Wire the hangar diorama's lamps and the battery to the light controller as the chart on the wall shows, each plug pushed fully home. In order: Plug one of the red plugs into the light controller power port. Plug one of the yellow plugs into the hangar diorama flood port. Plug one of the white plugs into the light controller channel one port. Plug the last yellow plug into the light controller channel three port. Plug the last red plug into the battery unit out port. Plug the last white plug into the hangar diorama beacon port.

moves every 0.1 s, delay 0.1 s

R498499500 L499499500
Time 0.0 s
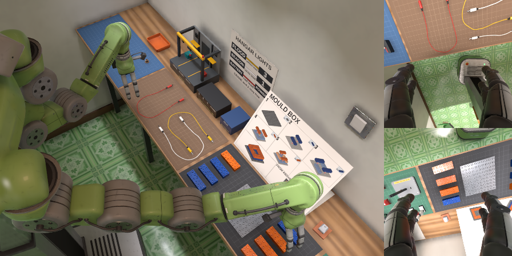C554 R572758340500600500465500594126t518426647i518574647m482574647r482426647e496708332 L434758492500600500535500406126t518574647i518426647m482426647r482574647e394722431

R486499495
R467499487
R460500485
R469500489
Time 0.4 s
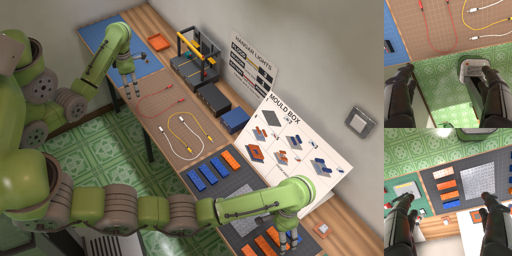C554 R562758337501600500465500594126t518426647i518574647m482574647r482426647e489721330 L434757492500600500535500406126t518574647i518426647m482426647r482574647e394722431

R478499492
R480499493
R480499493
R479499493
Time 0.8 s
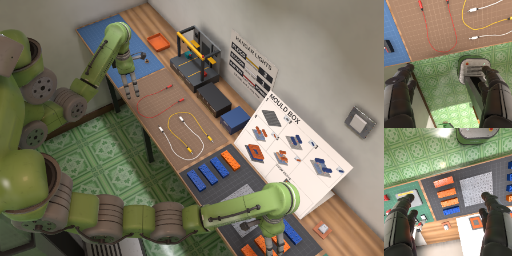C554 R554758333500600500465500594126t518426647i518574647m482574647r482426647e482723328 L434757492500600500535500406126t518574647i518426647m482426647r482574647e394722432

R470499489 L499500499
R460499485
R453498482
R451499482
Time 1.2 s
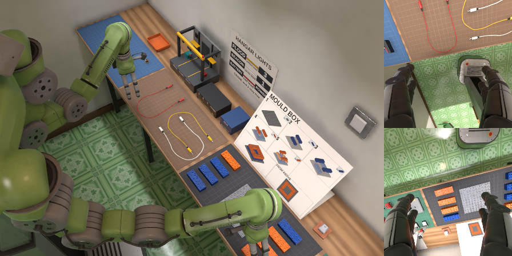C554 R537757327501600500465500594126t518426647i518574647m482574647r482426647e467723325 L434758491500600500535500406126t518574647i518426647m482426647r482574647e394722431

R450499482
R451500481
R466500487
R485500494
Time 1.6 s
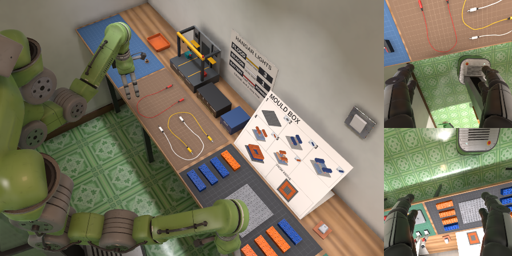C554 R521757321501600500465500594126t518426647i518574647m482574647r482426647e449723323 L434757492500600500535500406126t518574647i518426647m482426647r482574647e394722432

hold
hold
hold
hold
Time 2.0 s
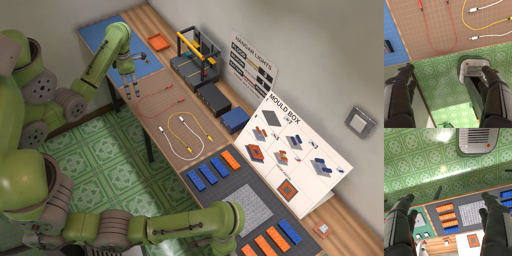C554 R521757321500600500465500594126t518426647i518574647m482574647r482426647e449723323 L434758492500600500535500406126t518574647i518426647m482426647r482574647e394722432

R497499499
R497499499
R498499499
hold
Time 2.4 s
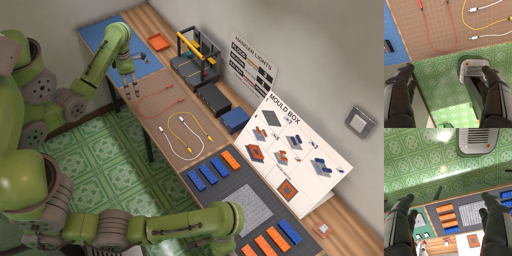C554 R520757321500600500465500594126t518426647i518574647m482574647r482426647e449723322 L434758492500600500535500406126t518574647i518426647m482426647r482574647e394722432

R499500499
hold
B500501500
B502506502
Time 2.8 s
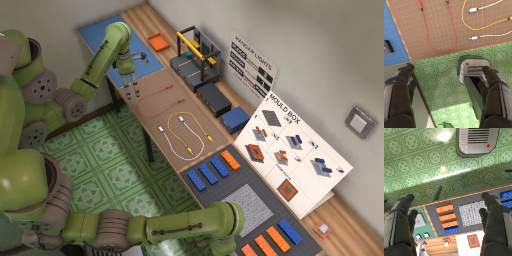C554 R520757321500600500465500594126t518426647i518574647m482574647r482426647e449723323 L434757492500600500535500406126t518574647i518426647m482426647r482574647e394722432

B505515506
B508525509
B510535512
B512543515
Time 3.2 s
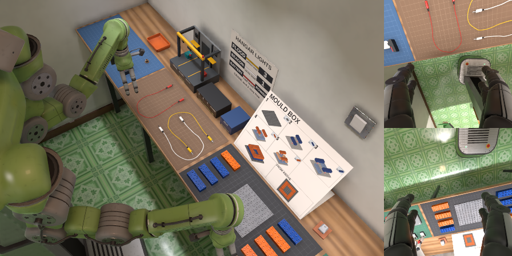C554 R521758336500600500462500593126t518426647i518574647m482574647r482426647e449723334 L430757504500600501538501407126t518574647i518426647m482426647r482574647e392722442

B515550518
B517555520
B518560521
B518564523
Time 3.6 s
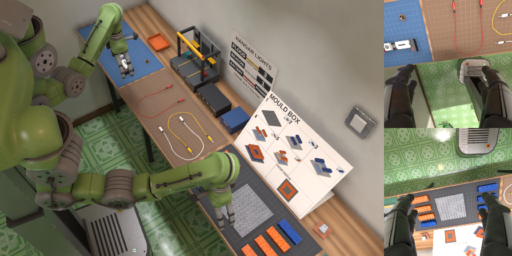C554 R520757364500600500458500591126t518426647i518574647m482574647r482426647e448723360 L421757528500600500542500409126t518574647i518426647m482426647r482574647e385722465

B519567524
B519568525
B519568524
B519566523
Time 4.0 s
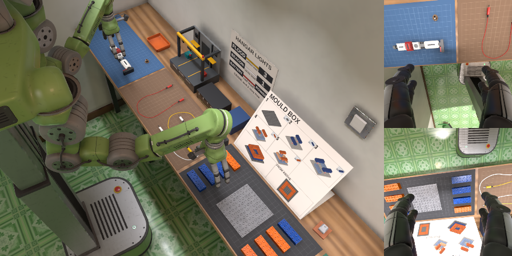C554 R516757407500600500451500587126t518426647i518574647m482574647r482426647e446723393 L405758563500600500549500413126t518574647i518426647m482426647r482574647e375722493

B518563522
B517557521
B515552519
B514545516
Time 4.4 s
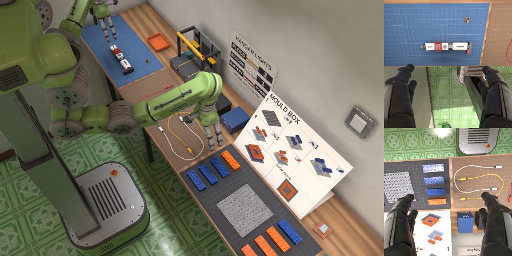C554 R512757436500600500446500584126t518426647i518574647m482574647r482426647e441723422 L392758585500600500554500416126t518574647i518426647m482426647r482574647e365722518

B511538513
B509529511
B506520508
B503510504
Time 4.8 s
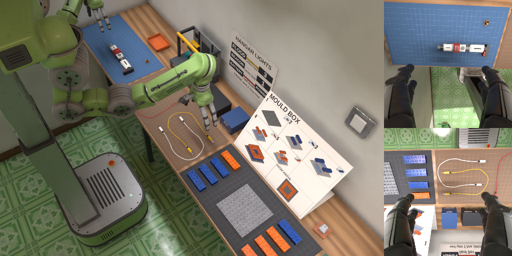C554 R508757454500600500444500583126t518426647i518574647m482574647r482426647e438723438 L384758599500600500556500417126t518574647i518426647m482426647r482574647e359722530

hold
hold
hold
hold
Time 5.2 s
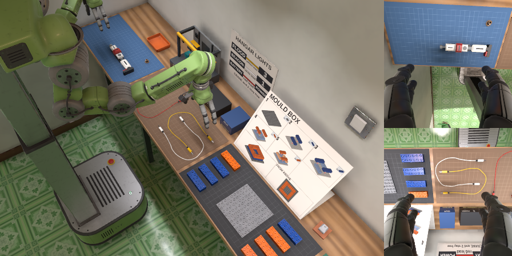C554 R509757453500600500443500582126t518426647i518574647m482574647r482426647e438723438 L384757598500600500556500417126t518574647i518426647m482426647r482574647e359722531

hold
hold
hold
hold
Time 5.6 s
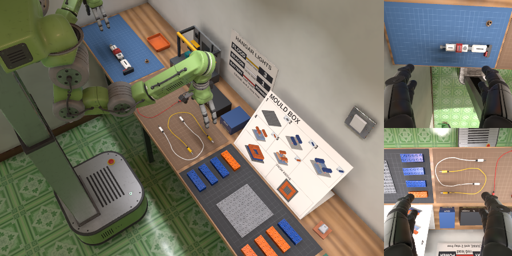C554 R508757454500600500443500582126t518426647i518574647m482574647r482426647e438723438 L384758599500600500557500418126t518574647i518426647m482426647r482574647e359722531

hold
hold
hold
hold
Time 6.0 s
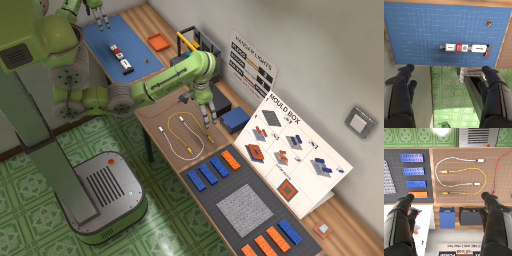C554 R508757454500600500443500582126t518426647i518574647m482574647r482426647e438723438 L384757599500600500557500418126t518574647i518426647m482426647r482574647e359722531

hold
hold
R498500501
R493504511t500506500i500494500m500494500r500506500
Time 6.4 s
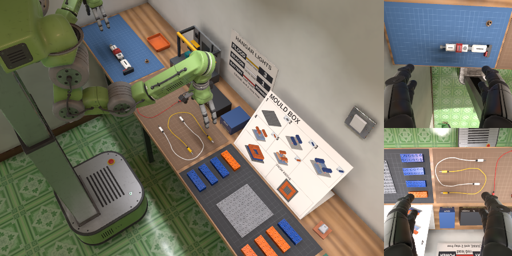C554 R508758455500600500443500583126t518426647i518573647m482573647r482426647e438723438 L384758599500600500557500418126t518574647i518426647m482426647r482574647e359722531

R487510524t500512500i500489500m500489500r500511500e492506506
R479517539t500511500i500489500m500489500r500511500e486507509
R474521549t500509499i500489499m500489499r500511499e484508511
R471522554t500506500i500489500m500489500r500511500e486509512
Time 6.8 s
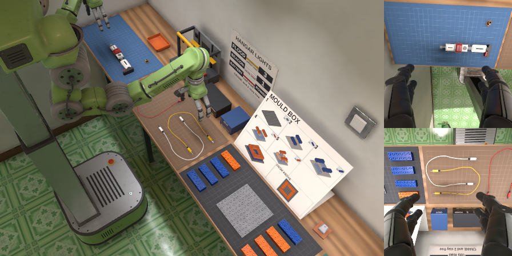C554 R501764469500600499443500582106t518439647i518561647m482561647r482439647e433726442 L384758599500600500557500418126t518574647i518426647m482426647r482574647e359722531

R471522555t500505500i500489500m500489500r500511500e489511513
R472523555t500505500i500488500m500488500r500512500
R472523555t500507500i500489498m500489498r500511498
R472523555t500508500i500489493m500489493r500511493
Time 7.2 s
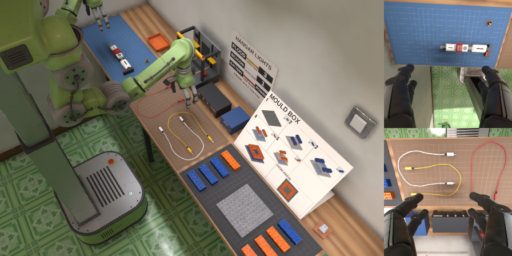C554 R489773492500600499443501582084t518446647i518546646m482546646r482454646e430731448 L384758599500600500557500417126t518574647i518426647m482426647r482574647e359722531

R472523554t500509500i500488487m500488487r500512487
R472524554t500509497i500488486m500488486r500512486
R473525554t500509494i500489491m500489491r500511491
R473528553t500509490i500489496m500489496r500511496
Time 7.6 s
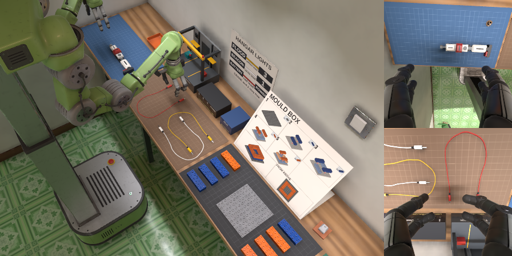C554 R477785517500600499443501582054t518460642i518529631m482529631r482471631e430737457 L384758599500600500557500418126t518574647i518426647m482426647r482574647e359722531

R474531550t500511487i500490499m500490499r500510499
R478538543t500511490i500494499m500494499r500506499
R483543533t500508494i500494499m500494499r500506499
R490539518t500507498
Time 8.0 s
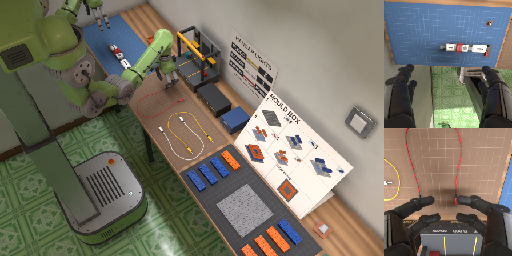C554 R469799532500600498443501582034t518472631i518522631m482522631r482478631e429741467 L384758599500600500557500418126t518574647i518426647m482426647r482574647e359722531

R497529506t500507499
R500515499t500506500i500498500m500498500r500502500
R501505498t500505500
Rt500504500
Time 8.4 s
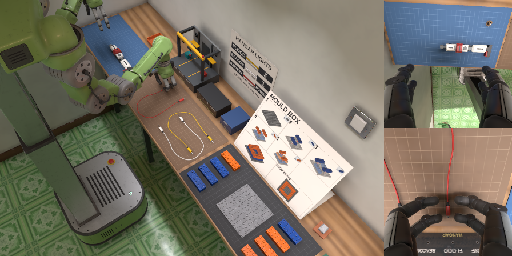C554 R468807534500600500443500582023t518479631i518518630m482518630r482482630e429743468 L384758599500600500557500418126t518574647i518426647m482426647r482574647e359722531

Rt500502499i500496499m500496499r500504499
Rt500501500i500500501m500500501r500500501
Rt500502499i500497499m500497499r500503499
R501499498t500501501i500502501m500502501r500498501
R502499498
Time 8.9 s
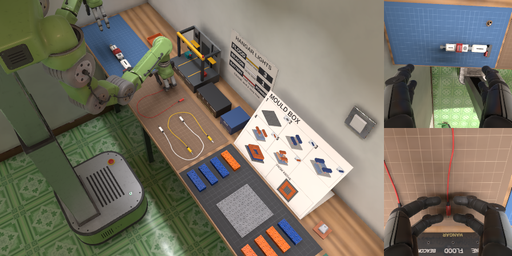C554 R468807534500600500443500582018t518482630i518516630m482516630r482484630e429743467 L384758599500600500557500418126t518574647i518426647m482426647r482574647e359722531

hold
Ri500501500m500501500r500499500
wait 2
R499501499500499500500
R499503499
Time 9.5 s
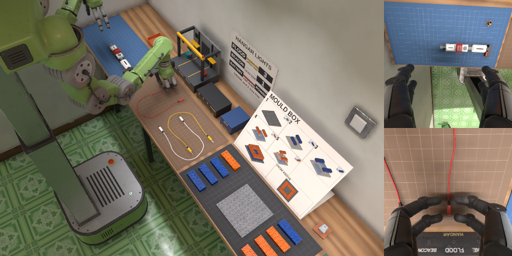C554 R468808534500600500443500582020t518482631i518518631m482518631r482482631e429743467 L384758599500600500557500418126t518574647i518426647m482426647r482574647e359722531

R499505499
R499505500
R499505500
R499505500
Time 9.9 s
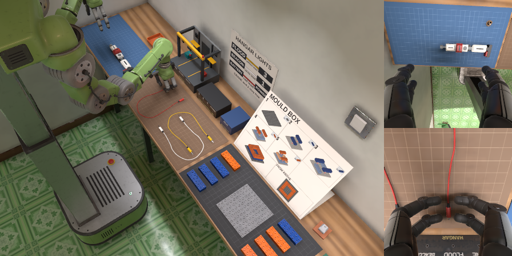C554 R468810534500600500443500582020t518482631i518518631m482518631r482482631e429743468 L384758599500600500557500418126t518574647i518426647m482426647r482574647e359722531

R499505499
R499505499
R500505499
R500505499
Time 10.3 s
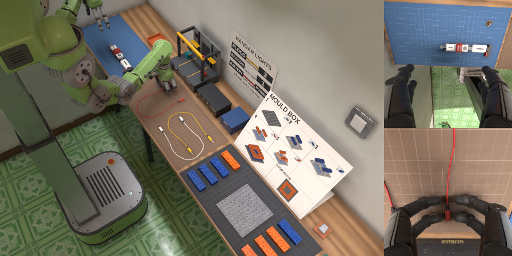C554 R468812535500600500443500582020t518482631i518518631m482518631r482482631e429744468 L384758599500600500557500418126t518574647i518426647m482426647r482574647e359722531

R500505498
R500504498
R500503499
R500503499
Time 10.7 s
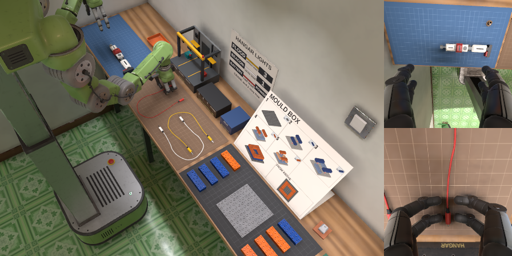C554 R468814535500600500443500582020t518482631i518518630m482518630r482482630e429744468 L384758599500600500557500418126t518574647i518426647m482426647r482574647e359722531

R499504499
R500499499
hold
R500500499
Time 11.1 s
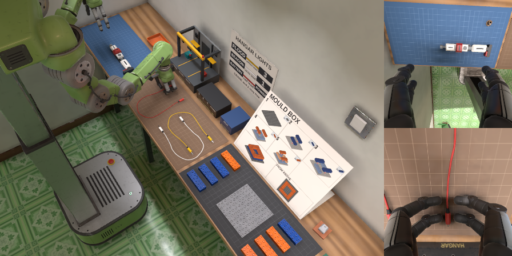C554 R468814535500600500443500582020t518482631i518518630m482518630r482482630e430744468 L384758599500600500557500418126t518574647i518426647m482426647r482574647e359722531

hold
hold
hold
R499500498t500499500
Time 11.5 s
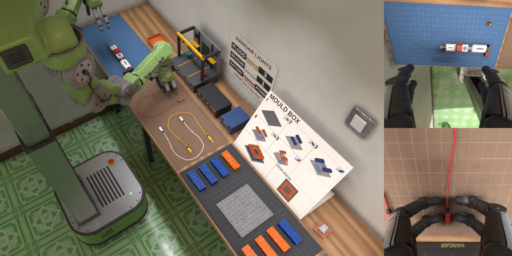C554 R468814535500600500443500582020t518482631i518518630m482518630r482482630e430744468 L384758599500600500557500418126t518574647i518426647m482426647r482574647e359722531

R499501498t500503500i500497500m500497500r500503500
Rt500505500i500495500m500495500r500505500
hold
Rt500504500i500495500m500495500r500505500
Rt500503500i500495500m500495500r500505500
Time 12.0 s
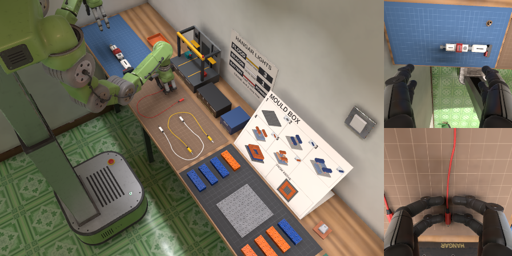C554 R468814535500600500443500582009t518488630i518513630m482513630r482487630e429744468 L384758599500600500557500418126t518574647i518426647m482426647r482574647e359722531

Rt500503500i500495500m500495500r500505500
Rt500503500i500495500m500500501r500499500
Rt500503500i500495500m500501500r500499500
R500501498500501500500t500504500i500495500
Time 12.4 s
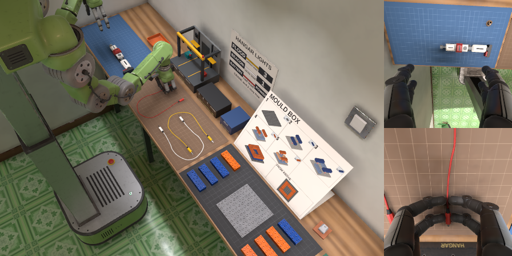C554 R468814535500600500443500582001t518491631i518508630m482512631r482487631e429744468 L384758599500600500557500418126t518574647i518426647m482426647r482574647e359722531

Rt500504500i500495500
Rt500504500i500495500
Rt500504500i500494500
Rt500505499i500496499
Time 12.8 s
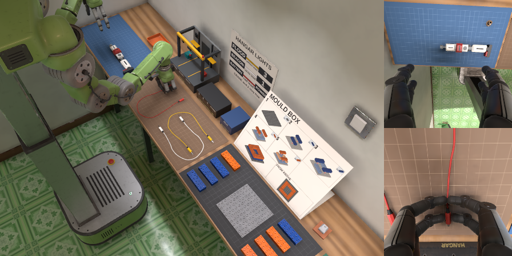C554 R468814535500600500443500582000t518492632i518506632m482513631r482487631e429744468 L384758599500600500557500418126t518574647i518426647m482426647r482574647e359722531

Rt500507495i500489493m500490495r500510495
Rt500513490i500480485m500480488r500520488
Rt500518485i500473477m500475481r500525481
Rm500476482r500524482
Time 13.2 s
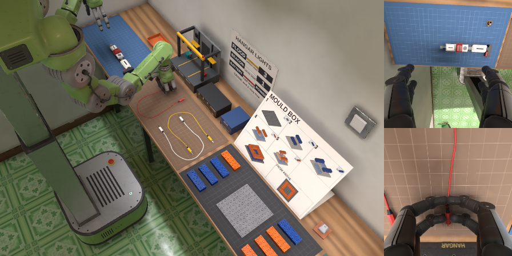C554 R468814534500600500443500582000t518495630i518504630m482510629r482490629e429744468 L384758599500600500557500418126t518574647i518426647m482426647r482574647e359722531

Ri500475480m500476483r500524483
Rt500516487
hold
hold
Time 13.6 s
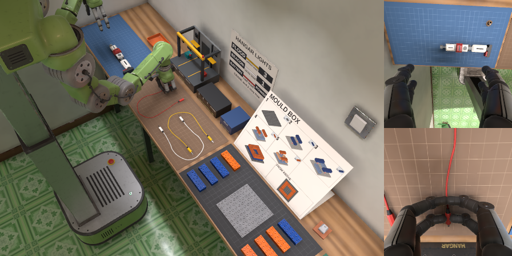C554 R468814534500600500443500582000t518495630i518505630m482510629r482490629e429744468 L384758599500600500557500418126t518574647i518426647m482426647r482574647e359722531

hold
R499486498
R500471496
R508458489
R517456478
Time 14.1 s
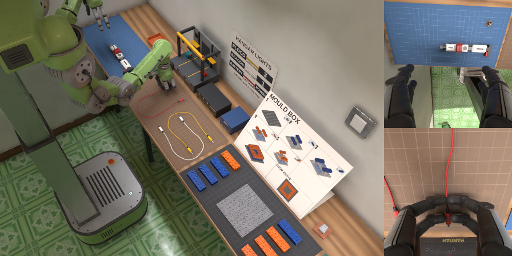C554 R468807533500600500443500582000t518494630i518505630m482510629r482490629e429743466 L384758599500600500557500418126t518574647i518426647m482426647r482574647e359722531

R528465465
R536479455500501500500
R540489450i500474479
R541494449
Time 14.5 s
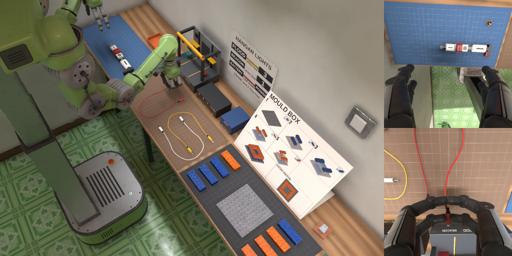C554 R482795516500600501444499583000t518494630i518505630m482510629r482490629e432742458 L384758599500600500557500418126t518574647i518426647m482426647r482574647e359722531

R541497449
R541500449499501500500
R541503450t500517487
R541507452
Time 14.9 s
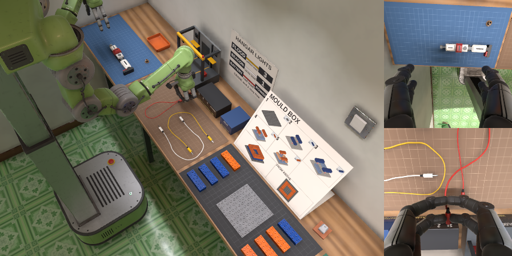C554 R497794499500600501445499583000t518494630i518505630m482510629r482490629e437742452 L384758599500600500557500418126t518574647i518426647m482426647r482574647e359722531

R538519461
R534531471
R523532486
R512525497
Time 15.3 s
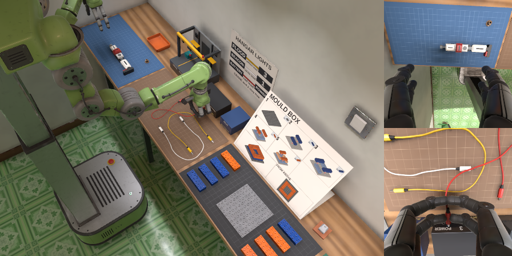C554 R513805484499600500445499583000t518494631i518505631m482510629r482490629e444742449 L384758599500600500557500418126t518574647i518426647m482426647r482574647e359722531

R503514502
R500505501
hold
hold
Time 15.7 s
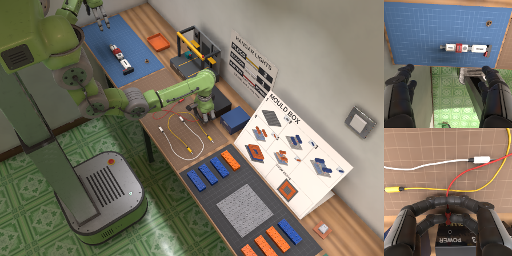C554 R514809485500600500445500583000t518494631i518505631m482510629r482490629e445743450 L384758599500600500557500418126t518574647i518426647m482426647r482574647e359722531

hold
hold
hold
R499499501
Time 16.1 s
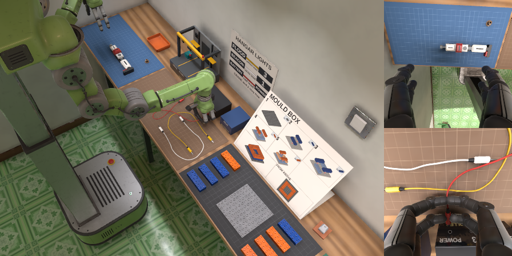C554 R514809485500600500445500583000t518494631i518505631m482510629r482490629e445743450 L384758599500600500557500418126t518574647i518426647m482426647r482574647e359722531

hold
hold
hold
R500499500
R500499502499500502500
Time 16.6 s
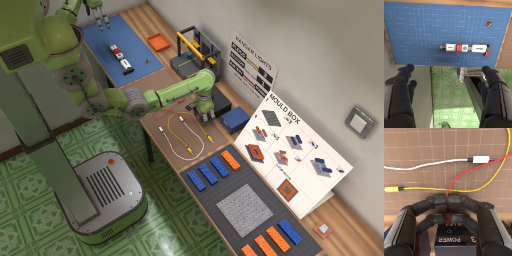C554 R514809485500600500445500583000t518494631i518505631m482510629r482490629e445743450 L384758599500600500557500418126t518574647i518426647m482426647r482574647e359722531

R501499503498500502500
R503499503
R503499502
R503499502
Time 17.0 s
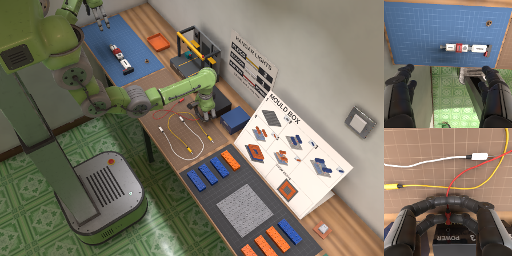C554 R515809487498600498445500583000t518494631i518505631m482510629r482490629e447741452 L384758599500600500557500418126t518574647i518426647m482426647r482574647e359722531

R503499502
R504499502
R504499501
R503500501
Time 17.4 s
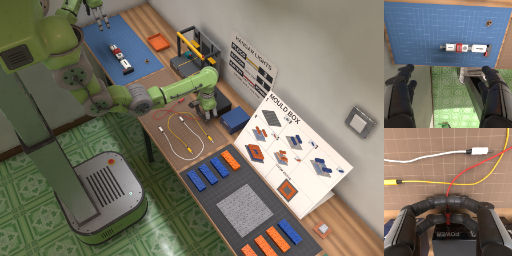C554 R516809487498600498445500583000t518494631i518505631m482510629r482490629e449740453 L384758599500600500557500418126t518574647i518426647m482426647r482574647e359722531

R504499503
R505498503
R506498503
R506497504
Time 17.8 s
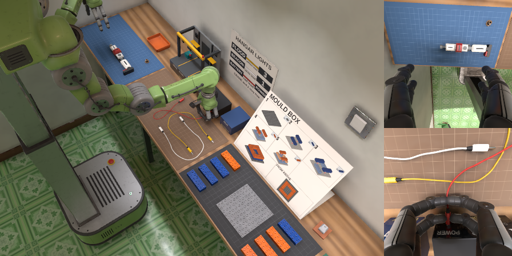C554 R517809488498600498445500584000t518494631i518505631m482510629r482490629e451740454 L384757599500600500556500417126t518574647i518426647m482426647r482574647e359722531

R507497505
R508497505
R508497505
hold
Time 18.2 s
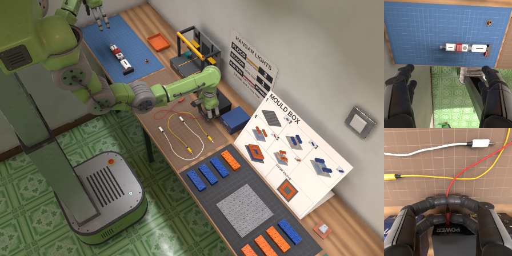C554 R518809489498600498445500584000t518494631i518505631m482510629r482490629e452739455 L384757599500600500556500417126t518574647i518426647m482426647r482574647e359722531

hold
Rm500476482
hold
R503497502t500515488i500477481m500479484r500522484
R500498499500500500500t500504494i500490491m500489493r500511493
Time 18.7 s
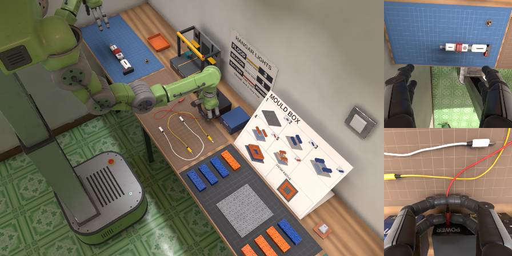C554 R518809489498600498445500584000t518494631i518505631m482510630r482490630e452739454 L384757599500600500557500418126t518574647i518426647m482426647r482574647e359722531

R498499498t500492499i500507498m500503499r500498499
Rt500488501i500514500m500508501r500492501
Rt500488502i500515501m500509502r500491502
Rt500493501i500510502m500508502
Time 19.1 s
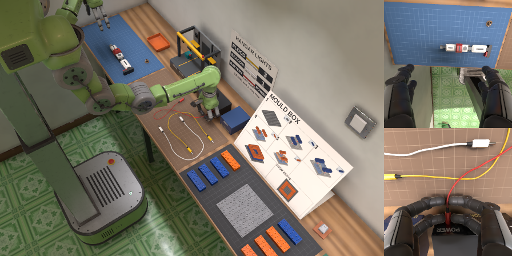C554 R518809489498600498445500584016t518483631i518515630m482516630r482484630e451739454 L384758599500600500557500418126t518574647i518426647m482426647r482574647e359722531

Rt500499500i500503501m500503501r500497501
Rr500500499
Ri500499500m500499500r500501500
Rr500501500
R499497499
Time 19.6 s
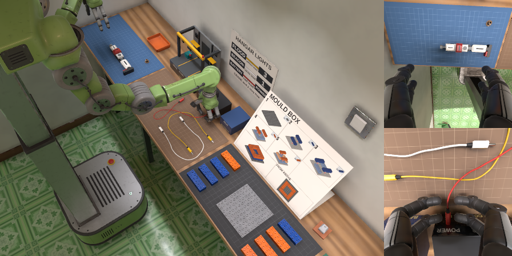C554 R518809489498600498445500584020t518482631i518518631m482518631r482482631e451739454 L384758599500600500557500418126t518574647i518426647m482426647r482574647e359722531

R498485498
R495472495500502500500
R489465485500514499500
R483468473500527500500
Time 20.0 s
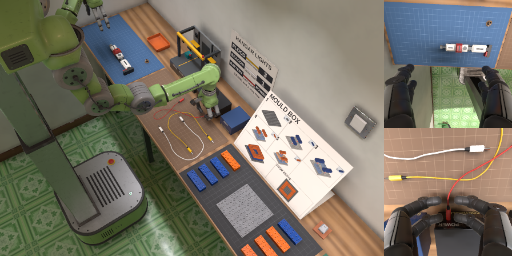C554 R517801487498600498447500585020t518482631i518518631m482518631r482482631e448739452 L384758599500600500557500418126t518574647i518426647m482426647r482574647e359722531

R480479466501535500500e479505481
R481490466500537500500e479506482
R482498467500538500500
R484501469500538500500
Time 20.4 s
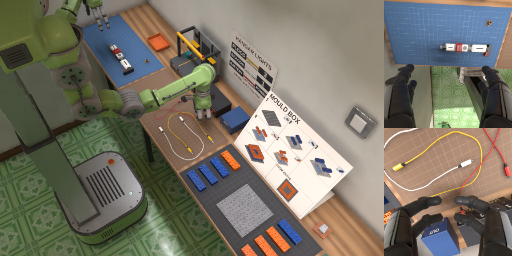C554 R509794475499600500493500600020t518482631i518518631m482518631r482482631e438742444 L384757599500600500557500418126t518574647i518426647m482426647r482574647e359722531

R485501470500537500500
R484502470499537501500
R482504469499537500500
R481506467499537500500
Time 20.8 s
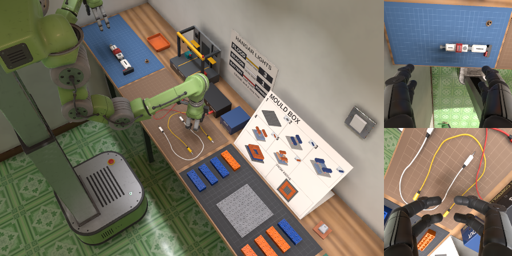C554 R503795462499600501545499589020t518482631i518518631m482518631r482482631e430747438 L384758599500600500557500418126t518574647i518426647m482426647r482574647e359722531

R480514463499536500500
R481522463499532500500
R487526476500520500500
R494524491
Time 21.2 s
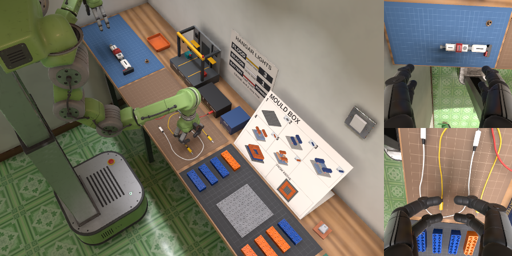C554 R495803448500600501582499557020t518482631i518518631m482518631r482482631e420751434 L384757599500600500557500418126t518574647i518426647m482426647r482574647e359722531

R499515499
R500506500
hold
R499499499
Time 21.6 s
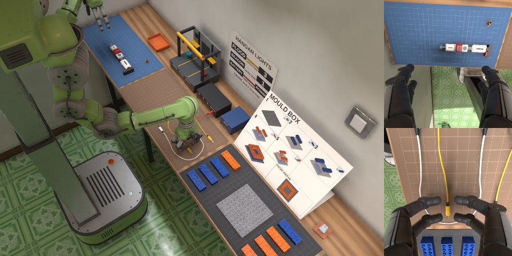C554 R495807447500600500582500557020t518482631i518518631m482518631r482482631e420752434 L384758599500600500557500418126t518574647i518426647m482426647r482574647e359722531

hold
hold
hold
R499500499
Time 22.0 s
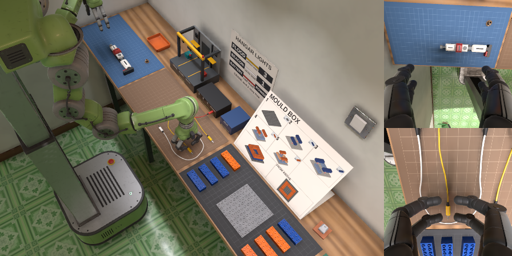C554 R495807447500600500582499557020t518482631i518518631m482518631r482482631e420752434 L384758599500600500557500418126t518574647i518426647m482426647r482574647e359722531

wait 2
R499499499
hold
R499502500
R500507500499500500500
R500511500
R500513500
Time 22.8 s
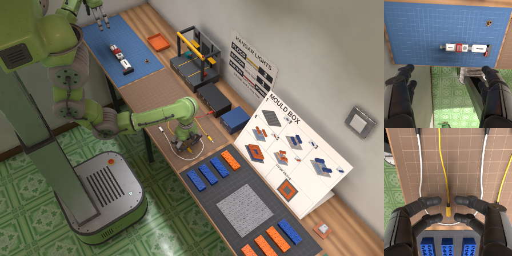C554 R495809447500600500582500557020t518482631i518518631m482518631r482482631e420753434 L384758599500600500557500418126t518574647i518426647m482426647r482574647e359722531

R499512500
R499509499
R499506499
hold
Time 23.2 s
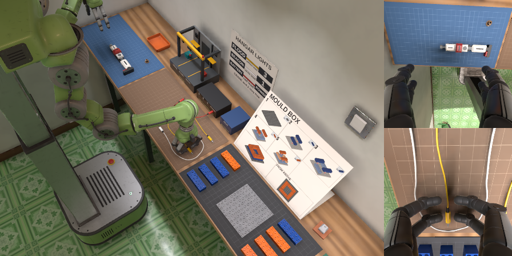C554 R495813447500600499582500557020t518482631i518518631m482518631r482482631e419754434 L384758599500600500557500418126t518574647i518426647m482426647r482574647e359722531

hold
hold
Rt500505500i500495500m500495500r500505500
hold
Ri500495500m500495500r500505500
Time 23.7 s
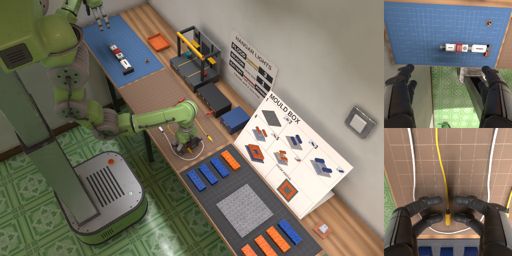C554 R495814447500600499582500557013t518486631i518515631m482515631r482485631e419754434 L384758599500600500557500418126t518574647i518426647m482426647r482574647e359722531

Rt500503500i500495500m500495500r500505500
Rt500503500i500495500m500495500r500505500
Rt500503500i500495500m500494500r500503500
Rt500504499i500495499m500500499r500500499
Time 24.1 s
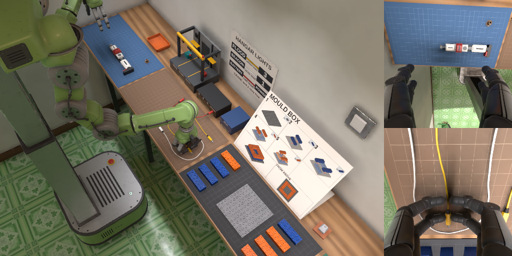C554 R495813447500600499582500557003t518490631i518509631m482511632r482488632e419754434 L384758599500600500557500418126t518574647i518426647m482426647r482574647e359722531

Rt500504500i500495500
Rt500504500i500496500
Rt500504500i500495500
Rt500505499i500494499
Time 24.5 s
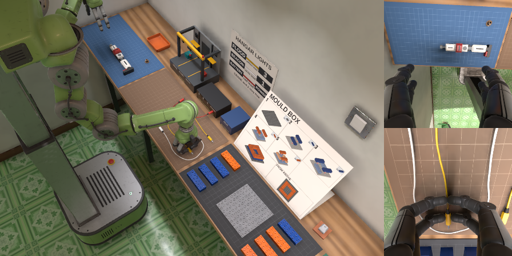C554 R495814447500600500582500557000t518493632i518506632m482512631r482488631e419754434 L384758599500600500557500418126t518574647i518426647m482426647r482574647e359722531

Rt500503499i500496499
Rt500507494i500488492m500490494r500511494
Rt500514488i500479483m500480487r500520487
Rt500519484i500473476m500474481r500526481
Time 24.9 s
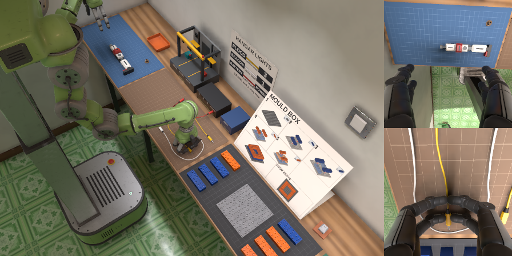C554 R495814447500600500582500557000t518493631i518505631m482510629r482490630e419754434 L384758599500600500557500418126t518574647i518426647m482426647r482574647e359722531

Rt500518485r500524482
Ri500474478
hold
Rm500476482
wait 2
R499485499
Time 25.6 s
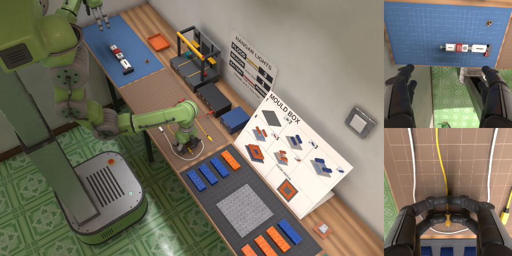C554 R495814447500600499582500557000t518494631i518505631m482510629r482490629e419754434 L384758599500600500557500418126t518574647i518426647m482426647r482574647e359722531

R498470502500499500500
R496459514500493500500
R492459530500485501500
R488468546500477501500
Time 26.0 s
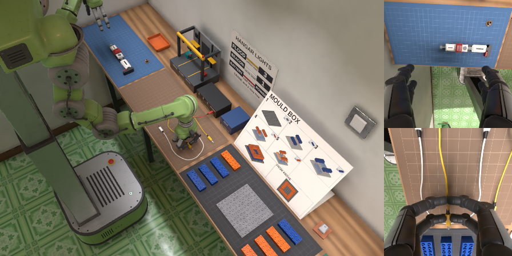C554 R494800453501600499576500564000t518494631i518505631m482510629r482490629e420751435 L384757599500600500557500418126t518574647i518426647m482426647r482574647e359722531

R485480557500472501500
R483490562500468501500
R483494564501466501500
R483497563501464501500
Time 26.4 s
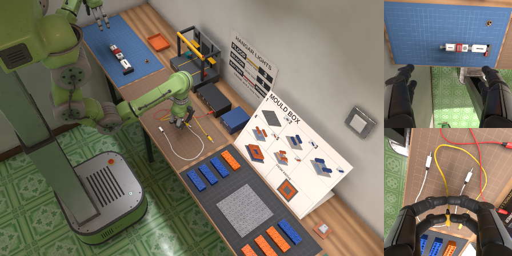C554 R488794474500600499548501588000t518494631i518505631m482510629r482490629e422748440 L384758599500600500557500418126t518574647i518426647m482426647r482574647e359722531

R483498562501463501500
R483499562501462501500
R483500563501463501500
R484501563501465501500
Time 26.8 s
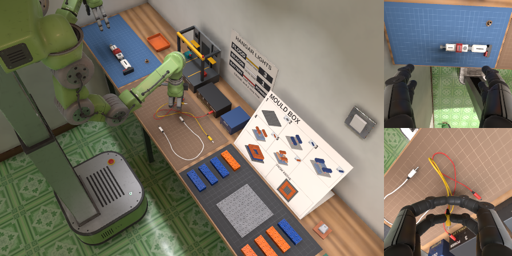C554 R481794503499600498492502600000t518494631i518505631m482510629r482490629e427746450 L384758599500600500557500418126t518574647i518426647m482426647r482574647e359722531

R484502564502467501500
R484504564502471501500
R485508563501476501500
R490518557501484500500
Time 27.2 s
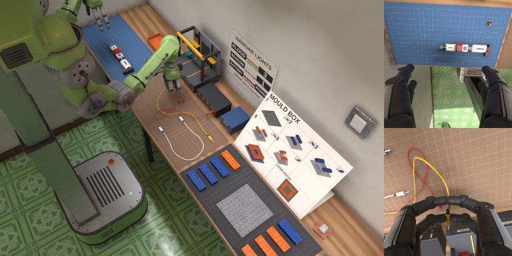C554 R475796526499600498456501590000t518494631i518504631m482510629r482490629e432741467 L384758599500600500557500418126t518574647i518426647m482426647r482574647e359722531

R496528547502491500500
R501530529502496500500
R504525512
R503515502
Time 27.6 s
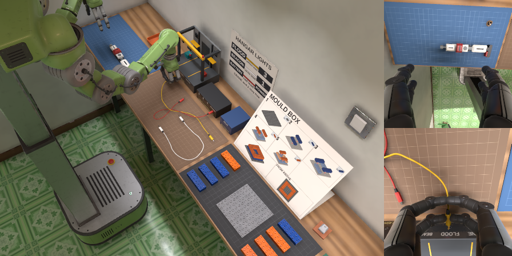C554 R474806542498600497445502584000t518494631i518504631m482510629r482490629e436737478 L384758600500600500557500418126t518574647i518426647m482426647r482574647e359722531

hold
hold
hold
R499499499501500500500
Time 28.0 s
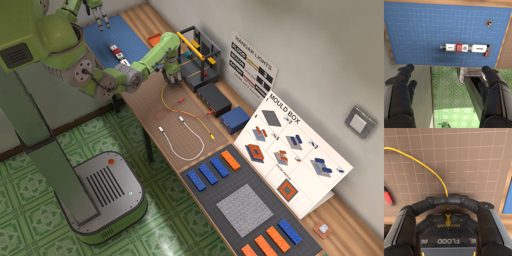C554 R475809543499600498445501584000t518494631i518504631m482510629r482490629e436737478 L384758599500600500557500418126t518574647i518426647m482426647r482574647e359722531

hold
hold
hold
R501499499
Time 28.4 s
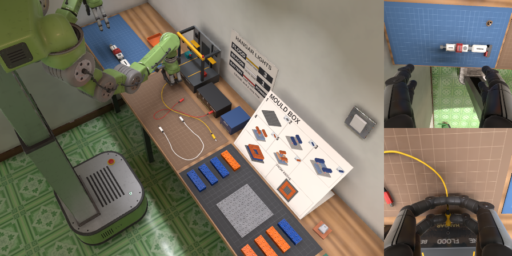C554 R475809543499600499445500584000t518494631i518504631m482510629r482490629e436738477 L384758599500600500557500418126t518574647i518426647m482426647r482574647e359722531

R503498500
R504498501500500501500
R505499502
R505499502
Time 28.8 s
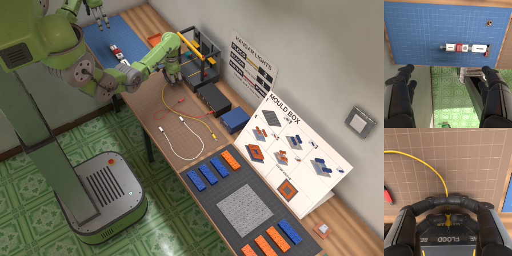C554 R476809543498600499445500584000t518494631i518504631m482510629r482490629e437736479 L384758599500600500557500418126t518574647i518426647m482426647r482574647e359722531

R505500502
R505499502
R505498502m500476483
R505498503
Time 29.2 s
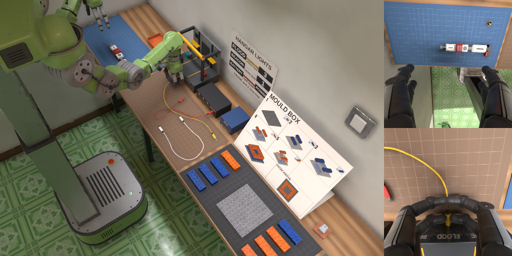C554 R478809544497600499446500584000t518494631i518504631m482510629r482490629e439735480 L384758599500600500557500418126t518574647i518426647m482426647r482574647e359722531

R506498503
R506497503
R507496503
R508496504
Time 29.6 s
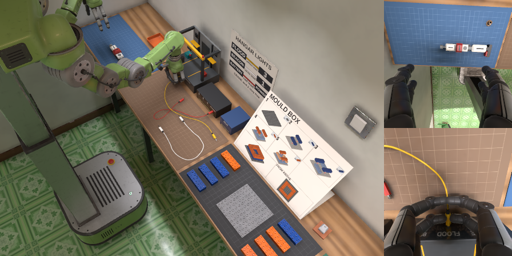C554 R479809545497600499446500584000t518494631i518504631m482510629r482490629e440733482 L383758599500600500557500418126t518574647i518426647m482426647r482574647e359722531

R508497505
R507497504m500476482
hold
Rr500525482
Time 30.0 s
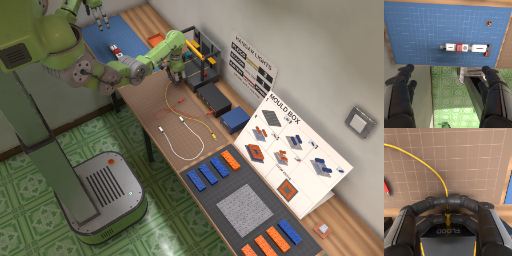C554 R480809546497600498446500584000t518494631i518504631m482510630r482490629e441732483 L384758599500600500557500418126t518574647i518426647m482426647r482574647e359722531

hold
Ri500475480m500476483r500524483
R501497500t500511490i500483486m500483488r500518488
R499498499t500499496i500500495m500497496r500504496
R498499498t500490500i500512499m500507500r500494500
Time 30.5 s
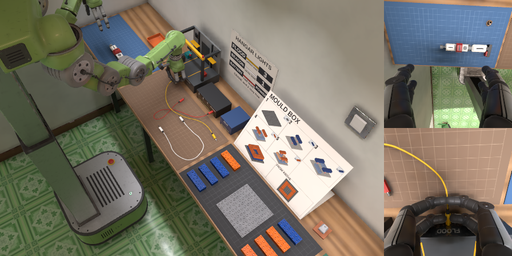C554 R480809546498600499446500584000t518493631i518504630m482510630r482490630e440733482 L384758599500600500557500418126t518574647i518426647m482426647r482574647e359722531

Rt500489500i500515501m500509501r500492501
Rt500490502m500509502r500491502
Rt500496500i500506501m500505501r500495501
Rm500501500r500499500
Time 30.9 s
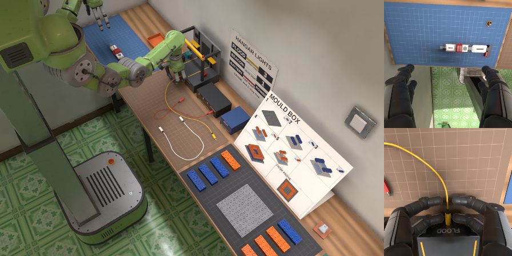C554 R480808546498600499445500584020t518482631i518518630m482518630r482482630e440733482 L384758599500600500557500418126t518574647i518426647m482426647r482574647e359722531

Rm500499500r500501500
R499497499
R498486498
R498473494500499500500
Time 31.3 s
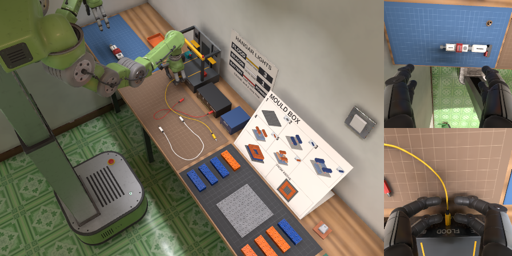C554 R479808546498600499445500584021t518481630i518518630m482518630r482482630e440733481 L384758599500600500557500418126t518574647i518426647m482426647r482574647e359722531

R500467479501491500500
R503469462500482500500
R506479452500474500500
R508489451500468500500
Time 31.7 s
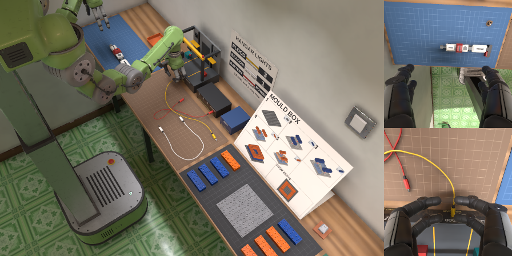C554 R480796536499600500432499574021t518482630i518518630m482518630r482482630e436738471 L384758599500600500557500418126t518574647i518426647m482426647r482574647e359722531

R509497453499465500500
R509499457499464500500
R509501459499464500500
R508502459500464500500
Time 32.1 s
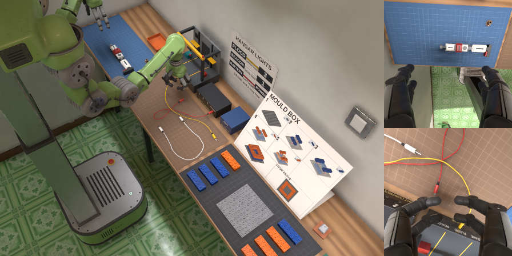C554 R484794516499600500404499527021t518482630i518518630m482518630r482482630e433741459 L384758599500600500557500418126t518574647i518426647m482426647r482574647e359722531

R508502459500464500500
R508502458500464499500
R508504456500465499500
R509507453500466500500
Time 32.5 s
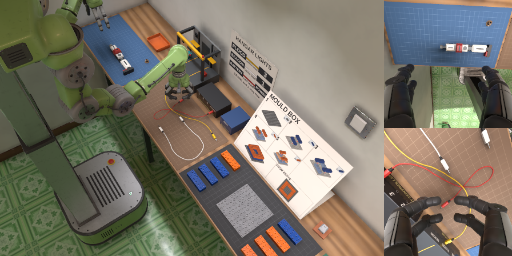C554 R487795499500600500403500477021t518482630i518518630m482518630r482482630e429742449 L384758599500600500557500418126t518574647i518426647m482426647r482574647e359722531

R510514451500470500500
R509521452500476500500
R505526468499486500500
R502524487
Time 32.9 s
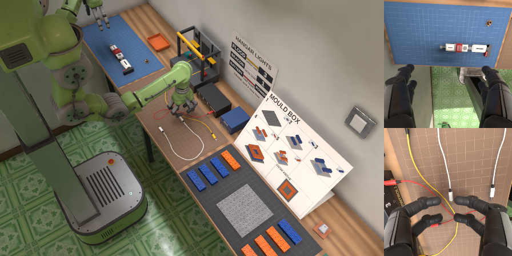C554 R491803481499600501416500446021t518482630i518518630m482518630r482482630e425744442 L384758599500600500557500418126t518574647i518426647m482426647r482574647e359722531

R500514499
R499505501
hold
hold
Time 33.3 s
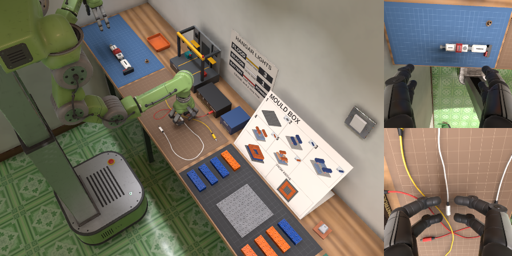C554 R491807481499600500416499445021t518482630i518518630m482518630r482482630e425745442 L384758599500600500557500418126t518574647i518426647m482426647r482574647e359722531

R499504498501501499500
R498510498
R498514498
R499512499
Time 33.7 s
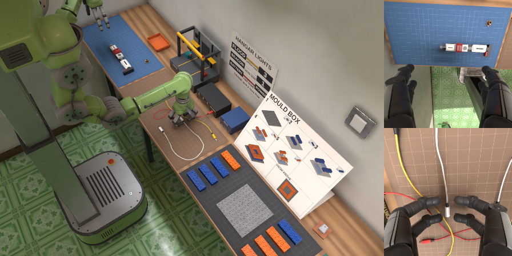C554 R491810481500600501416500446021t518482630i518518630m482518630r482482630e424746441 L384758599500600500557500418126t518574647i518426647m482426647r482574647e359722531

R498508498
R496504497
R496503497
R497504498
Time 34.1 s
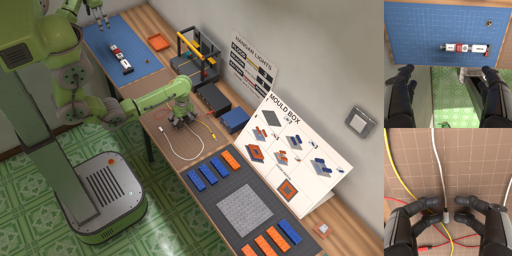C554 R490813480500600501416500446021t518482630i518518630m482518630r482482630e423747440 L384758599500600500557500418126t518574647i518426647m482426647r482574647e359722531

hold
hold
hold
Rt500505500i500495500m500495500r500500501
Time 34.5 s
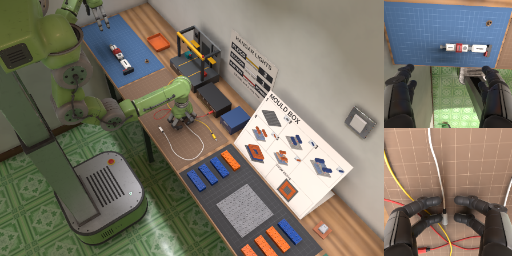C554 R490814480500600501416501446021t518482630i518518630m482518630r482481630e423747440 L384758599500600500557500418126t518574647i518426647m482426647r482574647e359722531

hold
Rm500495500
Rt500503500i500495500m500495500
Rt500503500i500495500m500495500
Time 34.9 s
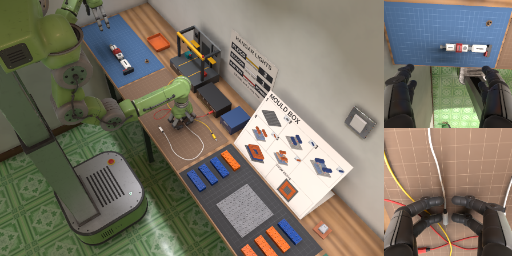C554 R490814480500600501416501446009t518487630i518512630m482511630r482481631e423747440 L384758599500600500557500418126t518574647i518426647m482426647r482574647e359722531

Rt500503500m500495500
Rt500503500i500495500m500495500
Rt500503500i500495500m500495500
Rt500503500i500495500m500495500
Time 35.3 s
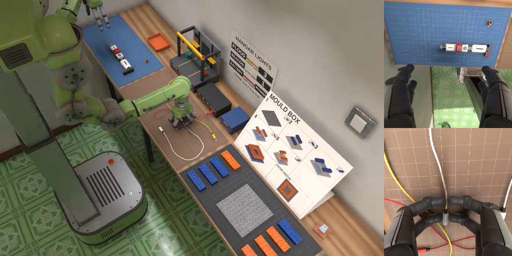C554 R490814480500600501416501446001t518490631i518508630m482507631r482481631e423747440 L384758599500600500557500418126t518574647i518426647m482426647r482574647e359722531

Rt500504500i500495500m500499500
Rt500504500i500495500m500501500
Rt500504500i500494500
R500501499t500503497i500493496m500493496r500507497
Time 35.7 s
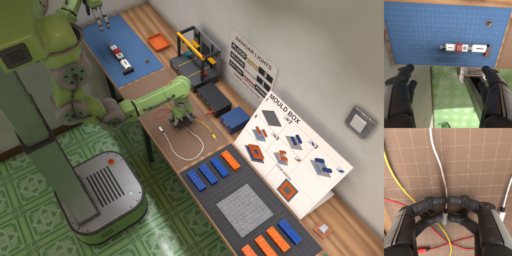C554 R490814480500600501416501446000t518492632i518506632m482507631r482481631e423747440 L384758599500600500557500418126t518574647i518426647m482426647r482574647e359722531

Rt500510492i500483488m500482489r500518490
Rt500517486i500475479m500475481r500526483
Rt500518486i500474478m500475480r500526482
hold
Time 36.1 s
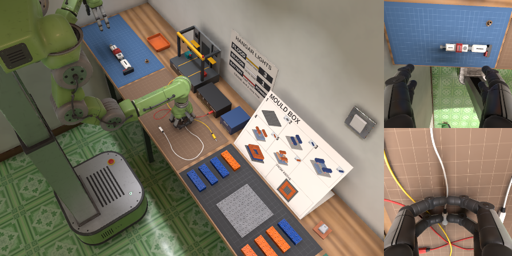C554 R490814480500600500416500446000t518492631i518504630m482504630r482484629e423747440 L384758599500600500557500418126t518574647i518426647m482426647r482574647e359722531

Ri500475479r500525484
hold
hold
R499487499500504500500
R499474500500510500500
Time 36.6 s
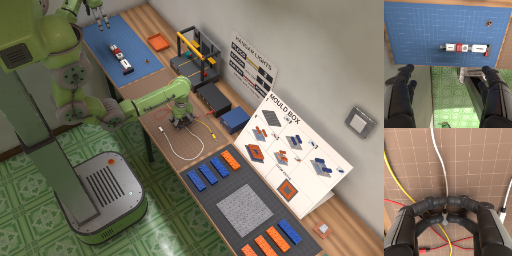C554 R490813480500600500415500448000t518492631i518504631m482504630r482484629e423747440 L384758599500600500557500418126t518574647i518426647m482426647r482574647e359722531

R500466504500520499500
R500468509500529500500
R502475516500534500500
R503483521500535501500
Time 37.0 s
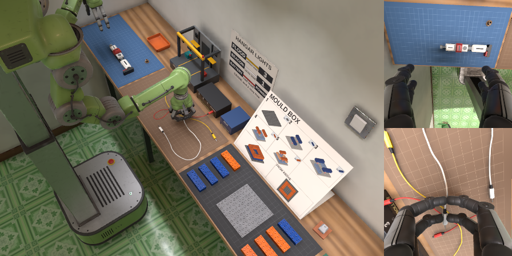C554 R490800485501600500401501488000t518492631i518504631m482504630r482484629e424745442 L384758599500600500557500418126t518574647i518426647m482426647r482574647e359722531

R503491524500535501500
R503495524500535501500
R502498524500534501500
R503499524500534500500
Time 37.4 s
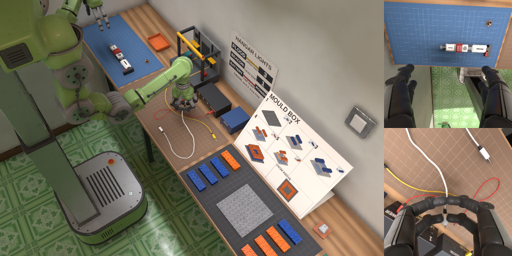C554 R491798494500600499405500531000t518493631i518504631m482504630r482484629e430744448 L384758599500600500557500418126t518574647i518426647m482426647r482574647e359722531

R503500526500535500500
R504503527500535500500
R507512528500534501500
R510520528501530500500
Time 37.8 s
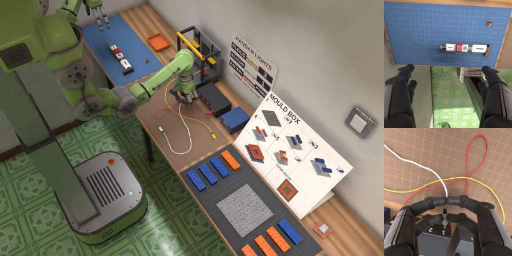C554 R493800505499600499431500572000t518493631i518504631m482504630r482484629e436744455 L384758599500600500557500418126t518574647i518426647m482426647r482574647e359722531

R510524520501519500500
R508521510
R504513502
R501504499501500499500
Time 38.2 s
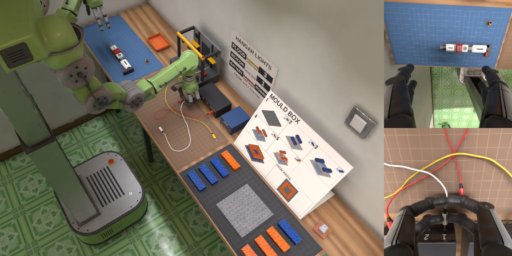C554 R497808511498600499444500583000t518493631i518504631m482504630r482484629e440743460 L384758599500600500557500418126t518574647i518426647m482426647r482574647e359722531

R499500498
hold
hold
hold
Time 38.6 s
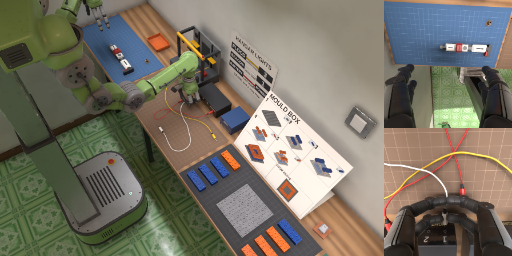C554 R497809511499600499444500583000t518493631i518504631m482504630r482484629e440744460 L384758599500600500557500418126t518574647i518426647m482426647r482574647e359722531

hold
R501499499
R500499499
hold
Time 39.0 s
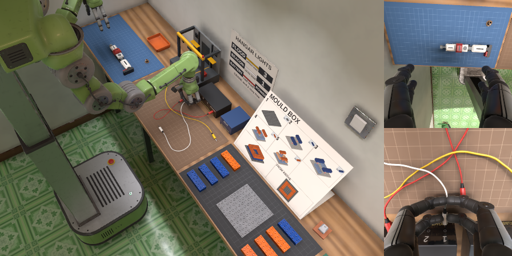C554 R497809511499600499444500583000t518493631i518504631m482504630r482484629e440744460 L384758599500600500557500418126t518574647i518426647m482426647r482574647e359722531

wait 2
R500500499500500501500
R501500499499499502500
R502500499499498502500
R501499500
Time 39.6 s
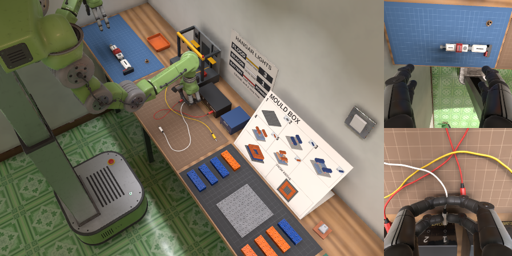C554 R497809511497600498443500582000t518493630i518504631m482504630r482484629e441743461 L384758599500600500557500418126t518574647i518426647m482426647r482574647e359722531

R502499501
R503499502
R504499502
R504499502
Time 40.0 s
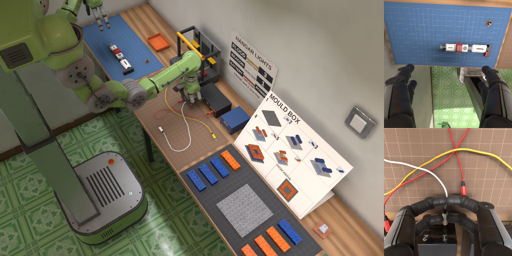C554 R498809512497600498442500582000t518493630i518504631m482504630r482484629e443742462 L384758599500600500557500418126t518574647i518426647m482426647r482574647e359722531

R504499502
R504500502
R505499502
R506498503
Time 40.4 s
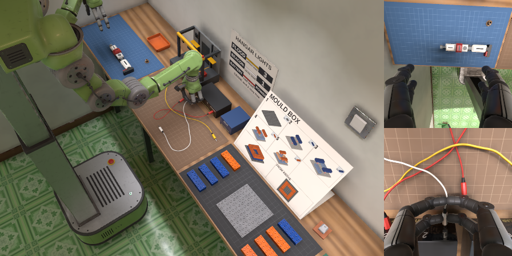C554 R500809513497600498442500582000t518493630i518504631m482504630r482484629e444741463 L384758599500600500557500418126t518574647i518426647m482426647r482574647e359722531

R505498503
R506497503
R507497504
R508497505
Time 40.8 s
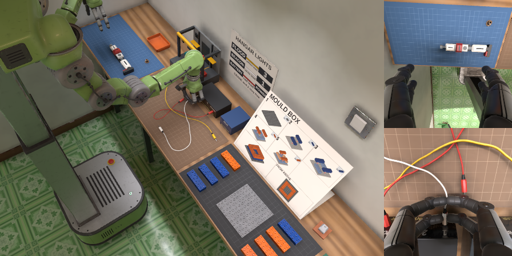C554 R501809513496600498443499582000t518493630i518504631m482504630r482484629e445740464 L384758599500600500557500418126t518574647i518426647m482426647r482574647e359722531

R508497505
hold
hold
R502498500
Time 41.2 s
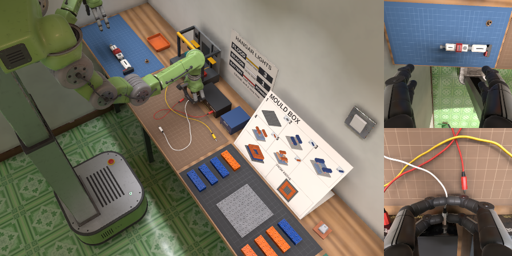C554 R502809514496600498443500582000t518493630i518504631m482504630r482484629e446739465 L384758599500600500557500417126t518574647i518426647m482426647r482574647e359722531

R500499497500500500500t501511491i500483486m500484487r500520489
R500499496t500499497i500499495m500500496r500508496
R501499496t500490500i500512500m500513500r500499501
R501499496t500489500i500514500m500514500r500497501
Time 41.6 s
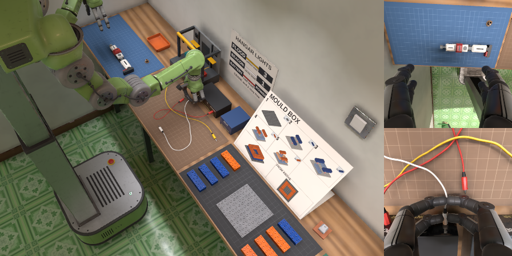C554 R502809513496600498443500582001t518490629i518506629m482508629r482485629e446740464 L384758599500600500557500418126t518574647i518426647m482426647r482574647e359722531

R501499497t500490502i500514502m500513501r500496502
Rt500497501i500506501m500506501r500497501
hold
Rm500499500
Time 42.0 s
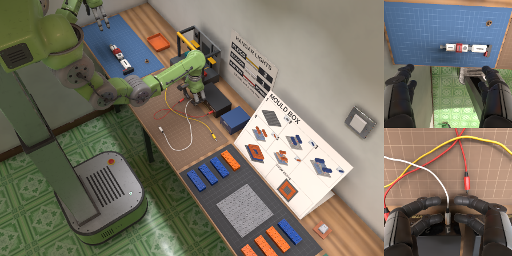C554 R502809513496600498443500582021t518482631i518519631m482518630r482481631e446740464 L384758599500600500557500418126t518574647i518426647m482426647r482574647e359722531

hold
Rm500499500
Rr500501500
R499499498
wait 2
R499499499
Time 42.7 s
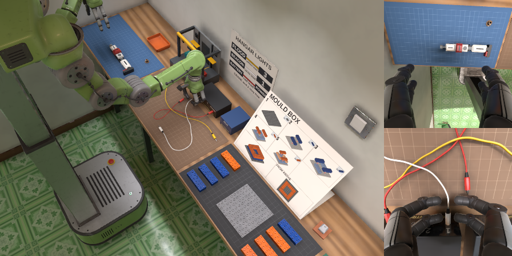C554 R502808512496600498443500582021t518482631i518519631m482518630r482482631e446740464 L384758599500600500557500418126t518574647i518426647m482426647r482574647e359722531

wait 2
R498485498
R498472495501502500500
R503465483501513500500
R508469470501525500500
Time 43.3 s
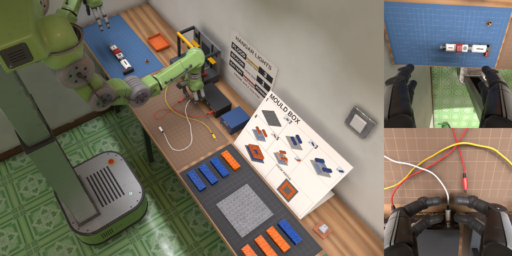C554 R502801511497600499445499583021t518482631i518519631m482518630r482482631e444740461 L384758599500600500557500418126t518574647i518426647m482426647r482574647e359722531

R513478465501532500500
R515490465500535500500
R515497467500537500500
R514500470500537500500
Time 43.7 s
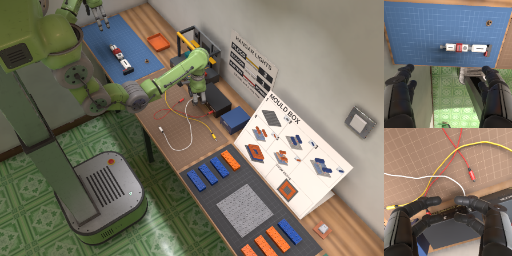C554 R508794496497600502494498600021t518482631i518519631m482518630r482482631e445741454 L384758599500600500557500418126t518574647i518426647m482426647r482574647e359722531

R513500472501536500500
R512500472500536499500
R512501471500536499500
R513502471500536499500
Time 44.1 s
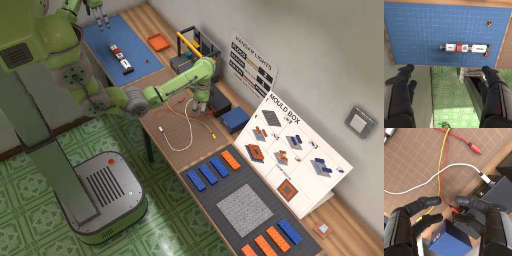C554 R513794486499600503539497592021t518482631i518519631m482518630r482482631e445744449 L384758599500600500557500418126t518574647i518426647m482426647r482574647e359722531

R514504469500536499500
R516506467499535499500
R517514464499533499500
R516522464499530499500
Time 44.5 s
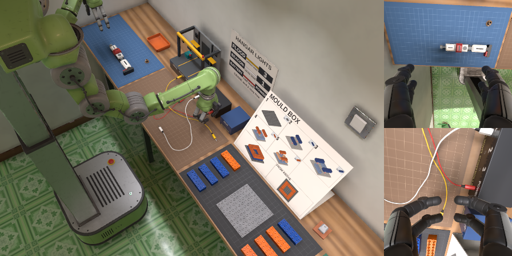C554 R520798471502600503582497557021t518482631i518519631m482518630r482482631e447745445 L384758599500600500557500418126t518574647i518426647m482426647r482574647e359722531

R510526476500519499500
R503523491
R499515499
hold
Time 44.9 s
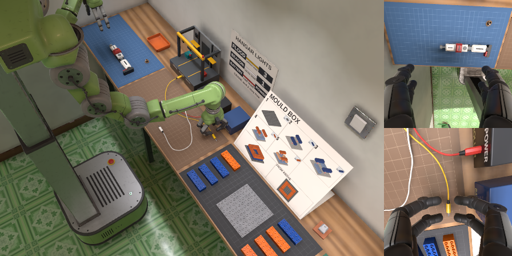C554 R523807465503600502590497542021t518482631i518519631m482518630r482482631e447747443 L384757599500600500557500418126t518574647i518426647m482426647r482574647e359722531

hold
hold
hold
hold
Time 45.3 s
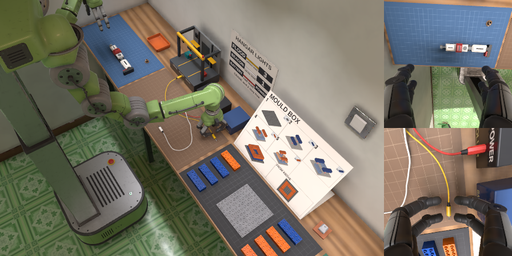C554 R523807465503600502590496543021t518482631i518519631m482518630r482482631e447747443 L384758599500600500557500418126t518574647i518426647m482426647r482574647e359722531

R500505500500500498500
R499510500500501497500
R499513500
R499511500
R499508500499500502500
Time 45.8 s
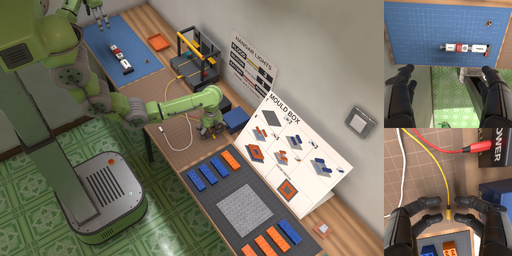C554 R523811466506600502591494542021t518482631i518519631m482518630r482482631e446748443 L384758599500600500557500418126t518574647i518426647m482426647r482574647e359722531

R498504499498500504500
R499502499499500504500
R499502499499500503500
hold
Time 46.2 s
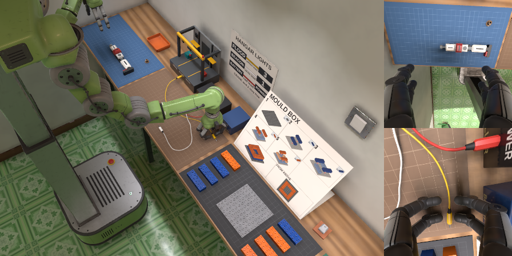C554 R523814466501600501591499542021t518482631i518519631m482518630r482482631e448747443 L384758599500600500557500418126t518574647i518426647m482426647r482574647e359722531

hold
hold
Rt500505500i500495500m500495500r500505500
hold
Ri500495500m500495500r500505500
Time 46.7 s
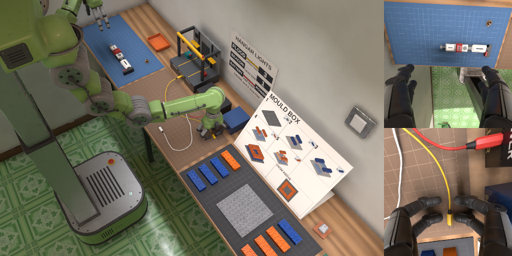C554 R523814465500600500591500542016t518484631i518517631m482516630r482484631e449747444 L384758599500600500557500418126t518574647i518426647m482426647r482574647e359722531

Rt500503500i500495500m500495500r500505500
Rt500503500i500495500m500500501r500505500
Rt500503500i500495500m500501500r500505500
Rt500504500i500495500r500500499
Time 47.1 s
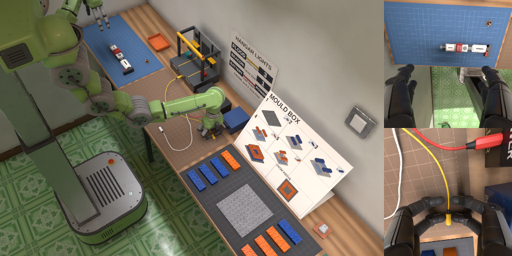C554 R523814465500600500591500542006t518489631i518511631m482513631r482489631e449747444 L384758599500600500557500418126t518574647i518426647m482426647r482574647e359722531

Rt500504500i500495500
Rt500504500i500495500
Rt500504500i500494500
Rt500505499i500494499
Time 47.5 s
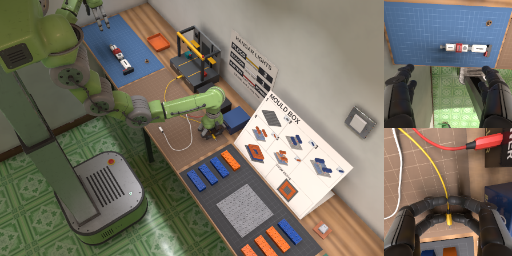C554 R523814466500600500591500542000t518492631i518507632m482514631r482489630e449747444 L384758599500600500557500418126t518574647i518426647m482426647r482574647e359722531

Rt500505499i500493499
R498501499t500504496i500492495m500494497r500506497
Rt500511491i500482487m500484491r500516491
Rt500515488i500477482m500479487r500520487
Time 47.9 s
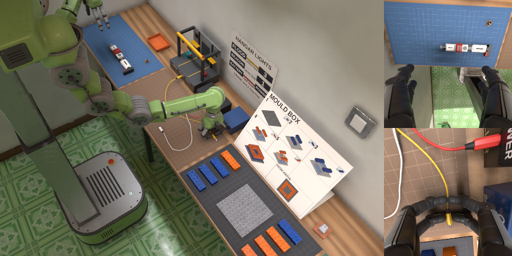C554 R523814465500600500591500542000t518493631i518506632m482512629r482490629e449747444 L384758599500600500557500418126t518574647i518426647m482426647r482574647e359722531

Rt500514490i500479484m500481489r500518489
Rt500513490i500480485m500481488r500519488
hold
Rt500514489i500479484m500480487r500520486
Rt500515489i500478483m500479486r500521486
Rt500515488r500521485
R499493499500498500500t500516488i500477482m500478485r500522485
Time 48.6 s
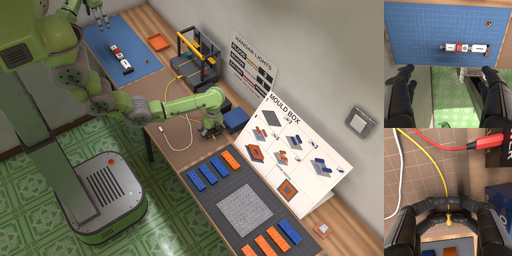C554 R523814465500600500591500542000t518494631i518504630m482512629r482491629e449747444 L384758599500600500557500418126t518574647i518426647m482426647r482574647e359722531

R497481498500494500500t500516487i500476481m500477484r500522484
R496471499499486500500i500476480r500523483
R492468502499476502500t501517487i500475480m500476483
R490472508498469502500t501517486i500475479r500524482
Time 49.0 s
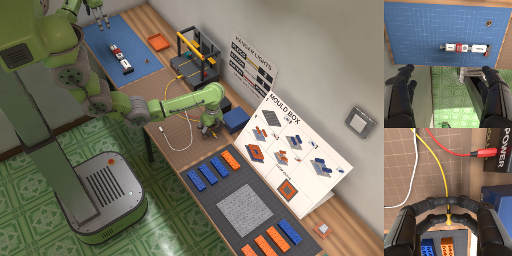C554 R521804465500600499581501559000t518494631i518504630m482512629r482491629e447746444 L384758599500600500557500418126t518574647i518426647m482426647r482574647e359722531

R488479513498467502500
R486488517497466502500t500517486
R487492519497466502500
R487496520497466502500
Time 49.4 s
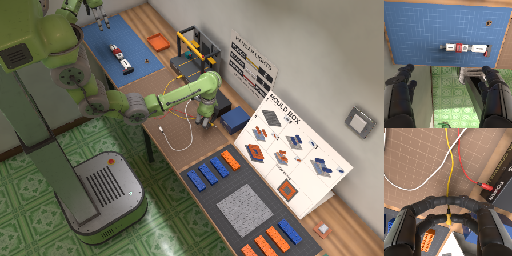C554 R515798473499600494539506592000t519494631i518505631m482512630r482491629e445745446 L384758599500600500557500418126t518574647i518426647m482426647r482574647e359722531

R487497519497467502500
R486498519497467501500e493495508 Le500501501
R487499519497467500500
R486501521498466500500
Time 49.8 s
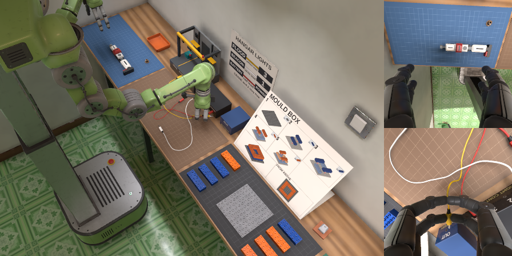C554 R511797480501600490499510600000t519494631i518505631m482512630r482491629e442743450 L384757599500600500556500417126t518574647i518426647m482426647r482574647e359722531

R486503522498466500500
R488508525498468499500
R491518526498470499500
R496524522498477499500
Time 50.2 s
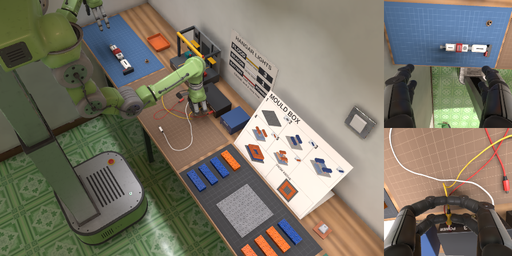C554 R506801490507599488454513588000t519494631i518504630m482512630r482491629e439744453 L384758599500600500557500418126t518574647i518426647m482426647r482574647e359722531

R502524514500488499500
R504517506
R503508500
hold
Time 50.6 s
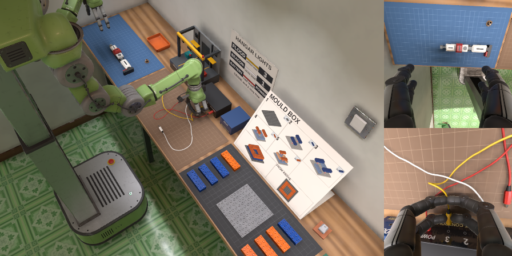C554 R507809494509599489445514582000t519494631i518504630m482512630r482491629e440744455 L384758599500600500557500418126t518574647i518426647m482426647r482574647e359722531

hold
hold
hold
hold
R501499500499500501500
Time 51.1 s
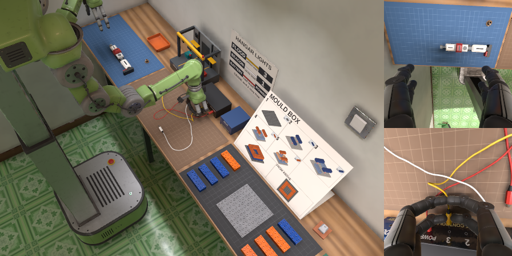C554 R507809494509599489446514583000t519494631i518504630m482512630r482491629e440745455 L384758599500600500557500418126t518574647i518426647m482426647r482574647e359722531

R502498501498501503500
R503498502
R503499502
R504499502
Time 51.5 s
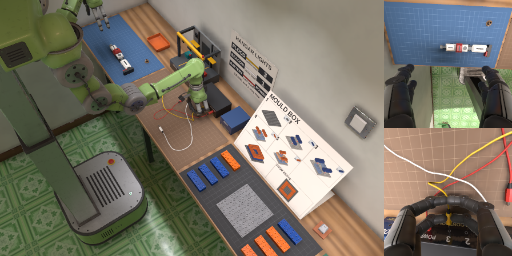C554 R508809495506599487446514583000t519494631i518504630m482512630r482491629e443743457 L384758599500600500557500418126t518574647i518426647m482426647r482574647e359722531

R504499502
R504499501
R503500501
R504500502
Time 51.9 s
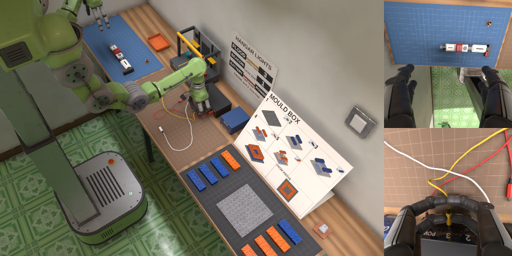C554 R510809496506599487446514583000t519494631i518504630m482512629r482491629e444742458 L384758599500600500557500418126t518574647i518426647m482426647r482574647e359722531

R505499503
R506498503
R505498503
R506497503
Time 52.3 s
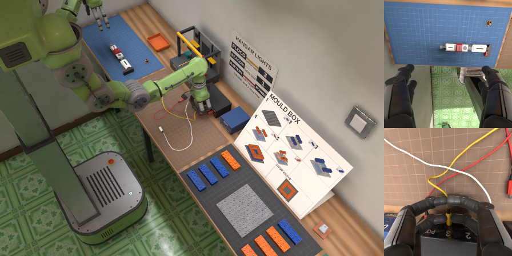C554 R511809497506599487446514583000t519494631i518504630m482512629r482491630e446741459 L384758599500600500557500418126t518574647i518426647m482426647r482574647e359722531

R507497504
R509497504
R510497505
hold
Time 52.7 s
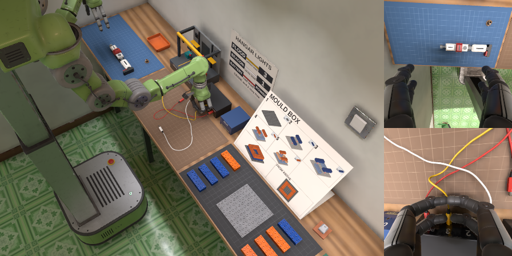C554 R512809497505599487446514583000t519494631i518504630m482512629r482491630e447740460 L383758599500600500557500417126t518574647i518426647m482426647r482574647e359722531

hold
hold
hold
R502497501t500516487i500476480m500477484r500522483
R499498499500500500500t500507493i500487489m500486491r500513491
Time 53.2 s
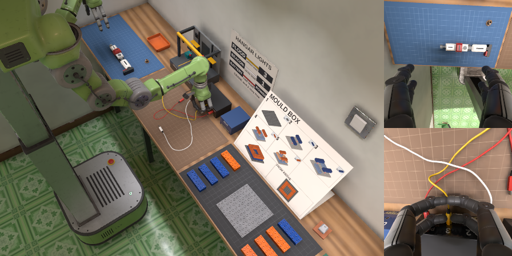C554 R512808497506599487446514583000t519494631i518504630m482511630r482491630e447740460 L383757599500600500557500418126t518574647i518426647m482426647r482574647e359722531

R498499498t500495498i500504497m500499498r500499498
Rt500489500i500513500m500506501r500491501
Rt499488501i500514501m500508502r500490501
Rm500508502r500491502
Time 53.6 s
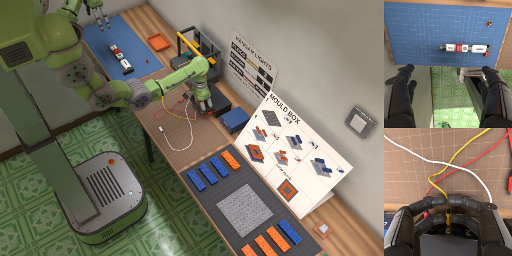C554 R512808497506599487446514583014t519484630i518514630m482515630r482485630e446741460 L384758599500600500557500418126t518574647i518426647m482426647r482574647e359722531

Rt500497501i500505501m500503501r500497501
Rt500501500i500501500
R499497499
R498487498
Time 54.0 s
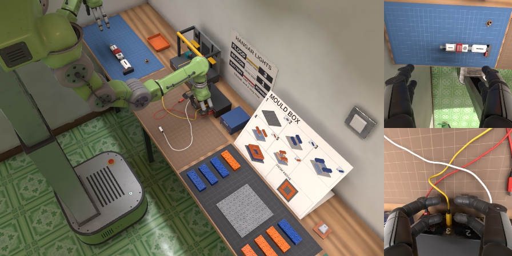C554 R512808497506599487446514583021t518482631i518518631m482519631r482481631e446740459 L384758599500600500557500418126t518574647i518426647m482426647r482574647e359722531

R495475499
R483468505502498501500
R468470512504495502500
R457482520506493503500
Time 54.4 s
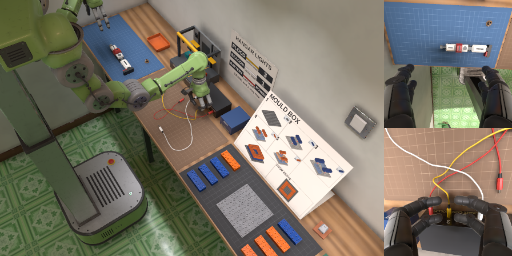C554 R507799498505599489444512582020t518482631i518518631m482519631r482481631e441741458 L384758599500600500557500418126t518574647i518426647m482426647r482574647e359722531

R452497525507492504500
R453513526506492505500
R458523523505493504500
R474526514
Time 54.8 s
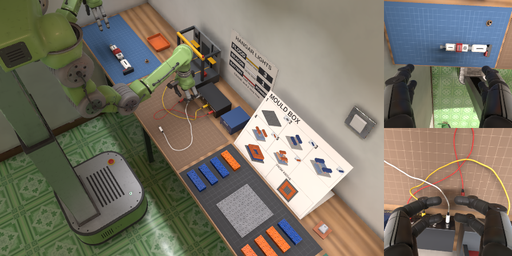C554 R489799509502600498435503576020t518482631i518518631m482519631r482482631e432745456 L384758599500600500557500418126t518574647i518426647m482426647r482574647e359722531

R489523505
R499513500
R500505498
hold
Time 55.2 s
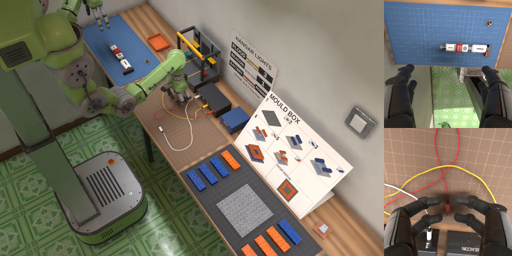C554 R485807511500600500434501575020t518482631i518518631m482519631r482482631e431747455 L384758599500600500557500418126t518574647i518426647m482426647r482574647e359722531

hold
R498505498501499500500
R498511498
R498514497500499501500
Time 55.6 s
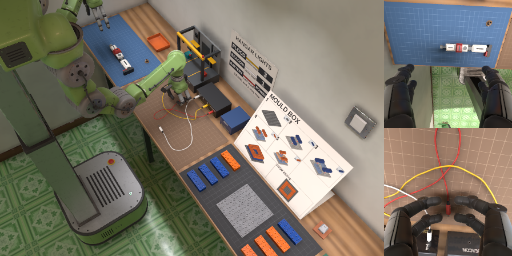C554 R484808511500600500433500574020t518482631i518518631m482519631r482482631e430748455 L384758599500600500557500418126t518574647i518426647m482426647r482574647e359722531

R499513499
R500511499
R499508499
hold
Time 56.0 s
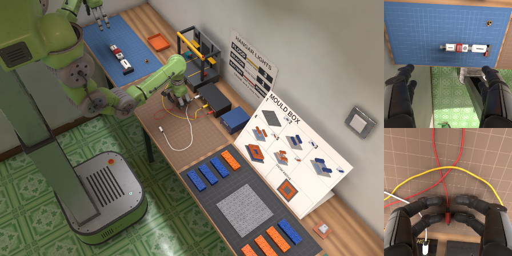C554 R484814511499600500433500574020t518482631i518518631m482519631r482482631e431748455 L384758599500600500557500418126t518574647i518426647m482426647r482574647e359722531

R499501499
hold
Rt500505500i500495500m500495500r500505500
hold
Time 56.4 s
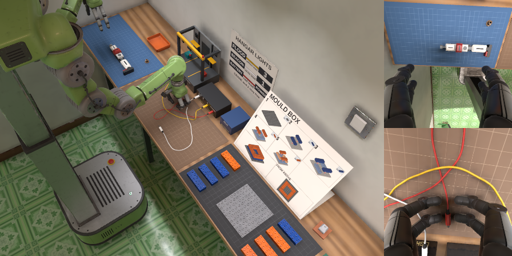C554 R484814511500600500433500574018t518483631i518518631m482518631r482482631e431748455 L384758599500600500557500418126t518574647i518426647m482426647r482574647e359722531

Ri500495500m500495500r500505500
Rt500503500i500495500m500495500r500505500
Ri500495500m500495500r500505500
Rt500503500i500495500m500495500r500505500
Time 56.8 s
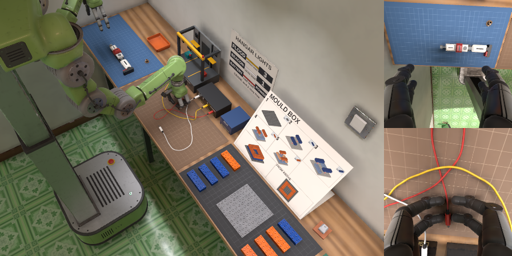C554 R484814511500600500433500574007t518488631i518511631m482512631r482488631e431748455 L384758599500600500557500418126t518574647i518426647m482426647r482574647e359722531

Rt500503500i500495500m500500499r500499500
Rt500504500i500495500m500501500r500499500
Rt500504500i500495500
Rt500504500i500495500
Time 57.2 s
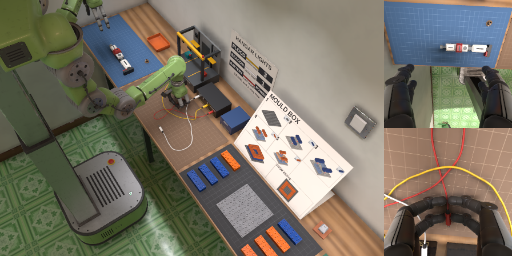C554 R484814511500600500433500574000t518491631i518507631m482512631r482487630e431748455 L384758599500600500557500418126t518574647i518426647m482426647r482574647e359722531

Rt500504500i500495500
R500501498t500505500i500494500
Rt500501498i500498498m500499499r500501499
Rt500507494i500487492m500488494r500512494
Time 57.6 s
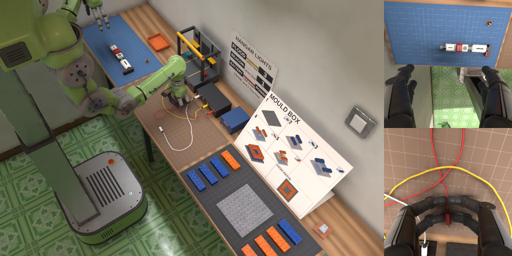C554 R484814511499600500433500574000t518493632i518506633m482513631r482487631e431748455 L384758599500600500557500418126t518574647i518426647m482426647r482574647e359722531

Rt500514489i500478483m500479487r500521487
Rt500518486i500473478m500475482r500525482
hold
hold
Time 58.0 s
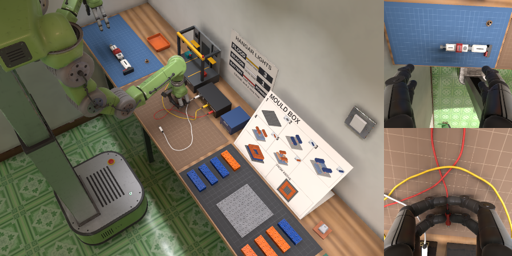C554 R484814511499600500433500574000t518493631i518505631m482510629r482490629e431748455 L384758599500600500557500418126t518574647i518426647m482426647r482574647e359722531

R499486499
R501471498
R507458491501501500500
R514457480500502501500
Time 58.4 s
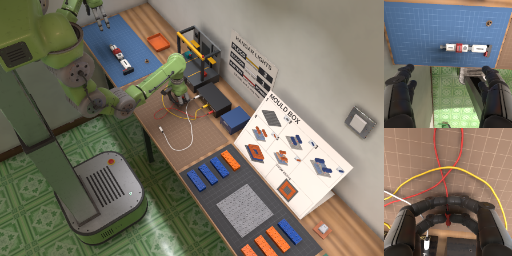C554 R484807510500600500433500574000t518493631i518505631m482510629r482490629e431747454 L384758599500600500557500418126t518574647i518426647m482426647r482574647e359722531

R525465468500503501500
R534478459499504500500
R539490453499505500500
R540495452499505500500
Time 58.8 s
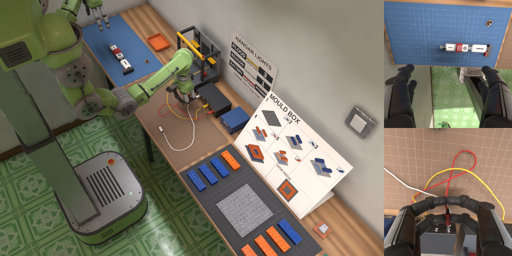C554 R495795497499600501436499577000t518493631i518505631m482510629r482490629e435744450 L384758599500600500557500418126t518574647i518426647m482426647r482574647e359722531

R539498452499505500500
R539500452499505500500
R539503453499504500500
R539508455499503499500
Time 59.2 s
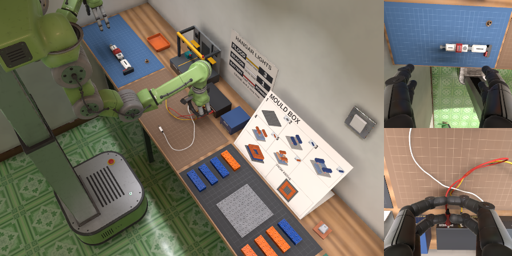C554 R512794478498600500442499581000t518493631i518505631m482510629r482490629e444742446 L384758599500600500557500418126t518574647i518426647m482426647r482574647e359722531

R536520464500503499500
R531531475
R520532489
R510525499
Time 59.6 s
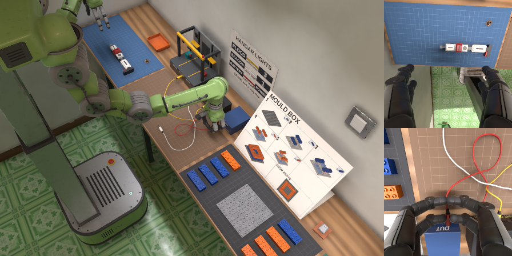C554 R527805464498600500445499583000t518493631i518505631m482510629r482490629e453740444 L384758599500600500557500418126t518574647i518426647m482426647r482574647e359722531

R503514503
hold
hold
hold
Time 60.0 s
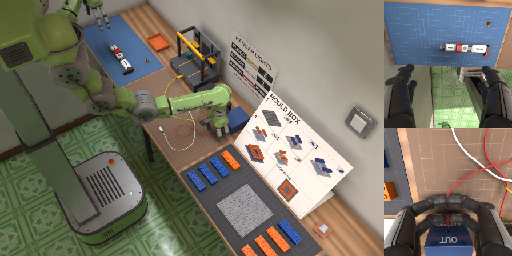C554 R528809465499600500444499583000t518493631i518505631m482510629r482490629e454740444 L384758599500600500557500418126t518574647i518426647m482426647r482574647e359722531

hold
hold
hold
R500500500
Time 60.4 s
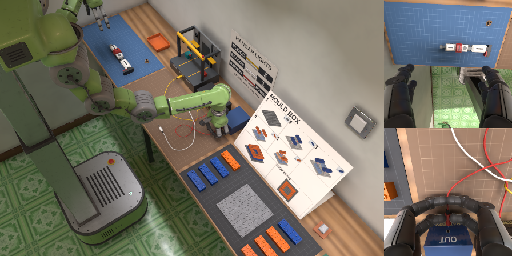C554 R528809465499600500444499583000t518493631i518505631m482510629r482490629e454741444 L384758599500600500557500418126t518574647i518426647m482426647r482574647e359722531

hold
hold
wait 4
R500498500499500501500
R501497501498501501500
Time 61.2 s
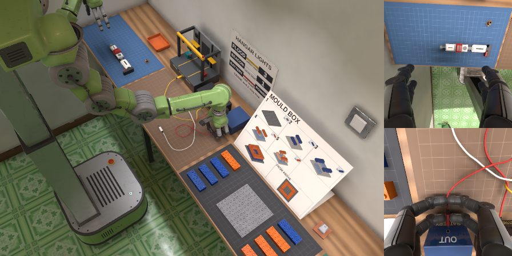C554 R528809465499600500444499583000t518493631i518505631m482510629r482490629e455740445 L384758599500600500557500418126t518574647i518426647m482426647r482574647e359722531

R503497502
R502499502
R503499502
R503499501
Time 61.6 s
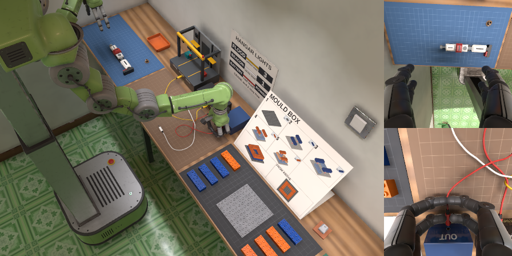C554 R529809466498600498445500584000t518493631i518505631m482510629r482490629e457739446 L384758599500600500557500418126t518574647i518426647m482426647r482574647e359722531

R503499502
R502499502
R503499502500500500500
R505498503
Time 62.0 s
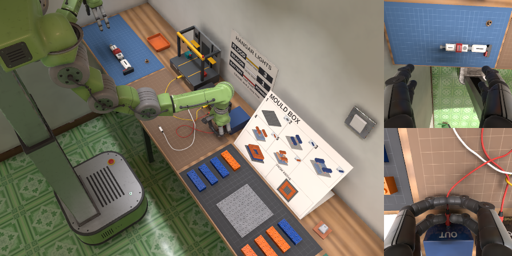C554 R530809467498600498445500584000t518493631i518505631m482510629r482490629e458738446 L384757599500600500557500418126t518574647i518426647m482426647r482574647e359722531

R506497504
R506497504
R507497504
R508497505
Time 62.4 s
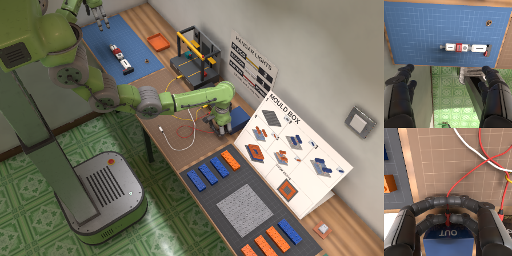C554 R531809467497600498445500584000t518493631i518505631m482510629r482490629e460737447 L384757599500600500556500417126t518574647i518426647m482426647r482574647e359722531

hold
R505497503
hold
hold
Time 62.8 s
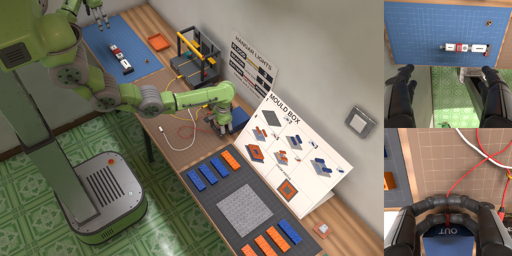C554 R532809468497600498445500584000t518493631i518505631m482509629r482490629e461736447 L384757599500600500556500417126t518574647i518426647m482426647r482574647e359722531

R501497501500500500500r500524483
R498498499t500513489i500480484m500481487r500519487
R498499499t500502496i500495494m500494496r500507496
R498499499t500491499i500510499m500506500r500495500
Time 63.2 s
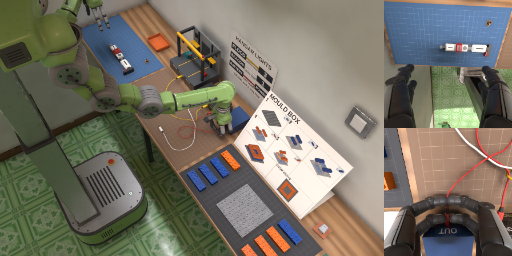C554 R532809468497600498446500584000t518492630i518505630m482509629r482489629e460737447 L384758599500600500557500418126t518574647i518426647m482426647r482574647e359722531

Rt500489500i500513500m500509501r500492501
Rt500488502i500515502m500510502r500492502
Rt500495501i500508501m500506501r500495501
Rt500499500i500502500m500502500r500499500
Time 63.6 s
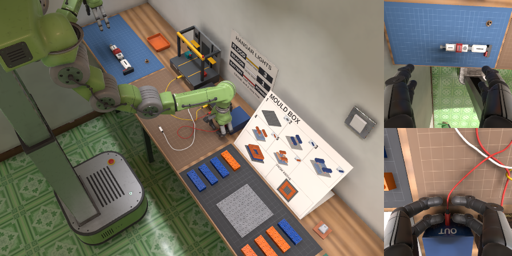C554 R531809468497600498445500584022t518481631i518519631m482519630r482482631e459737447 L384758599500600500557500418126t518574647i518426647m482426647r482574647e359722531

Rt500501500i500499500m500499500
hold
R499499499
hold
R499499499
hold
R499499499
hold
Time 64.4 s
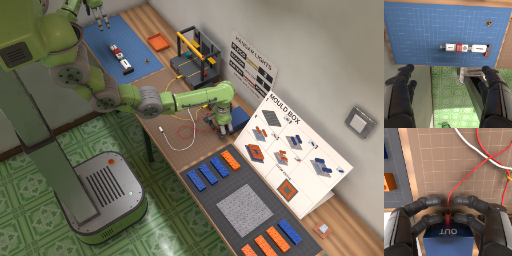C554 R531809467497600498445500584021t518481631i518518630m482518630r482482630e459737447 L384758599500600500557500418126t518574647i518426647m482426647r482574647e359722531

R498492499
R497480498
R488470498500496500500
R472466497500488500500
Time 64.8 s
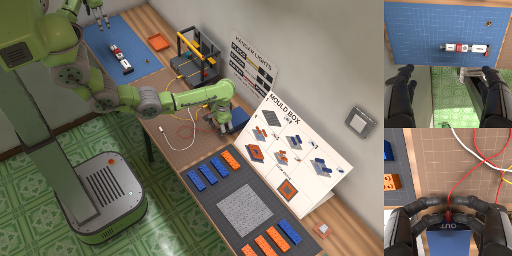C554 R530802467498600498444500583020t518481631i518518630m482518630r482482630e457737446 L384758599500600500557500418126t518574647i518426647m482426647r482574647e359722531

R458472498500479500500
R452483499500472500500
R453494499500468501500
R456499499500466501500
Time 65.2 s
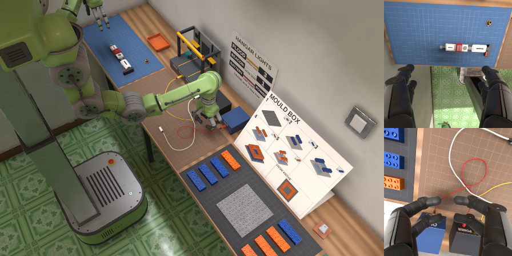C554 R512794466500600498418501558020t518481631i518518630m482518630r482482630e440742443 L384758599500600500557500418126t518574647i518426647m482426647r482574647e359722531

R459501499500465501500
R460502500500465501500
R460502500500466501500
R460503499500466501500
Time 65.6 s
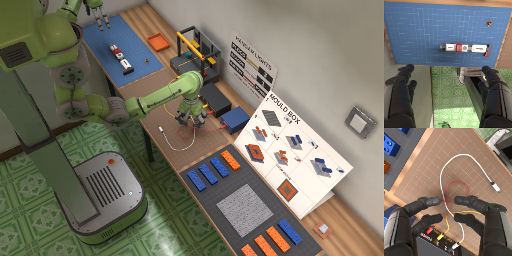C554 R494794466501600498400501507020t518481631i518518630m482518630r482482630e425744438 L384758599500600500557500418126t518574647i518426647m482426647r482574647e359722531

R458504499501466501500
R455505499501466501500
R452510499501469501500
R452519499500475501500
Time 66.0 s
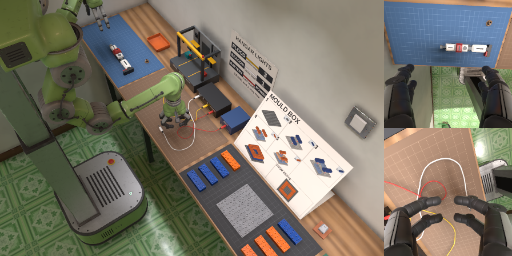C554 R475797466501600500408501462020t518481631i518518630m482518630r482482630e409745432 L384758599500600500557500418126t518574647i518426647m482426647r482574647e359722531

R462525499500483501500
R480525499
R495519499
R500510500
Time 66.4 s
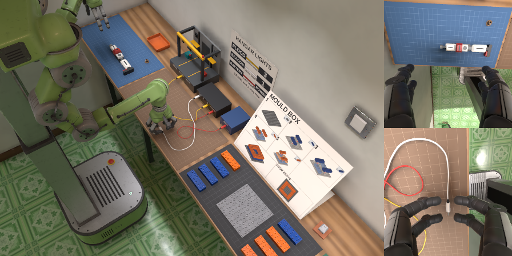C554 R468806466500600499412500452020t518482631i518518630m482518630r482482630e401747428 L384758599500600500557500418126t518574647i518426647m482426647r482574647e359722531

hold
hold
hold
R500505498501499500500
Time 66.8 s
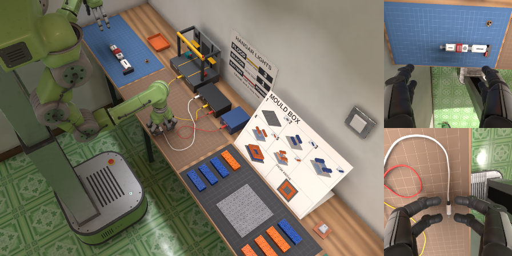C554 R468807466500600500412500452020t518482631i518518630m482518630r482482630e401747428 L384758599500600500557500418126t518574647i518426647m482426647r482574647e359722531

R500511497
R500514498
R500513499
R500511499
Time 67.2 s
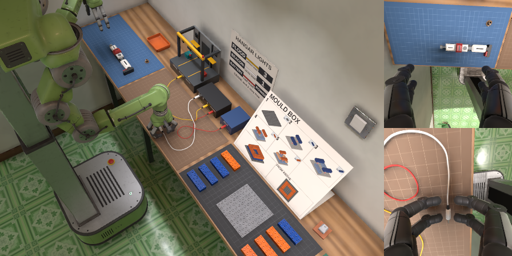C554 R468812466500600500413500451020t518482631i518518630m482518630r482482630e401748428 L384758599500600500557500418126t518574647i518426647m482426647r482574647e359722531

R499508499
R499504499
R499501499
hold
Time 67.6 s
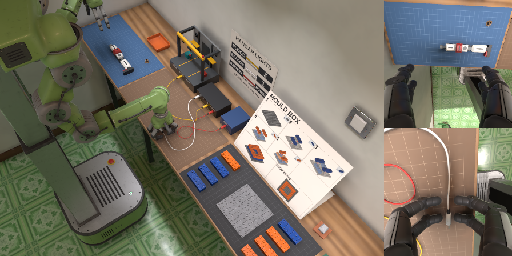C554 R468814466500600500413500451020t518481631i518518630m482518630r482482630e401749428 L384758599500600500557500418126t518574647i518426647m482426647r482574647e359722531

Rt500503500i500497500m500497500r500502500
Rt500505500i500495500m500495500r500505500
Ri500495500
Rt500504500i500495500m500495500r500505500
Rt500503500i500495500m500495500r500505500
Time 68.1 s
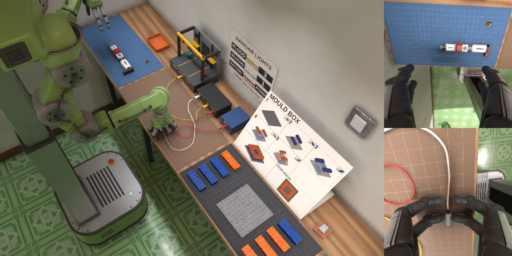C554 R468814466500600500413500451010t518486631i518513631m482513630r482487630e401749428 L384758599500600500557500418126t518574647i518426647m482426647r482574647e359722531

Rt500503500i500495500m500495500r500505500
Rt500503500i500495500m500501500r500499500
Rt500504500i500495500m500501500r500499500
Rt500504500i500495500
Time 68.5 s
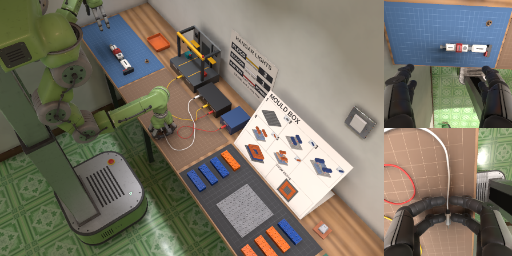C554 R468814466500600500413500451002t518490631i518508631m482512631r482487631e401749427 L384758599500600500557500418126t518574647i518426647m482426647r482574647e359722531

Rt500504500i500495500
Rt500505500i500495500
Ri500494499
Rt500503497i500494496m500495497r500505497
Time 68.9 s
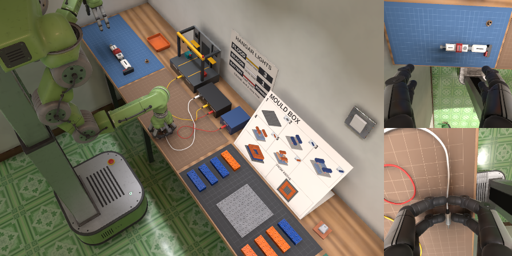C554 R468813466500600500413500451000t518492632i518506632m482512631r482487631e401749428 L384758599500600500557500418126t518574647i518426647m482426647r482574647e359722531

Rt500510492i500484488m500484491r500516491
Rt500516487i500475480m500477484r500524484
Rt500519485i500473477m500476482r500525482
hold
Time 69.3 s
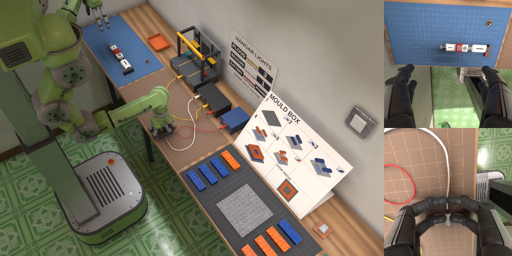C554 R468814466500600500413500451000t518493631i518505631m482510629r482490629e401749428 L384758599500600500557500418126t518574647i518426647m482426647r482574647e359722531

Ri500474478
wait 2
R499486499
R500471501500503500500
R503458510500512500500
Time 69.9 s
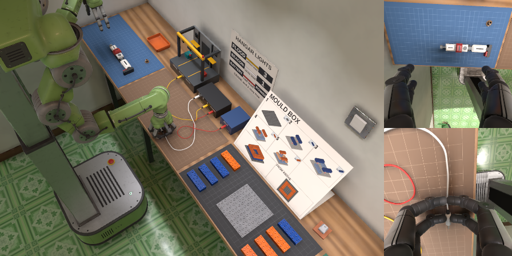C554 R468808466500600500412500453000t518493631i518505631m482510629r482490629e401747427 L384758599500600500557500418126t518574647i518426647m482426647r482574647e359722531

R504457522500521500500
R507466536500529500500
R509479545500533500500
R509489548500534501500
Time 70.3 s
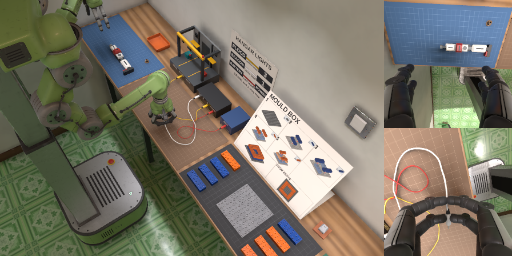C554 R470796476501600500402501482000t518493631i518505631m482510629r482490629e410746433 L384758599500600500557500418126t518574647i518426647m482426647r482574647e359722531

R509493546500534501500
R508496545500534501500
R508498544500535500500
R508499544501535500500
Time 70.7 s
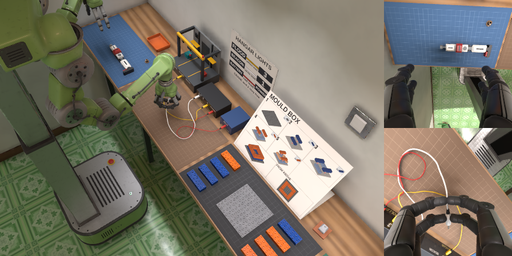C554 R474794498499600498407500536000t518493631i518505631m482510629r482490629e421746445 L384758599500600500557500418126t518574647i518426647m482426647r482574647e359722531

R509501546501534500500
R510504550501533500500
R512508553501531500500
R514519548501524499500
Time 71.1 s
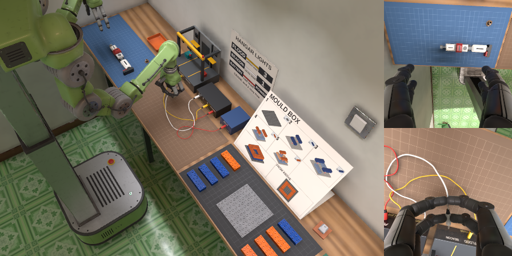C554 R478795516499600498430500571000t518493631i518505631m482510629r482490629e431744460 L384758599500600500557500418126t518574647i518426647m482426647r482574647e359722531

R514530538501515499500
R510532522502507500500
R507525509
R504514501502501499500
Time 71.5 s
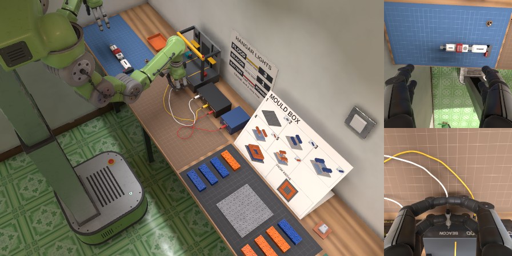C554 R482806530498600498445500583000t518493631i518505631m482510629r482490629e437742469 L384758600500600500557500418126t518574647i518426647m482426647r482574647e359722531

R502505498
hold
hold
hold
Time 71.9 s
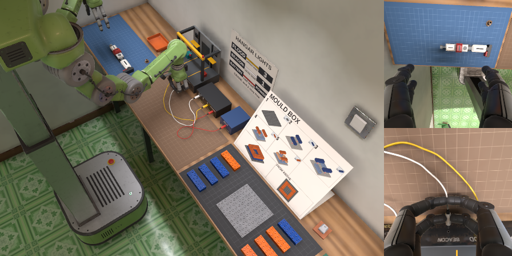C554 R483808530499600499445500584000t518493631i518505631m482510629r482490629e437742469 L384758599500600500557500418126t518574647i518426647m482426647r482574647e359722531

hold
hold
R501500499
hold
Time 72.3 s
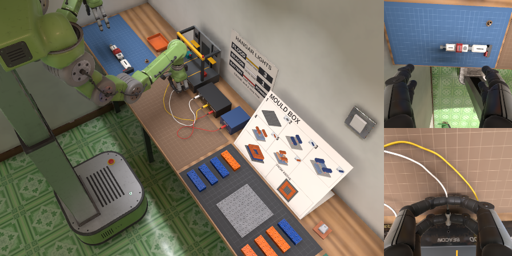C554 R483809530499600499445500584000t518493631i518505631m482510629r482490629e437742469 L384758599500600500557500418126t518574647i518426647m482426647r482574647e359722531

R500499499
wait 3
R501499499500499501500
R502499500499499501500
R503500501499499501500
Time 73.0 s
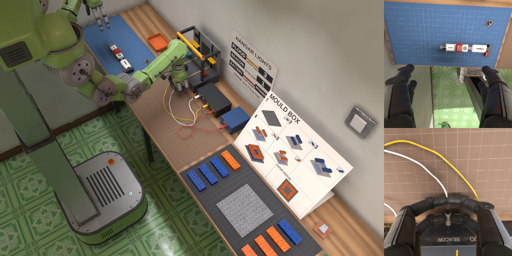C554 R484808530498600499444500583000t518493631i518505631m482510629r482490629e438741470 L384758599500600500557500418126t518574647i518426647m482426647r482574647e359722531

R504500502
R505499502
R504499502
R504499502
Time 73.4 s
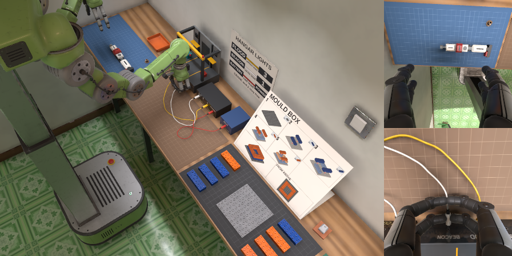C554 R486809531497600498444500583000t518493631i518505631m482510629r482490629e440740472 L384758599500600500557500418126t518574647i518426647m482426647r482574647e359722531

R505499502
R505499503
R506498503
R506498503
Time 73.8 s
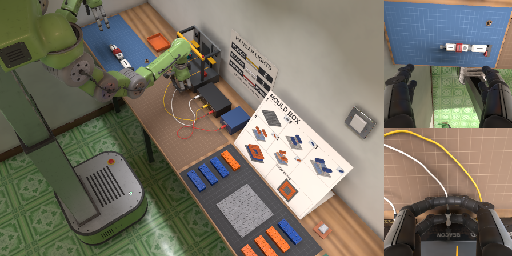C554 R487809532497600498444500583000t518493631i518505631m482510629r482490629e441738473 L383758599500600500557500418126t518574647i518426647m482426647r482574647e359722531

R507497503
R508496504
R509496505
hold
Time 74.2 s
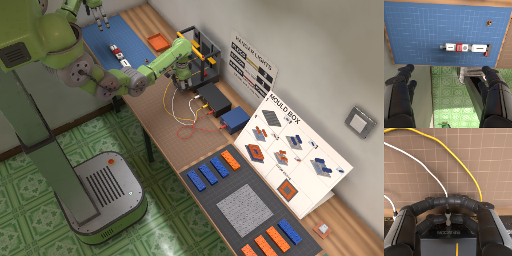C554 R488808533497600498444500583000t518493631i518505631m482510629r482490630e443737475 L383757599500600500557500418126t518574647i518426647m482426647r482574647e359722531

hold
hold
R502497500t501516487i500476480m500477484r500523484
R499498498t501508492i500487489m500486491r500514491
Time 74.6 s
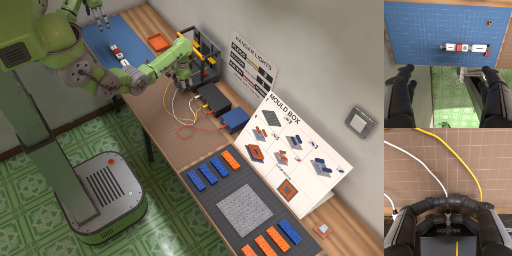C554 R488809533497600498444500583000t518493631i518505631m482510629r482490630e443737474 L383758599500600500557500418126t518574647i518426647m482426647r482574647e359722531

R498499498t500496497i500504497m500500498r500500498
R498499498500500501500t500489500i500513500m500508501r500492501
Rt500489501i500514501m500509501r500491501
Ri500512502m500509502r500492502
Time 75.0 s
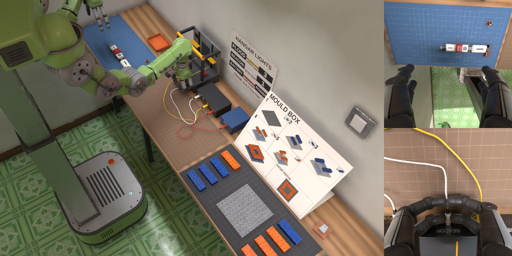C554 R488808533497600498444500583014t518484630i518514630m482515630r482484630e442738474 L384758599500600500557500418126t518574647i518426647m482426647r482574647e359722531

Rt500498501i500504501m500504501r500497501
Ri500501500m500501500
R500497499t500501500i500499500m500499500r500501500
R499488498
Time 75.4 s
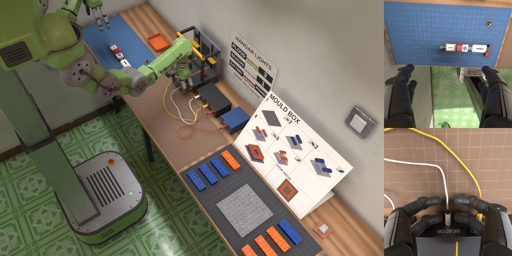C554 R488808533497600498444500583021t518482631i518519631m482519631r482481631e442738474 L384758599500600500557500418126t518574647i518426647m482426647r482574647e359722531

R497476497t500498500i500502500m500502500r500498500
R490464493t500492500i500508500m500508500r500492500
R483459488500500499500t500487500i500513500m500513500r500487500
R472464481t500488501i500512501m500512501r500488501
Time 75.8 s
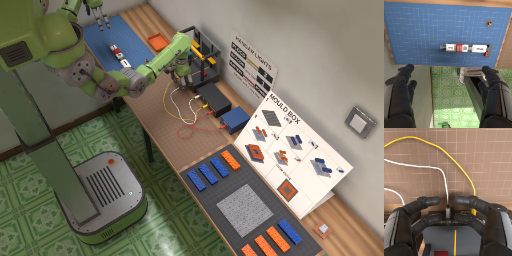C554 R486798531497600499444499583030t518477631i518523631m482523631r482477631e438739470 L384758599500600500557500418126t518574647i518426647m482426647r482574647e359722531

R464473476500500499500i500508501r500492501
R458482472
R457487471500500500500
R456489470499500500500
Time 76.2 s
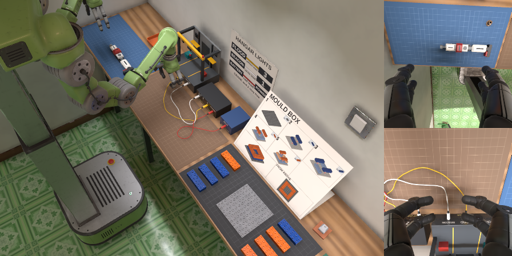C554 R471787522500600500444500583049t518467632i518532632m482532632r482468632e427744459 L384758599500600500557500418126t518574647i518426647m482426647r482574647e359722531

R458490471499500500500
R466493477
R477496484
R488498492
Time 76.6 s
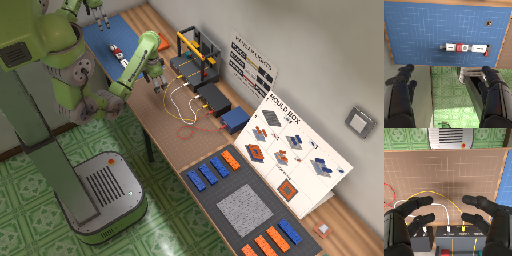C554 R455783511501600500444500583049t518467632i518533632m482533632r482467632e418746448 L384758599500600500557500418126t518574647i518426647m482426647r482574647e359722531

Re497492495
hold
R500500498500500500500
hold
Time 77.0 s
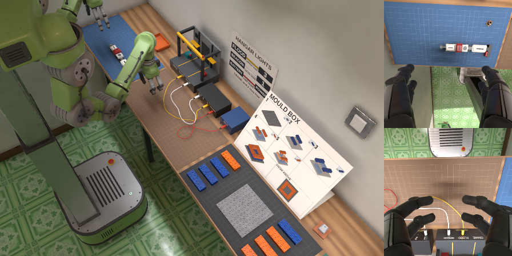C554 R454783511500600500444500583049t518467632i518533632m482533632r482467632e417744447 L384758599500600500557500418126t518574647i518426647m482426647r482574647e359722531

R499499498
hold
hold
hold
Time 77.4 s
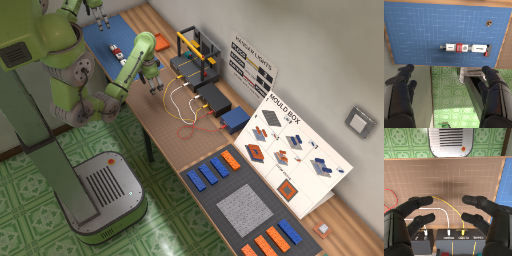C554 R454783510500600500444500583049t518467632i518533632m482533632r482467632e417744447 L384758599500600500557500418126t518574647i518426647m482426647r482574647e359722531

hold
hold
hold
hold
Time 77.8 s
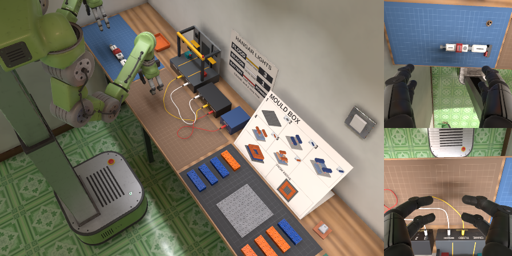C554 R454783511500600500444500583049t518467632i518533632m482533632r482467632e417744447 L384758599500600500557500418126t518574647i518426647m482426647r482574647e359722531

hold
hold
hold
hold
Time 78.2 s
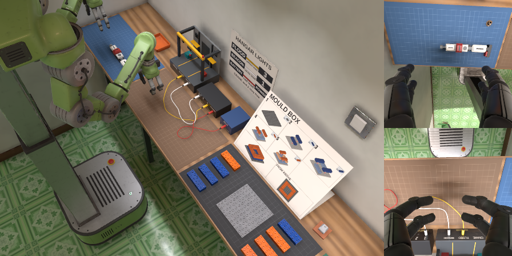C554 R454783510500600500444500583049t518467632i518533632m482533632r482467632e417744447 L384758599500600500557500418126t518574647i518426647m482426647r482574647e359722531

done
